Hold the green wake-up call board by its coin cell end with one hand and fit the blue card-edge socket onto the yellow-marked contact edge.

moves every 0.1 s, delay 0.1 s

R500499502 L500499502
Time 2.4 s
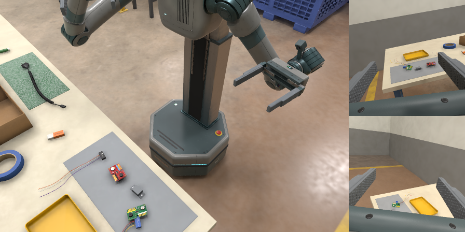C548 R441584429523507403403502477128e389652517 L559634391417507444444501583128e622692484

L497501499500500499500
L492504496501501498492
L483510488502502496500
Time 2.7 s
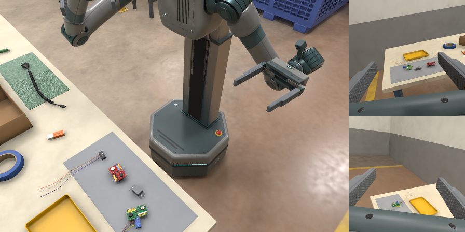C548 R441584429523507403403502477128e389652517 L558634390417508445445502583128e622691484

L472517480503502493484
L462524473505503491500
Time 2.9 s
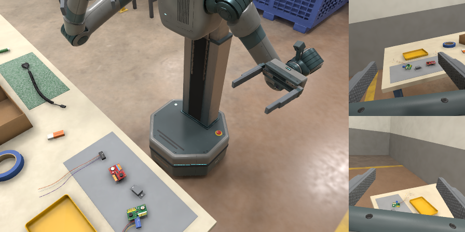C548 R441584429523507403403502477128e389652517 L556635388417510445445502584128e623691481

L455529468506504489477
L451532464506504488500
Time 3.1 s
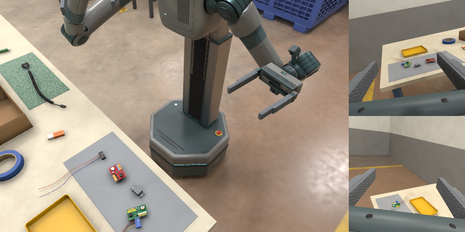C548 R441584429523507403403502477128e389652517 L550639384416515447447502585105e624689474

L449533463506504487493
L448534462506504486500
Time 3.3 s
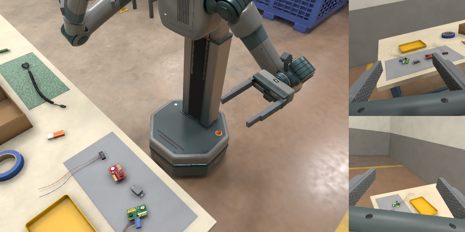C548 R441584428523507403403502477128e389652517 L540646376416524451450502586098e624687466

L448534463507504486492
L448534462507504486500
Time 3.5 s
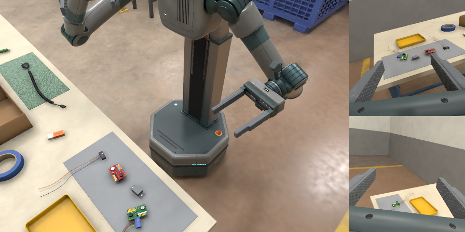C548 R441584429523507403403502477128e389652517 L532651370417531454452503588090e623684456

L449534462507504486493
L449534462506504486500
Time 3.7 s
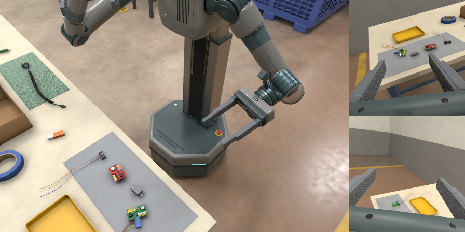C548 R441584429523507403403502477128e389652517 L524657364418539457454503589083e622681446

L449534462506504486493
L449534463506504486500
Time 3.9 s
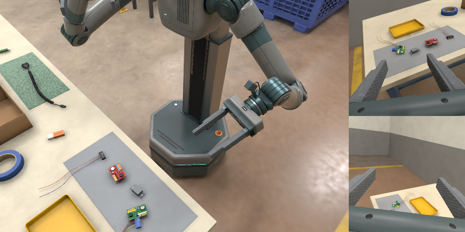C548 R441584429523507403403502477128e389652517 L518661360420544460456503590076e619677437

L450533463506504486493
L451533462507504486500e457478441
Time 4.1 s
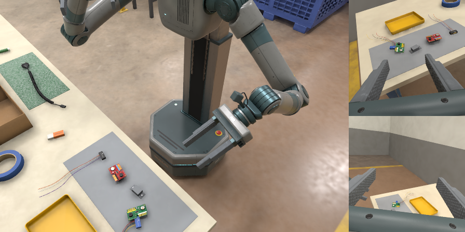C548 R441584429523507403403502477128e389652517 L510666354422551463459503591069e615673427

L451533462507504486492e448483445
L450532462506504487500
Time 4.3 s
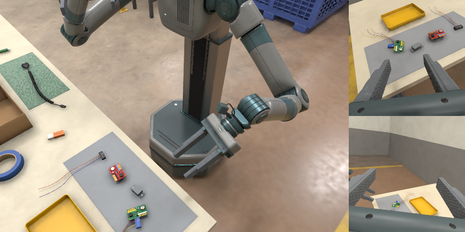C548 R441584429523507403403502477128e389652517 L502672348426558467461502592061e608670418

L450532462506504487492
L451531463506504487500
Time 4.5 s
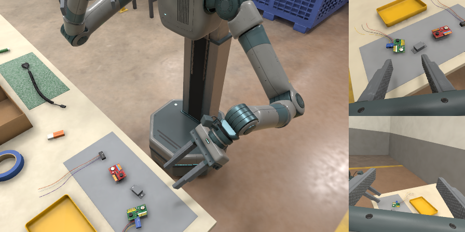C548 R441584428523507403403502477128e389652517 L493678340430566472464502593053e598668411

L454529465506504488500
L461523472504504489500
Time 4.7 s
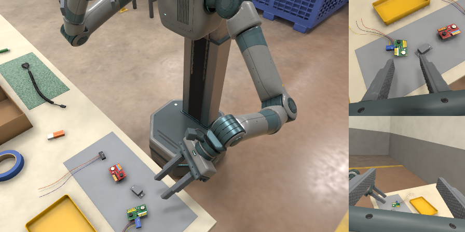C548 R441584428523507403403502477128e389652517 L485683334434571476466500594053e588666405

L470517479503503492500
L480510487
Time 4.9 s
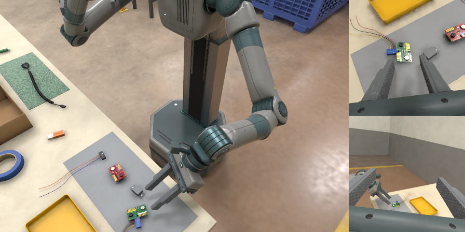C548 R441584428523507403403502477128e389652517 L480687330437575479468500595053e580665401

L489504494501500497500
hold
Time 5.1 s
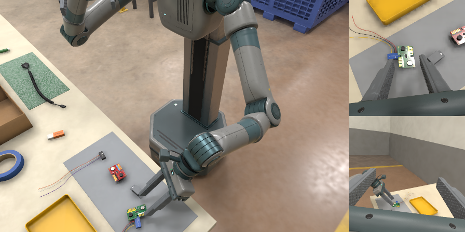C548 R441584429523507403403502477128e389652517 L478688329439576480468500595053e576664400

hold
hold
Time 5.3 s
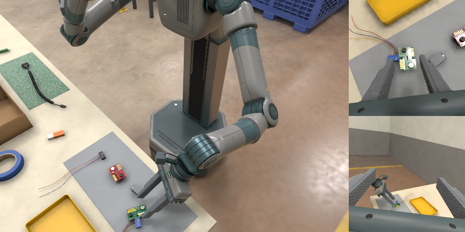C548 R441584429523507403403502477128e389652517 L477688328439577480468500595053e575664400

hold
hold
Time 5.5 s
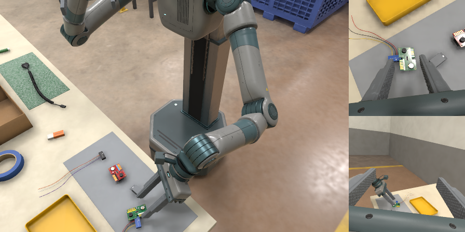C548 R441584429523507403403502477128e389652517 L477688328439577480468500595053e575664400

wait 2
L500498502
L500497503
hold
L501498502
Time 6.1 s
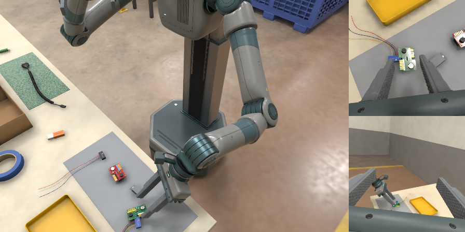C548 R441584429523507403403502477128e389652517 L477688329439577480468500595053e575664400

hold
hold
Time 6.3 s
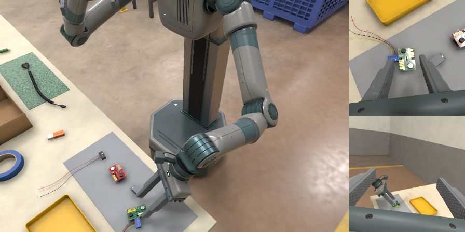C548 R441584429523507403403502477128e389652517 L477688329439577480468500595053e575664400

hold
L499501501
L498505500500501500495
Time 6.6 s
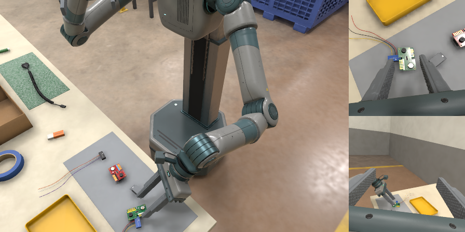C548 R441584429523507403403502477128e389652517 L477688329439577480468500595053e575664400

L496511500
L495515499e491508504
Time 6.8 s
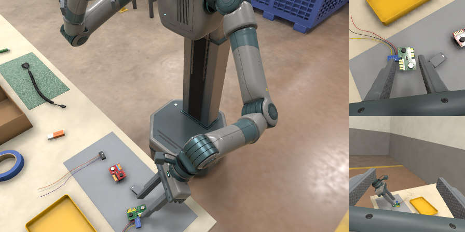C548 R441584429523507403403502477128e389652517 L477690329439577480469500595048e575664400

L496516500
L497513500
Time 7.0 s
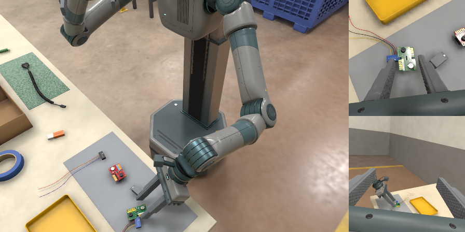C548 R441584429523507403403502477128e389652517 L476693328439577480469500595048e574665400

L499509500
hold
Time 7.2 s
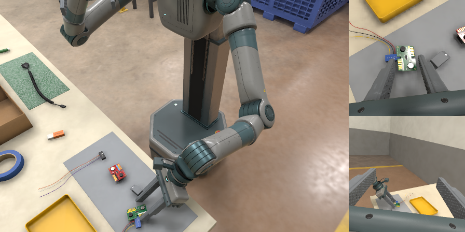C548 R441584429523507403403502477128e389652517 L476694328439577480469500595048e573666401

hold
hold
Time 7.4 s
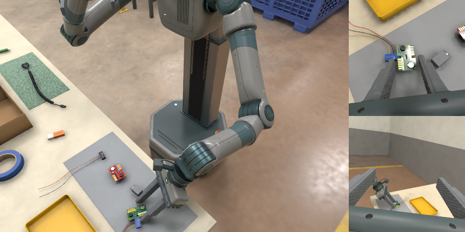C548 R441584429523507403403502477128e389652517 L476695328439577480469500595048e573666401

L500499501500500500486
hold
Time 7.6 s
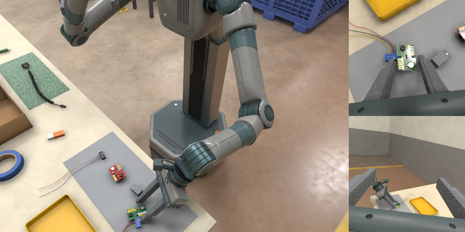C548 R441584429523507403403502477128e389652517 L476695328439577480469500595038e573666401

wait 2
R500500501 L500499502499500500495
R501506498501501500500 L500496502
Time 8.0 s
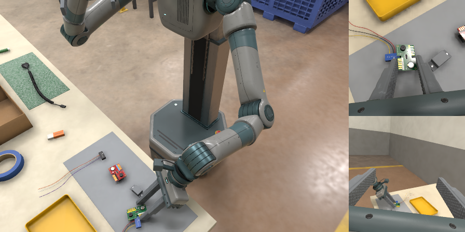C548 R441584429523507403403502477128e389652517 L476695328439577480469500595038e573666401

R502514494503501500492 L500492502
R505529486506503501500 L499486502500498501500
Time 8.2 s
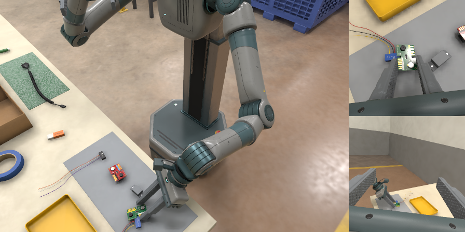C548 R441587427522509403402502478120e390652517 L476694328439577480469500595038e574666401

R508542479510504501493 L499481503501495501500
R510555472512505502500 L498481506502490502500
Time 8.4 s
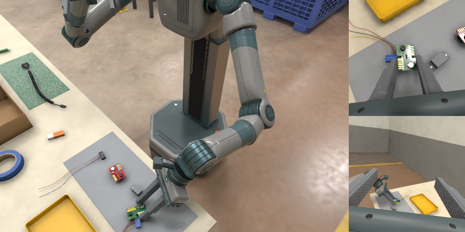C548 R442591425520513403402502480113e391654516 L475692328439576479467500595038e574666401

R512562468514505501493 L497484510502485503500
R512567466515506502500 L497490512503481504500
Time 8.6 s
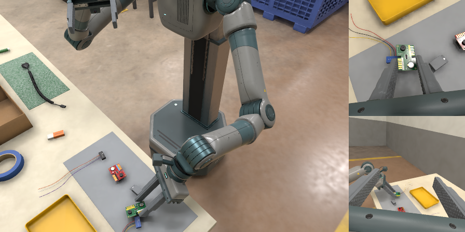C548 R444603418517521404401503483106e394657514 L475689330440576475459498591038e574666401

R512569466515506502493 L496495514503478505500
R512569466516507502500 L496497515503476505500e494522515
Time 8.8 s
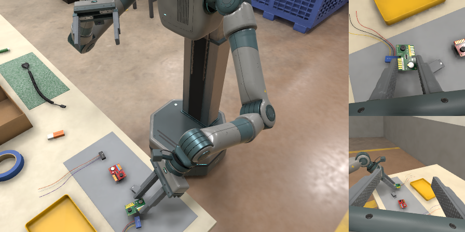C548 R445611414515527405401503486099e398660512 L475689331441575470451496587038e575668403

R512569466516506502493 L495498515503475505500
R512569466516506502500 L496498515504475505500
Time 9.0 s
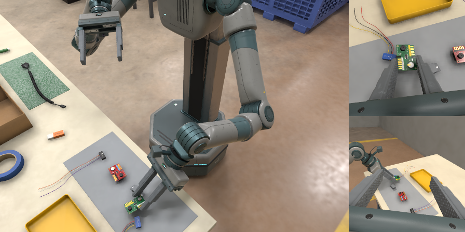C548 R447622408511535407401504490092e402663510 L474689333443574464440493580038e574672405

R512569466516506502493 L496499516504475505500
R512569467515506502500 L497498515504475505500
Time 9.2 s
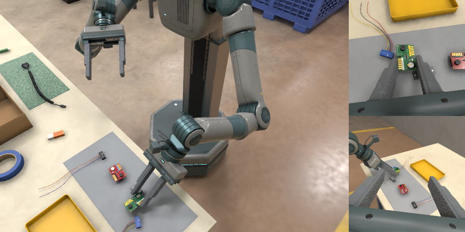C548 R449633403508543410400503493085e406664508 L473689335446574458430489571038e572675408

R513569467515507502493 L497498516503474505500
R512569467515507502500 L498498515503474505500
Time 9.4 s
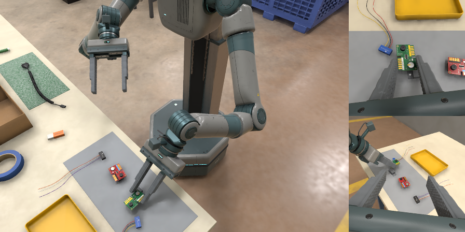C548 R451644397505551414400503496078e410666505 L473689337450573453422486561038e570679410

R512568467515507502492 L497498516503474505500
R512565469515506502500 L497498516504474505500e475513511
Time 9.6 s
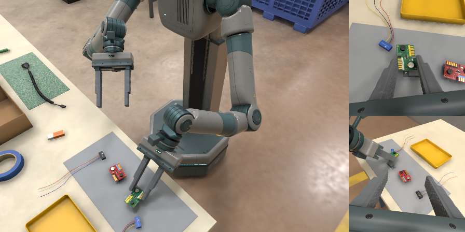C548 R453654392501557418400502500070e414667502 L473689340455573448415483549038e566682412

R511560471514505501500e522495480 L498499517504475505500e480507505
R509548477511504501500e511488483 L498499516503475504500e488497496
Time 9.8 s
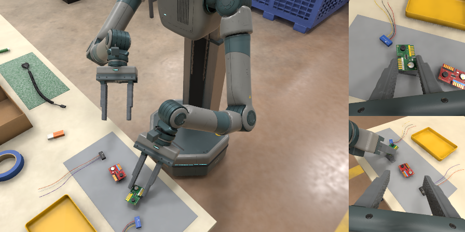C548 R454664387498564423400501503070e419667499 L472689342461573444409479536038e563683414

R506534484508503501500e505488486 L497499517503476504500e497485484
R503519491e502491491 L498500515503478504500e503477478
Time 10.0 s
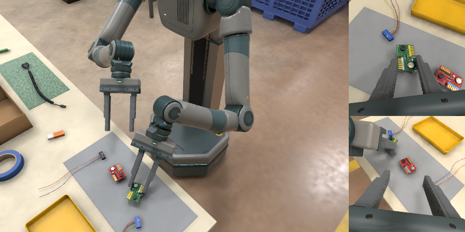C548 R456671383496568427400500505070e420665497 L472689344467573440406477524038e562682413

L499502513503482504500e506475477
L500504509502488503500e505481483
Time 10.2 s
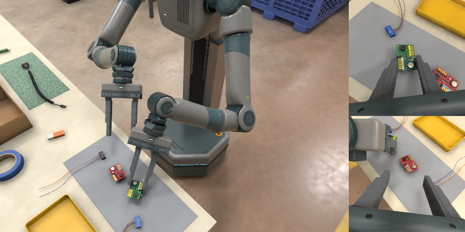C548 R456673382496569428400500506070e420664496 L471689346472573438404475513038e563678409

L500504506e503487490
L501503503501497500500e501493495
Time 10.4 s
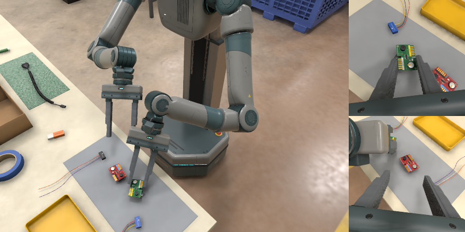C548 R456674382496569428400500506070e420664496 L471690347475573437404473508033e564676407

R500499502 Le500497498
hold
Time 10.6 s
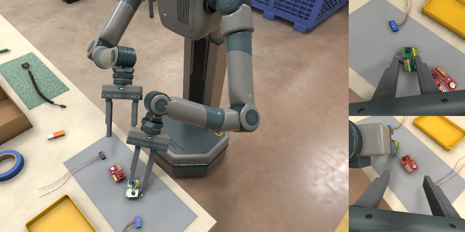C548 R456674382496569428400500506070e420664496 L472691347475574437404474507033e564675407

hold
hold
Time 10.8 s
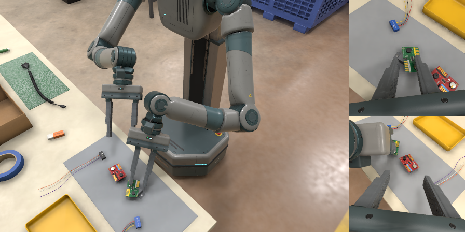C548 R456674382496569428400500506070e420664496 L472691347475574437404474507033e564675407

hold
L500494501e500495496
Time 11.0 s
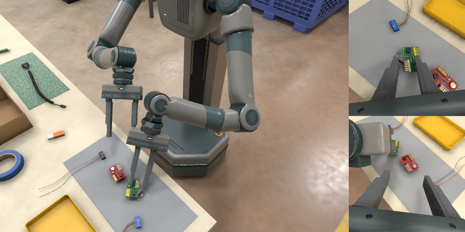C548 R456674382496569428400500506070e420664496 L472691347475574437404474507033e564675407

L500490501500501500500e502489492
L500485498499504499500e508481486
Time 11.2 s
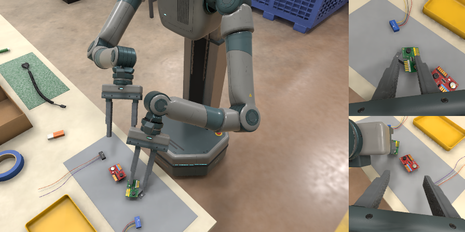C548 R456674382496569428400500506070e420664496 L472690347475574437404474507033e564674406

L500484495499508498500e512479485
L500487489498514497500
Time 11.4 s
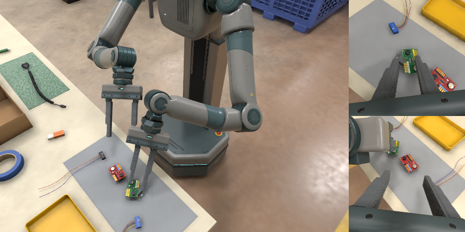C548 R456674382496569428400500506070e420664496 L472688347474574437404475510033e566671403

R500499500 L499491484497519497503
R502500496e500496496 L500496481497523496500
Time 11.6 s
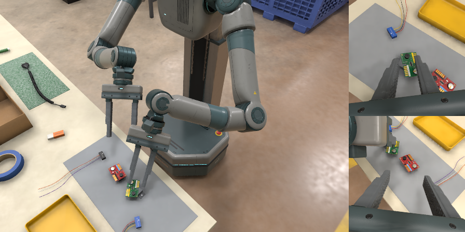C548 R456674382496569428400500506070e420664496 L472686344470573439405477519034e569668401

R505503490500500500494e500490493 L499497480496525496500
R510507477e501480485 L500498479496526496500
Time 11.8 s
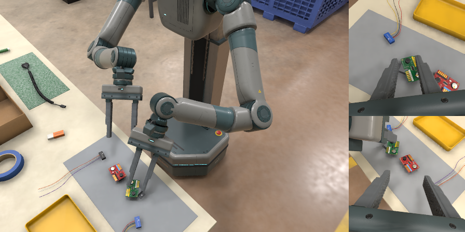C548 R456674381496569428400500506068e420664495 L471686341464573442407479531036e573665400

R515512464499499500489e503470478 L500499480496527496500
R519517452e508459469 L501500480496527496500
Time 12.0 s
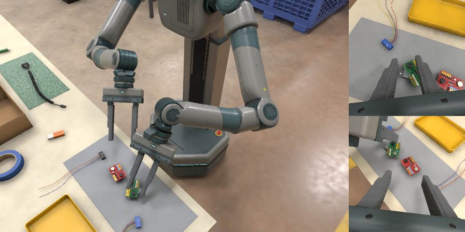C548 R458676376496569428400500506058e420660493 L471686338458573446412482544036e577662399

R522519444499498500493e517454464 L501500480496527496505
R522520443e525452462 L501500480496526496500
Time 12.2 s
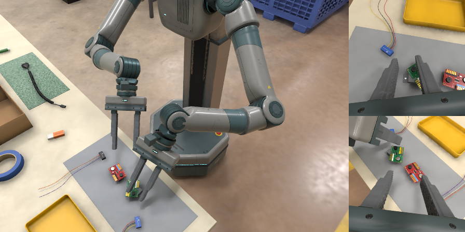C548 R462679368496569428400500505051e422653487 L471686334452573451419485557037e580658397

R520518446e534460465 L501499480496526496508
R516514457e535472472 L501499480496526495500
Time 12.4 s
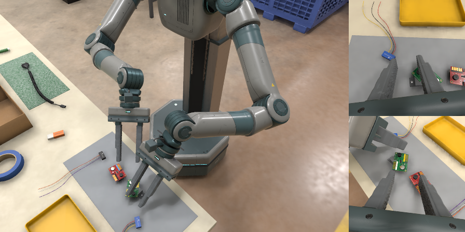C548 R465683359497569428400500504051e426646482 L471687331448573457427489568045e582655396

R511509469e531483480 L501499481496526495500
R507504482499499500500 L501499481496526495500
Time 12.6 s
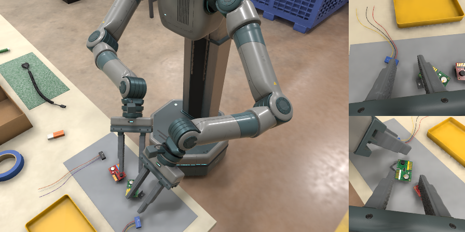C548 R467685352497569428400500504051e431643478 L472687328444574463437492578045e582652395

L501500481496526496500
L502500482496525496500
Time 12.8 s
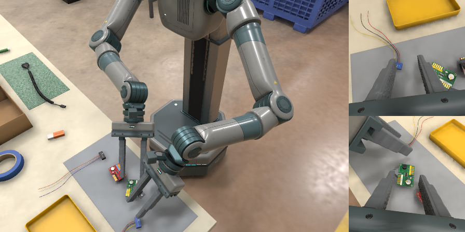C548 R468685350497569427400500504051e433642477 L472687325441575469449495586045e581650393

L502500484496523496500
L501500488497519497500
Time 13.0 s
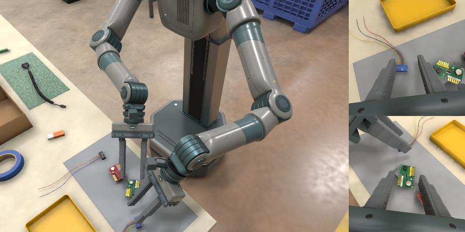C548 R468685350497569427400500504051e433642477 L472688322439576476460497592045e578648392

L501499492498514498500
R500499502 L500498495
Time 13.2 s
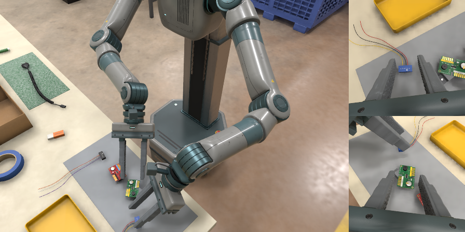C548 R468685350497568427400500503051e433642477 L472688320438576480469499595045e576647391

L501498498499504499500
L500498500
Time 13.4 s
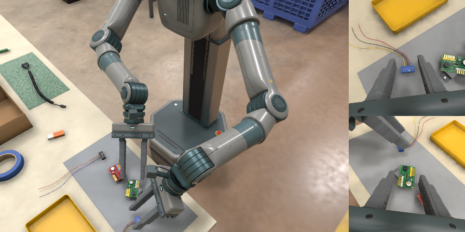C548 R468685350497568427400500503051e433642477 L472688319438576482471499596045e575647391

hold
hold
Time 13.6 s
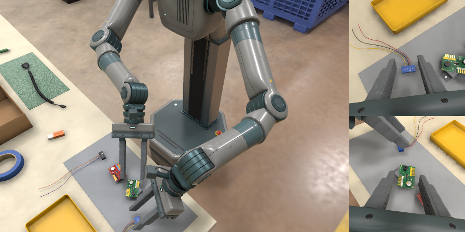C548 R468685350497568427400500504051e433642477 L472688319438577482472500596045e574647391

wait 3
R500497503
hold
hold
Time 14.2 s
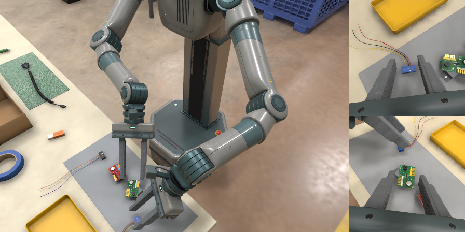C548 R468685350497568427400500504051e433642477 L472688319438577482472500596045e574647391

hold
hold
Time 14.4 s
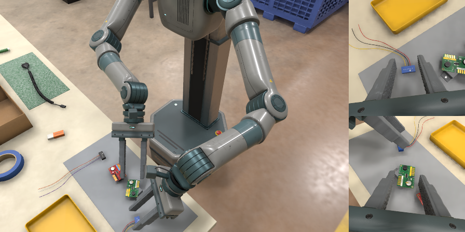C548 R468685350497568427400500504051e433642477 L472688319438577482472500596045e574647391

R501501501499500500496
R501504499
R501509497
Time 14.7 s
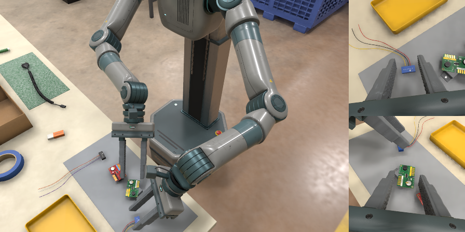C548 R468685350497568427400500504046e433642477 L472688319438577482472500596045e574647391

R501512495e510499496
R500514496e509497495
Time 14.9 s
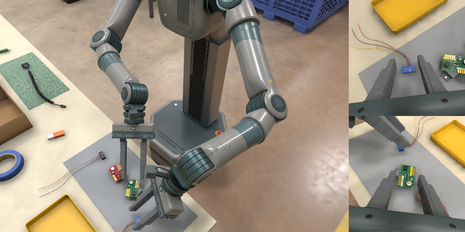C548 R468688349497568427400500504047e435643477 L472688319438577482472500596045e574647391

R500513497e507495496
R499511499
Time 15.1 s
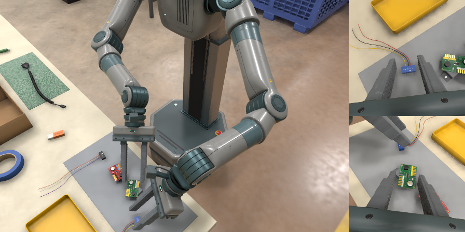C548 R468690348497568427400500504047e435642476 L472688319438577482472500596045e574647391

R500507500500500499500
hold
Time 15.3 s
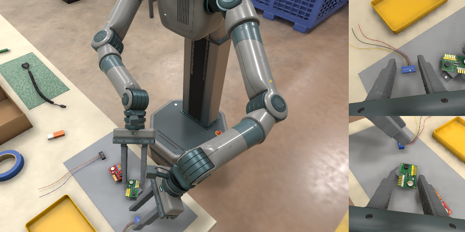C548 R468692348497568427400500504047e436642476 L472688319438577482472500596045e574647391

hold
hold
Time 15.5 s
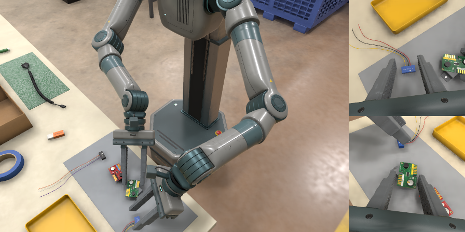C548 R468692348498568427400500504047e436642476 L472688319438577482472500596045e574647391

R500499502500500500487
hold
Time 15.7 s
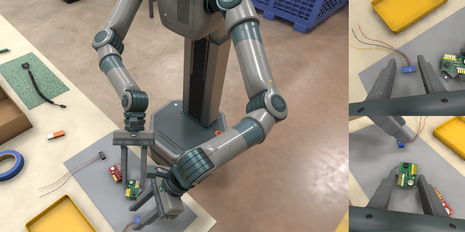C548 R468692348498568427400501504047e436642476 L472688319438577482472500596045e574647391

hold
hold
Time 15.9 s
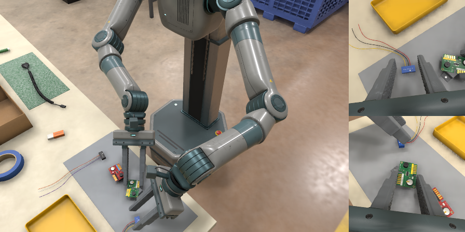C548 R468692348498568427400500504039e436642476 L472688319438577482472500596045e574647391

hold
R502498502500500500492
R504497501
R508497501
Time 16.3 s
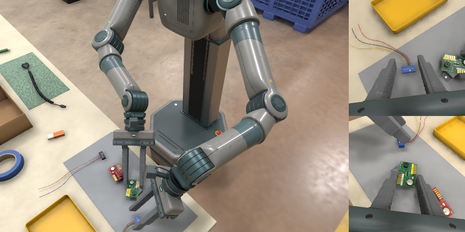C548 R468692348498568427400500504039e436642476 L472688319438577482472500596045e574647391

R510498500
R510499500
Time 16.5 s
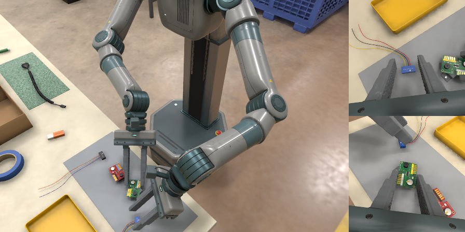C548 R470692348498568427400500504039e437641475 L472688319438577482472500596045e574647391

R508500501499500500510
R505500501499500500509
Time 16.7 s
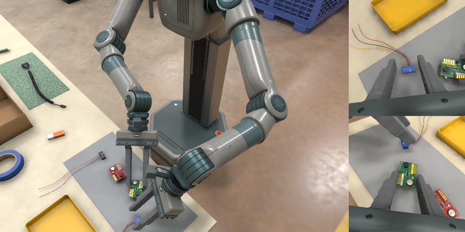C548 R471692347498568427400500504049e438642475 L472688319438577482472500596045e574647391

hold
hold
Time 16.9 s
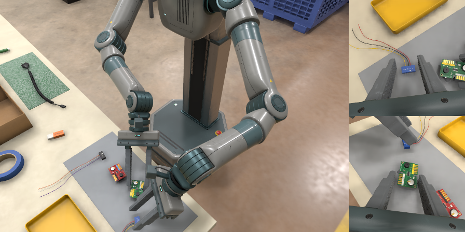C548 R472692347498568427400501504048e438642475 L472688319438577482472500596045e574647391

R500498502
hold
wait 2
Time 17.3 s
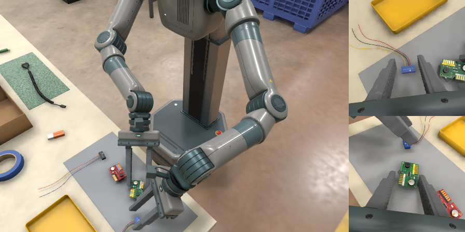C548 R472692347498568426400500504048e438642475 L472688319438577482472500596045e574647391

R499499503501501500500 L499501501
R499501505 L498504501500500500495
R499502507 L497509500
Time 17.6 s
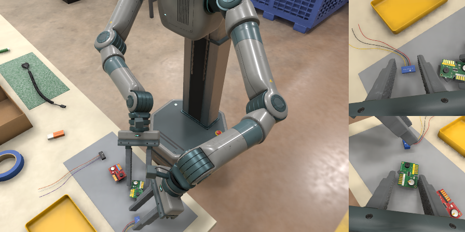C548 R472692348497568427400501504048e438642475 L472688319438577482472500596040e574647391

R498504509502501500500 L496513500
R498504509 L496514500
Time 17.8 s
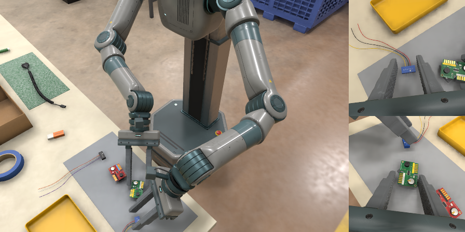C548 R472693348497568427400500504048e438642475 L472690319438577482472500596040e573648391

R498503508502502501500 L497514501
R499502506 L498510501
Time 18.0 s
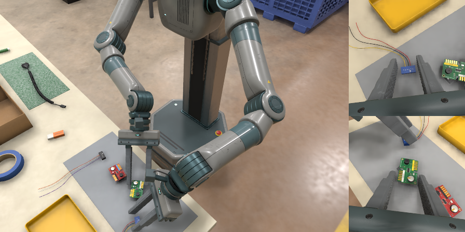C548 R471694350497569428400500505048e437643476 L471692319438577482472500596040e572649391

L499507501
R500499503500500500500
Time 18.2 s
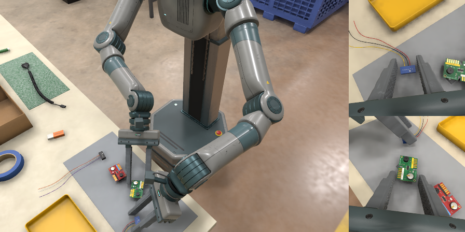C548 R471694350495570429400500506048e437643476 L470694318438577482472500596040e572649391

hold
hold
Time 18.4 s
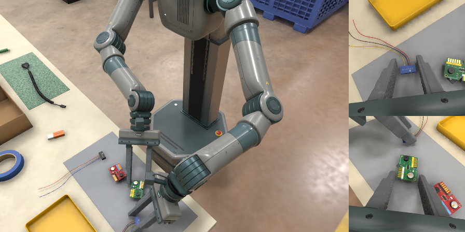C548 R471694350495570429400500506048e437643476 L470695318438577482472500596040e572649391

R500499502500500500460 L500499502499500500460
R501499502500500500460
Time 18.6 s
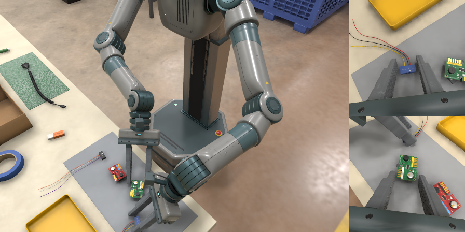C548 R471694350496570428400500506048e437643476 L470695318438577482472500596040e572650391

R501499502500500500460
R501498502500500500490
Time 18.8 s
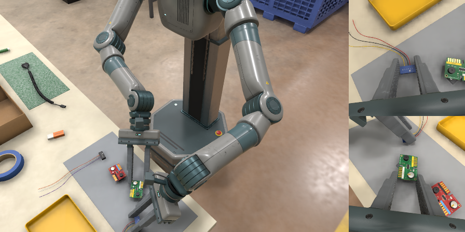C548 R471694350495570429400500506039e437643476 L470695318438576482472500596031e572650392

R500498501500500500490 L500498501
R500496501500500500490 L500495501
R500493501500499500500 L500491502
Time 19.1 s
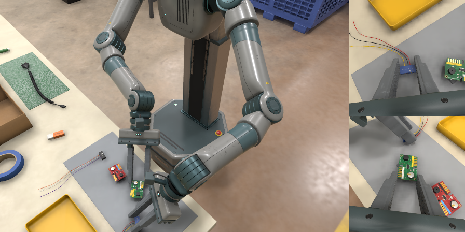C548 R471694350496570429400500506039e437643476 L470695318438576482472500596031e572650391

R499488501500497500500 L496483506500501500500
R499484502499495500500 L491477512500503500500
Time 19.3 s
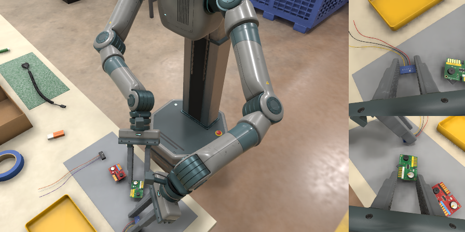C548 R471693350496570429400500505039e437642476 L470693319438576482472500596031e572649391

R498481501499492500500 L482474523500506500500
R498481501500491500500 L474474533500508500500
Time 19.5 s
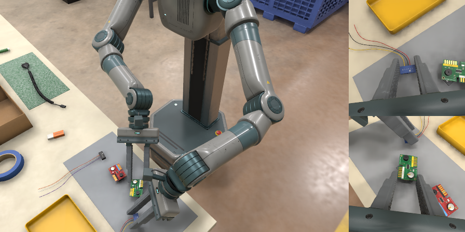C548 R471690350499570428400499500039e435641476 L467688322438576484475500597031e572648391

R498483501500491500500 L470478542500511500500
R498486501500493499500 L471483545500512500500
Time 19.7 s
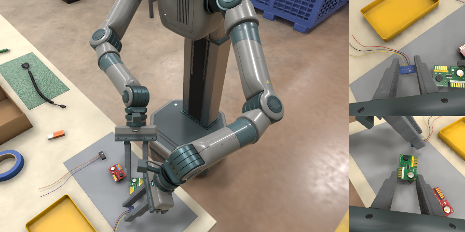C548 R471688350502570428400499497039e433639476 L464686327437576486479501598031e571647390

R499491501500495499500 L480489541501512500500
L489493534501511500500
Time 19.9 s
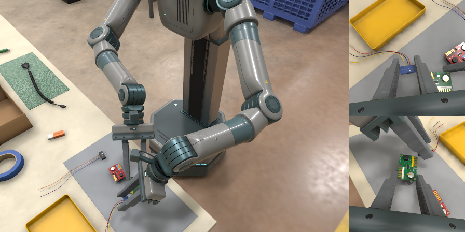C548 R470686350505570429400500493039e432638476 L459684335436577491487500599031e570647390

L497497524
L501499516500505500500
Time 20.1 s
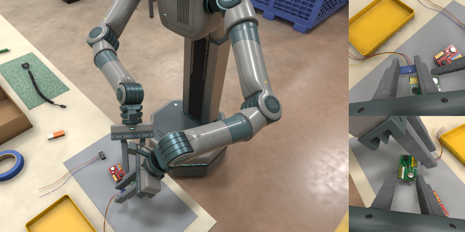C548 R470686350506570429400500492039e432638476 L459684337436577494490500600031e571647390

hold
hold
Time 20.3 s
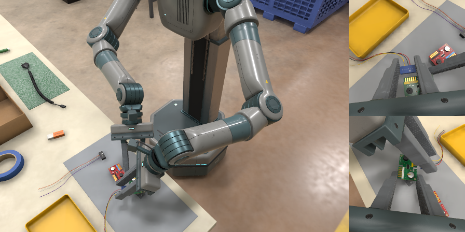C548 R470686350506570429400500492039e432638476 L459684339436577495492500600031e571648390

hold
hold
hold
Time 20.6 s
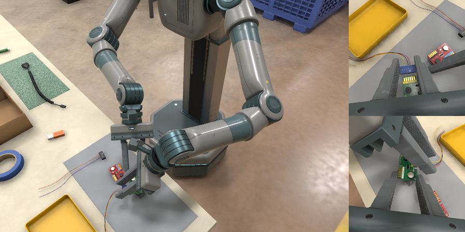C548 R470686350506570429400500492039e431638476 L459684339436577495492500600031e571648391

L501498501
L502498501499499500500
L503498502499498500500
L504497502499497499500
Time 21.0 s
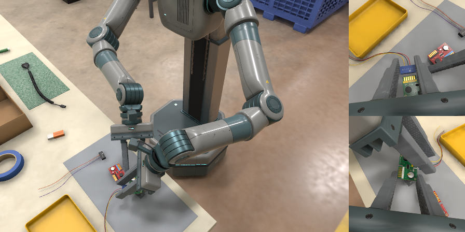C548 R470686350506570429400500492039e431638476 L460684339436577494492501600031e572648391

L505498502
L505498502
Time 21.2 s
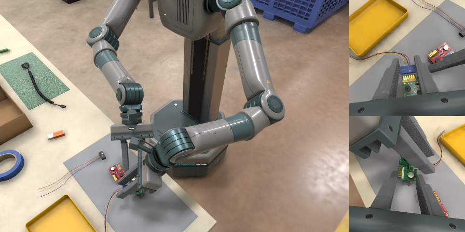C548 R470686350506570429400500492039e431638476 L461683339437577493490501599031e573647391

L505498502
L506498502499499500500
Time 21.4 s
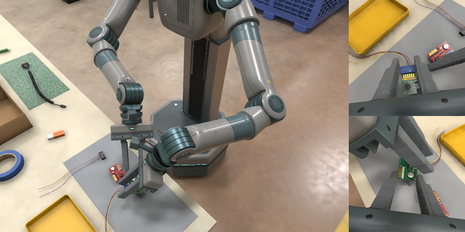C548 R470686350506570429400500492039e431638476 L461684339437577492490501599031e574647391

L506498502500499499500
L507499502500498498500
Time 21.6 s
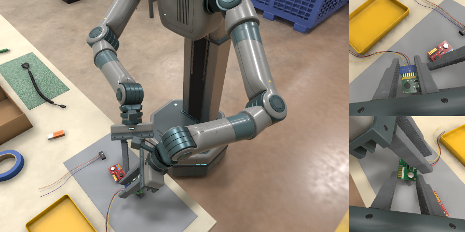C548 R471686350506570429400500492039e432638476 L462683339437577492489502599031e575647391

L508499502
L508499502500498498500
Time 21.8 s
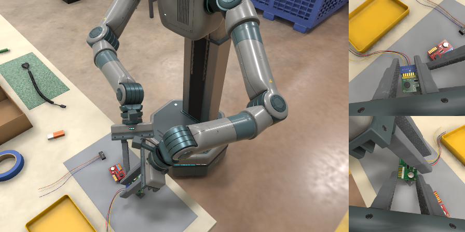C548 R471686350507570429400501491039e431638476 L463683340438578491488501599031e575647391

L509499502500498498500
L510499502500498497500
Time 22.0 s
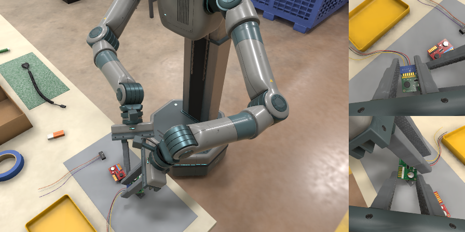C548 R472686350507570429400501491039e431638476 L463683340438578491487502599031e576647391

L510499502500498497500
L510499502501498496500
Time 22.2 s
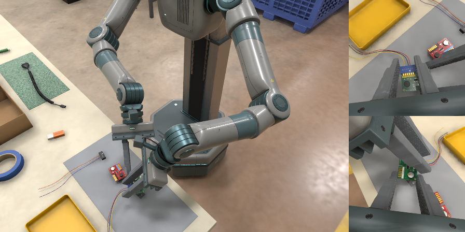C548 R472686350508570429401501490039e431638476 L464683340439578490486502599031e577647391

L510499502
L510499502501498497500
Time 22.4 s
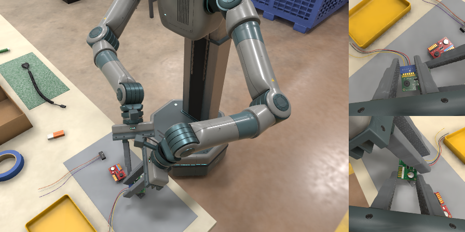C548 R472686350508570429401501490039e431638476 L465683340439579490485502599031e577646391

L508499502
hold
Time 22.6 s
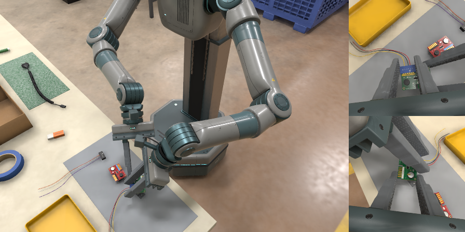C548 R473686350509570429401501489039e431638476 L466683340440579489485501599031e578646391

hold
hold
L503499502500500498500
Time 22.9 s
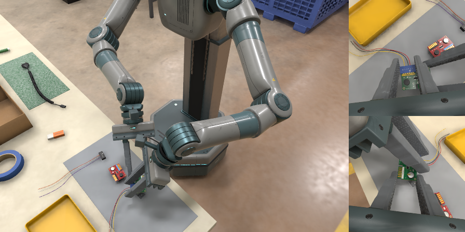C548 R473686350509570429401501489039e431638476 L466683340440579489484501599031e578646391

L500499501500501499500
L496499501500502501500
L492499501500503502500
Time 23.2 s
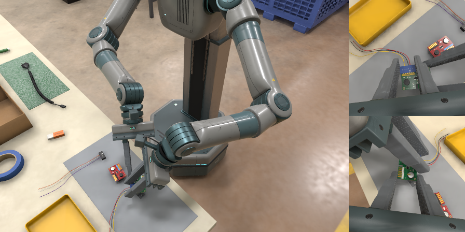C548 R472686350508570429401501489039e431638476 L465683340440579490485502599031e577646391

L491499501500503503500
R496499501 L492498500
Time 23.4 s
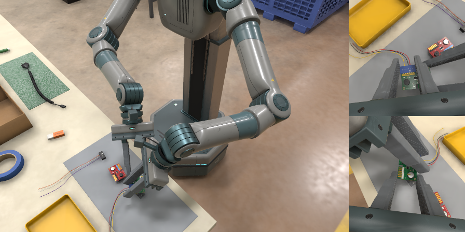C548 R471686350507570429400501491039e431638476 L464684340438578491487501599031e576647391

L494498500499501502500
hold
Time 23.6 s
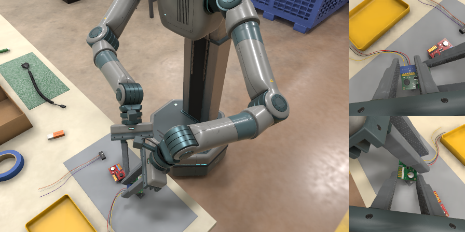C548 R470686350506570429400500492039e432638476 L463684339437577492488501599031e575647391

hold
hold
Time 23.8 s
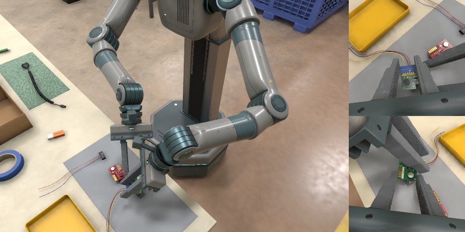C548 R470686350505570429400500493039e432638476 L462684339437577492488501599031e575647391

hold
L501498502
R502498502500500500510 L502498502
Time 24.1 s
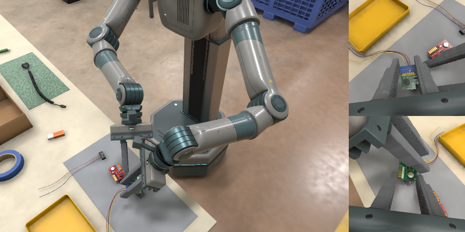C548 R470686350505570429400500493039e432638476 L462684339437577491488501599031e575647391

R502498502500500500505
R501498503 L502499502
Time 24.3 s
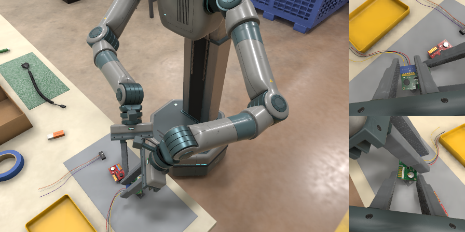C548 R470686350505570429400500493049e432638476 L463683339437577491488502599031e576647391

R500498505
R499496509
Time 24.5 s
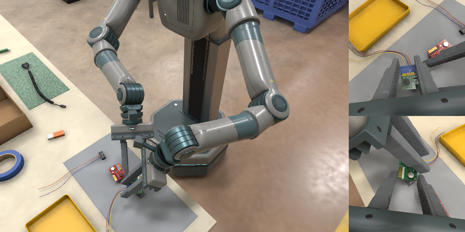C548 R470686350505570429400500493044e431638476 L463683339437577491488502599031e576647391

R498494516500499500500
R496491524500497500506 L500499501500501500500
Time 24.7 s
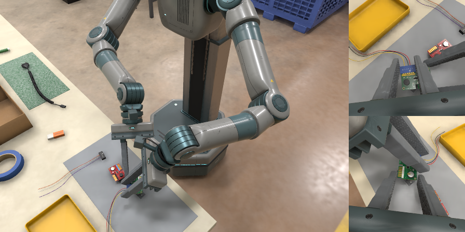C548 R470686351505570429400500493044e430638477 L463684339436577491488502599031e576647391

R492489533501493501500 L500501498500503501500
R489488539503489501510 L500503493500506502500
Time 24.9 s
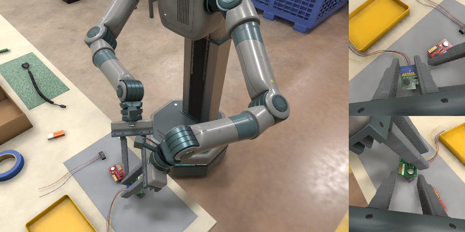C548 R470684356507570429400500490050e425639479 L463684339436577492489501599031e576647391

R486488543504484501500 L501508485501512504500
R485489543505482501500 L501512477501517506500
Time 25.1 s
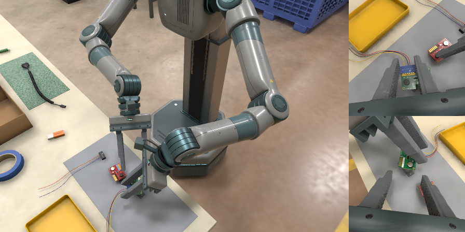C548 R468683360509571430401499486060e418638483 L463684338435576494492501600031e575648391

R487491537505484501500 L502516472501520507500
R490493528504488501500 L501517471500521507500
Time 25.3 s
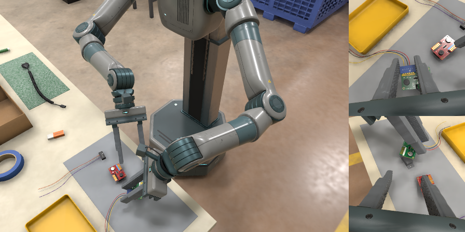C548 R466681367515573433403499477060e411637487 L463687334433574501501500600031e570648390

R494495518503492500500 L502517476500518507500
R497496510 L501515482500514505500
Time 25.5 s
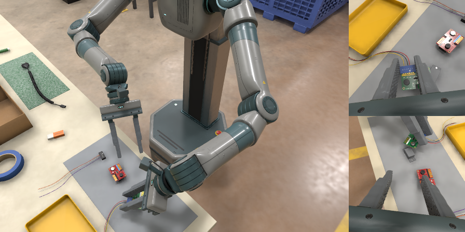C548 R464681371519574436404499470060e408636488 L463689329430571509513499599031e562647389

L501512490499509503500
R500498503500499500500 L500508496499505502510
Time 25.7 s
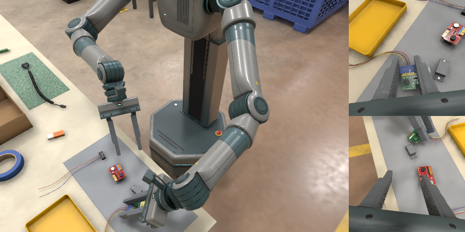C548 R464680372521575437405500468060e408635489 L464693326429569516521500598031e556646389

R500498502 L501505500499502500508
hold
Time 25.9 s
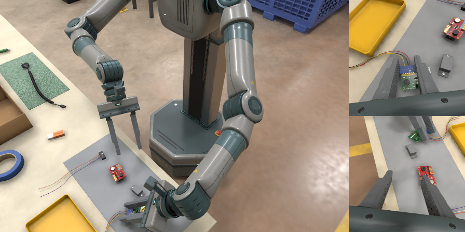C548 R464680372521575437405499468060e407635489 L464694325429568517523500597039e554646389

L501497501
L502492501500500500500
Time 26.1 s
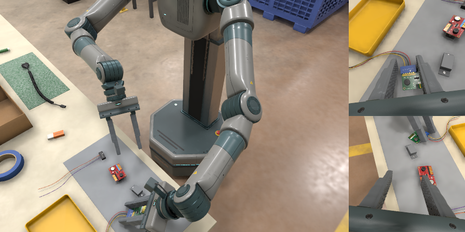C548 R464680372521575437405499468060e407635489 L464694325429568517523500597039e554646389

L504486501500498500500
L505481502500496500500
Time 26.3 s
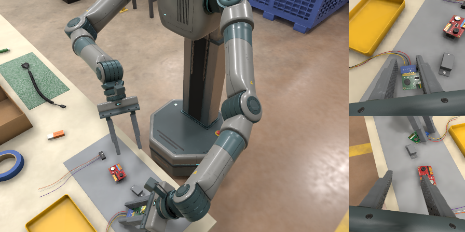C548 R464680372521575437405499468060e407635489 L464693325429568517523500597039e555645388

L505481502500491499500
L505484502500486499500
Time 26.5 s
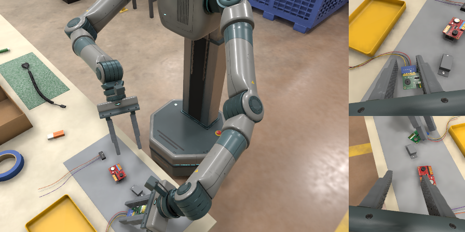C548 R464680372521575437405499468060e407635489 L465690325429569514520500598039e558645389

L504490502501481499500
L504495503501477499504e535514509
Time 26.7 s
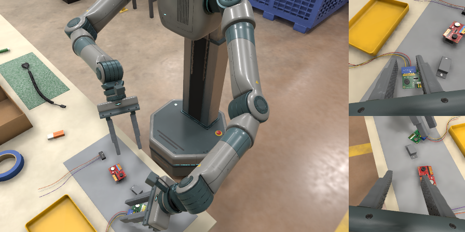C548 R464680372521575437405499468060e407635489 L465688325429569510513500599039e564646389

L503497504501475500500
R500499502 L502497504501474500500
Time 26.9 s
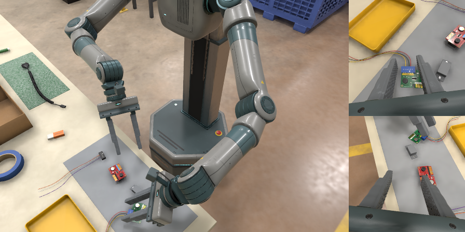C548 R464680372521575437405499468060e407635489 L466688325429570501501499600043e570649391

L503497504501474500500
L502498505501475500500
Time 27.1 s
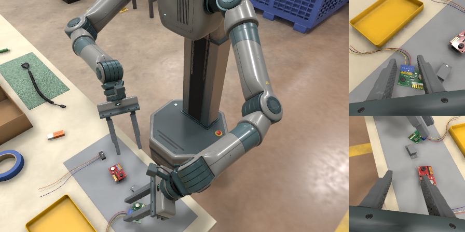C548 R464680372521575437405499468060e407635489 L466688326429570491487499599043e575650392

L503498505500475499500
L503499505500474499503
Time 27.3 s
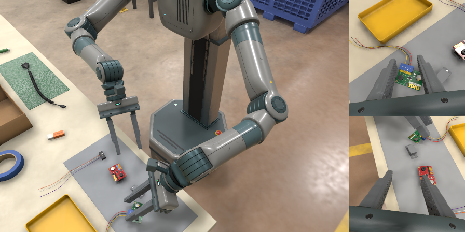C548 R464680372521575437405499468060e407635489 L467688326432571482473499596043e579650393

L504498505500474499500
L504498505501474500500
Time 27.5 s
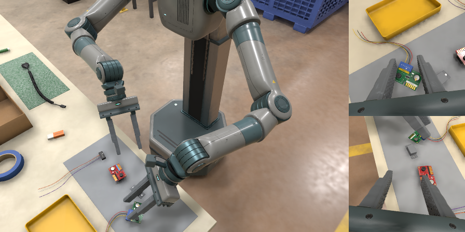C548 R464680372521575437405499468060e407635489 L467688326435571473461499592046e581651394

L505498504501474500500
L505499504501474499500
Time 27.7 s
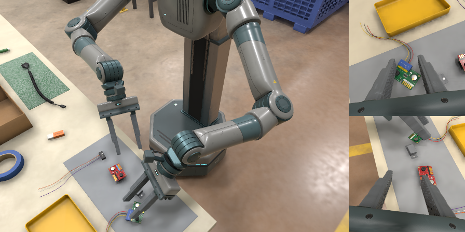C548 R464680372521575437405499468060e407635489 L468688327440572465448499586046e581652394

L505499505501474499500
L505498505501474499507
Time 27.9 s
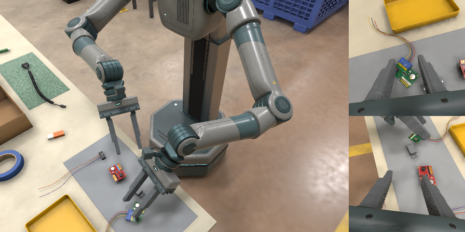C548 R464680372521575437405499468060e407635489 L469688328447572456434498575046e580653395

L506498505501473499500
L507498505500473499500
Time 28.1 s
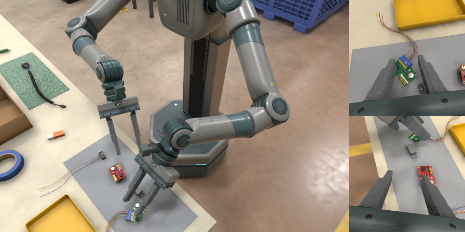C548 R464680372521575437405499468060e407635489 L470688328454573449425498566053e578655395

L507498506500473499500
L507498506500474498500
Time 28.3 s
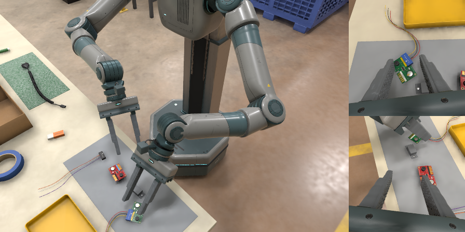C548 R464680372521575437405499468060e407635489 L471688329460573445418498557053e575657396

L507499506500475498500
L506498506500476499500
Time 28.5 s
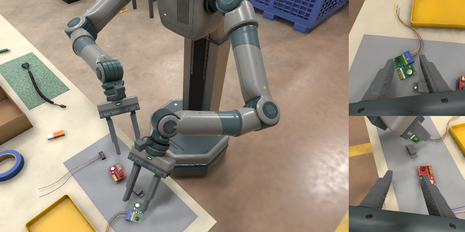C548 R464680372521575437405499468060e407635489 L472688329469574440411499545053e570659396

L505498505500480499500
L504498505500485499500e480501498
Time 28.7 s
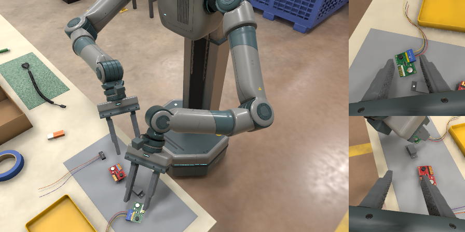C548 R464680372521575437405499468060e408635489 L473688330477574437406499534053e566661397

L503499503500491499500e488497497
hold
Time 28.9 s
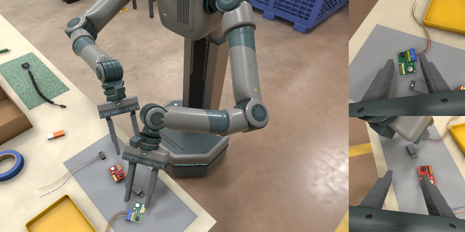C548 R464680372521575437405499468060e408636489 L473688331483574435403500525053e564661396

hold
hold
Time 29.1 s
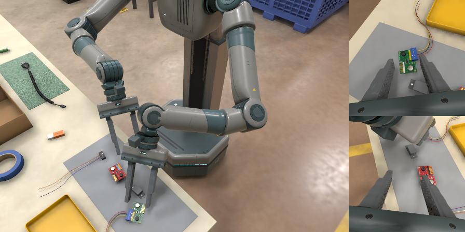C548 R464680372521575437405499468060e408635489 L474688331484574435403500524053e564660396

hold
L500502501
L500505500500500500495
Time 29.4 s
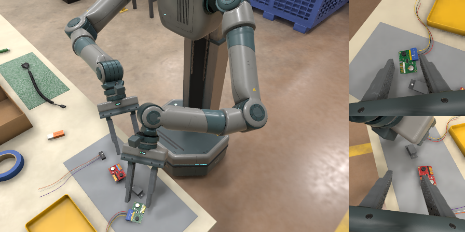C548 R464680372521575437405499468060e408635489 L474688331484574435403500524053e564660396

L500511499
L499515498
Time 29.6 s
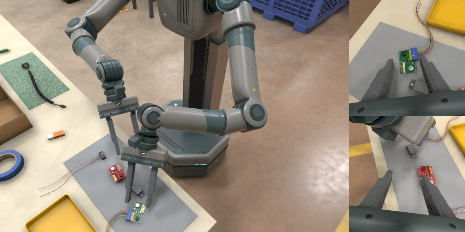C548 R464680372521575437405499468060e408635489 L474689330484574435403500524048e564661396

L500516498
L500513498
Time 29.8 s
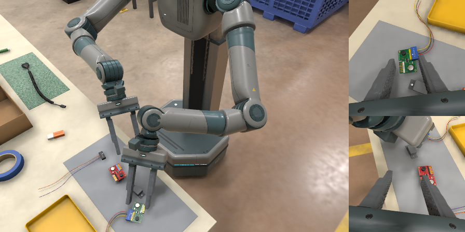C548 R464680372521575437405499468060e408635489 L474693330484574435403500523048e564662397

L500508499
L500505501
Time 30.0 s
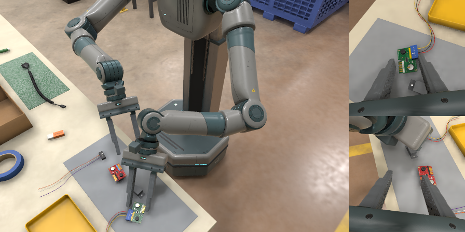C548 R464680372521575437405499468060e408635489 L474694329484574435403500524048e564662397

hold
hold
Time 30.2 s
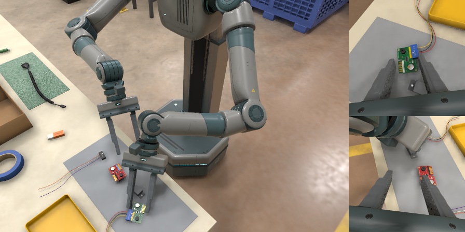C548 R464680372521575437405499468060e408635489 L474695329484574435403500523048e564662397

hold
L500500501501501500487
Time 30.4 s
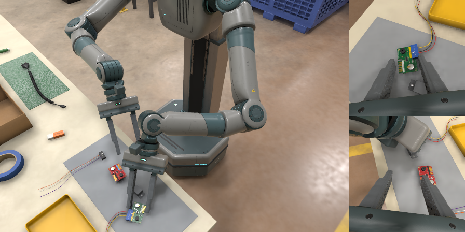C548 R464680372521575437405499468060e408635489 L474695329484574435403500523048e564662397

hold
L500500501
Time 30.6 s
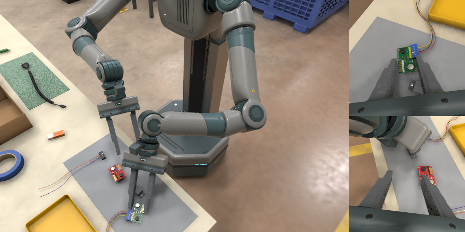C548 R464680372521575437405499468060e408635489 L474695329484574435403500524039e564662397

hold
L500500501500500500495
L500498501
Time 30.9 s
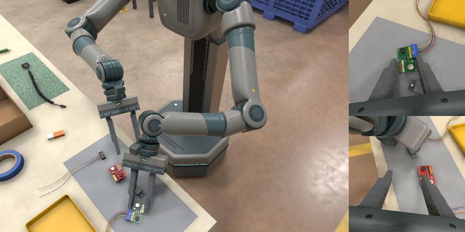C548 R464680372521575437405499468060e408636489 L474695329484574435403500524039e564662397

L500495501500501500500
L500492501500504500500
L500490500500509500500
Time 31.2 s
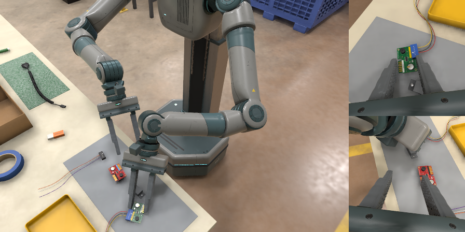C548 R464680372521575437405499468060e408636489 L473695329483575436403500525039e565662397

L500490500500515500500
L500493500500520500500
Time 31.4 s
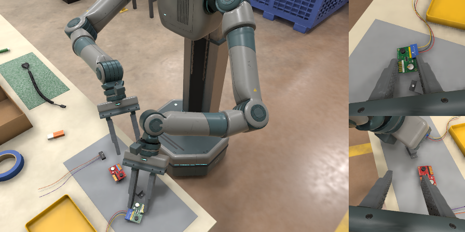C548 R464680372521575437405499468060e408635489 L473693329478575437406500534039e567661396

L500495500500524500500
L501497499500525500500
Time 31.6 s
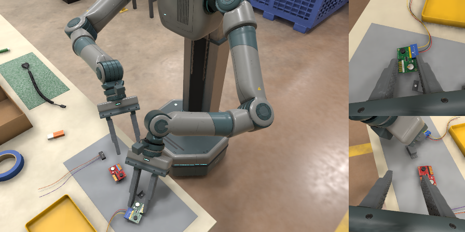C548 R464680372521575437405499468060e408635489 L473693329472575440409500542039e571659396

L501497499500526501500
L501497500500526501500
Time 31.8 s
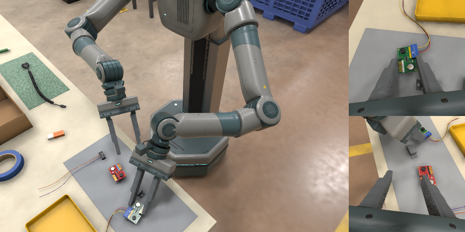C548 R464680372521575437405499468060e407635489 L474692328462575445418500557039e576656396

L501497500500527501500
L501497501500527500500
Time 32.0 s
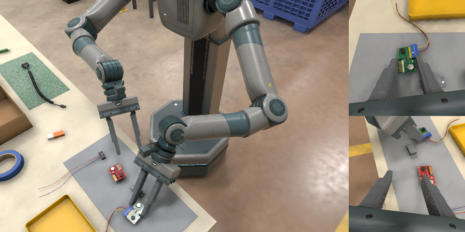C548 R464680372521575437405499468060e407635489 L474692328457575450424500566039e581654395

L502498500500526500500
L502498501500526500500
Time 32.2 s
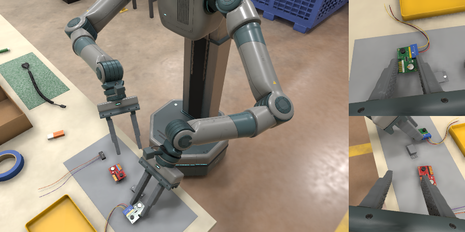C548 R464680372521575437405499468060e407636489 L474692328450575456435500576039e584651395

L502499501500525501500
L502500501500523501500
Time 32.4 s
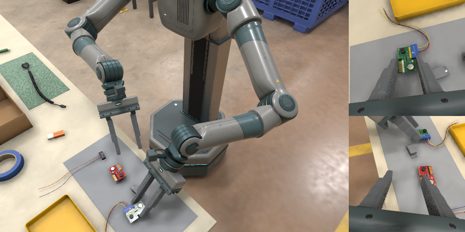C548 R464680372521575437405499468060e407636489 L474692328445575464445500584039e586649394

L502503501500518501500
L501505501500513500500
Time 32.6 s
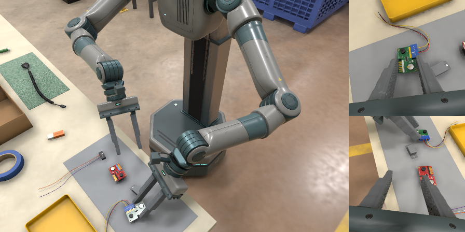C548 R464680372521575437405499468060e407636489 L474693328440575471455500589039e586648394

L501505501500508500500
L500504502500504500510
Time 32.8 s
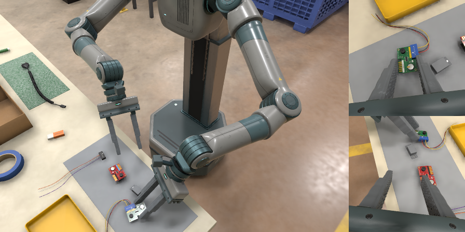C548 R464680372521575437405499468060e407636489 L475694328439575474460500592039e586648394

L500502502500502500508
hold
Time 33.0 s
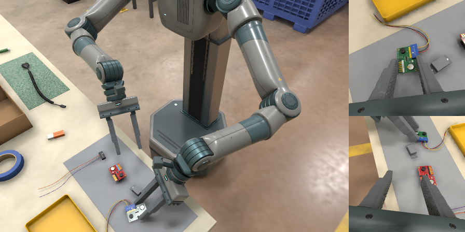C548 R464680372521575437405499468060e407636489 L475695328438575475462499592047e586648394

hold
hold
L501496502
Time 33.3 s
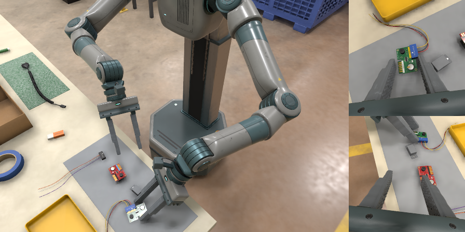C548 R464680372521575437405499468060e407636489 L475695328438575475462499592047e586648394

L502492502
L505485502500499500500
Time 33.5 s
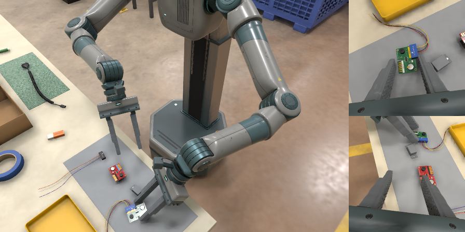C548 R464680372521575437405499468060e407636489 L475694328438575475462499592047e586648394

L509478502500497500508
L516469502500494499500
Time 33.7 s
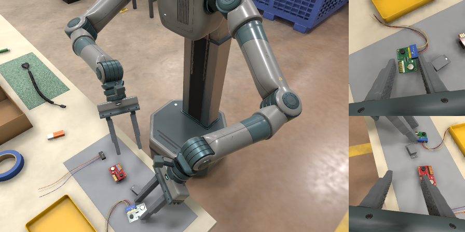C548 R464680372521575437405499468060e407636489 L476692328439575475461499592055e587647394

L524463501500491499510
L532458500500487499500
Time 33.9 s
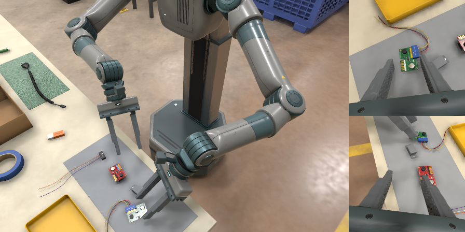C548 R464680372521575437405499468060e407636489 L479687328440575472457500590065e590644394

L539455499501485499510
L541457498501483498500
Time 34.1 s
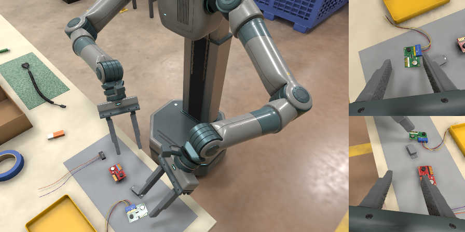C548 R464680372521575437405499468060e407636489 L486679328444576467449500586075e595640394

L538460498501484498500
L530469499501487499500
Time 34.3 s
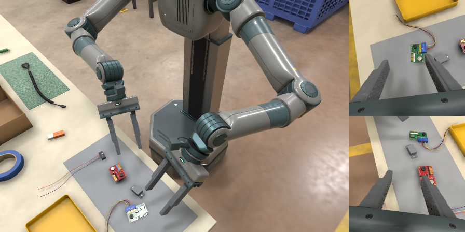C548 R464680372521575437405499468060e407636489 L491674327447576463443500582075e599636395

L521477500500491499500
L513486500
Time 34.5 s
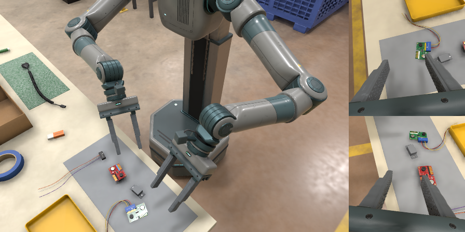C548 R464680372521575437405499468060e407636489 L495670327449577460438500578075e602634395

hold
L503496501500499500500
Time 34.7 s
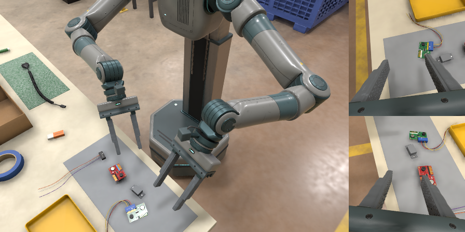C548 R464680372521575437405499468060e407636489 L496668327450577459437500577075e603633395

hold
hold
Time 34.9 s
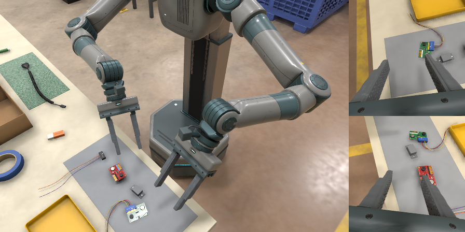C548 R464680372521575437405499468060e407636489 L496668327450577459436500577075e603633395

hold
hold
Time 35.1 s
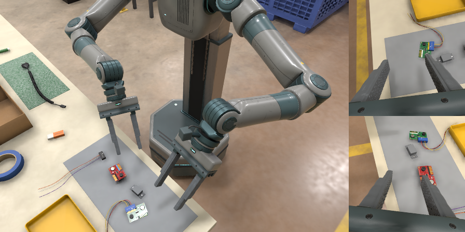C548 R464680372521575437405499468060e407636489 L496668327450577459436500577075e603633395

hold
hold
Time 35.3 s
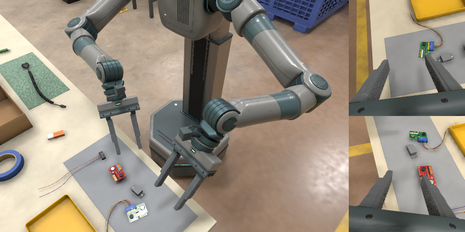C548 R464680372521575437405499468060e407636489 L496668327450577459436500577075e603633395

hold
hold
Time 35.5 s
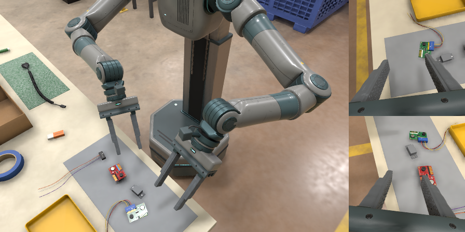C548 R464680372521575437405499468060e407636489 L496668327450577459436500577075e603633395

done
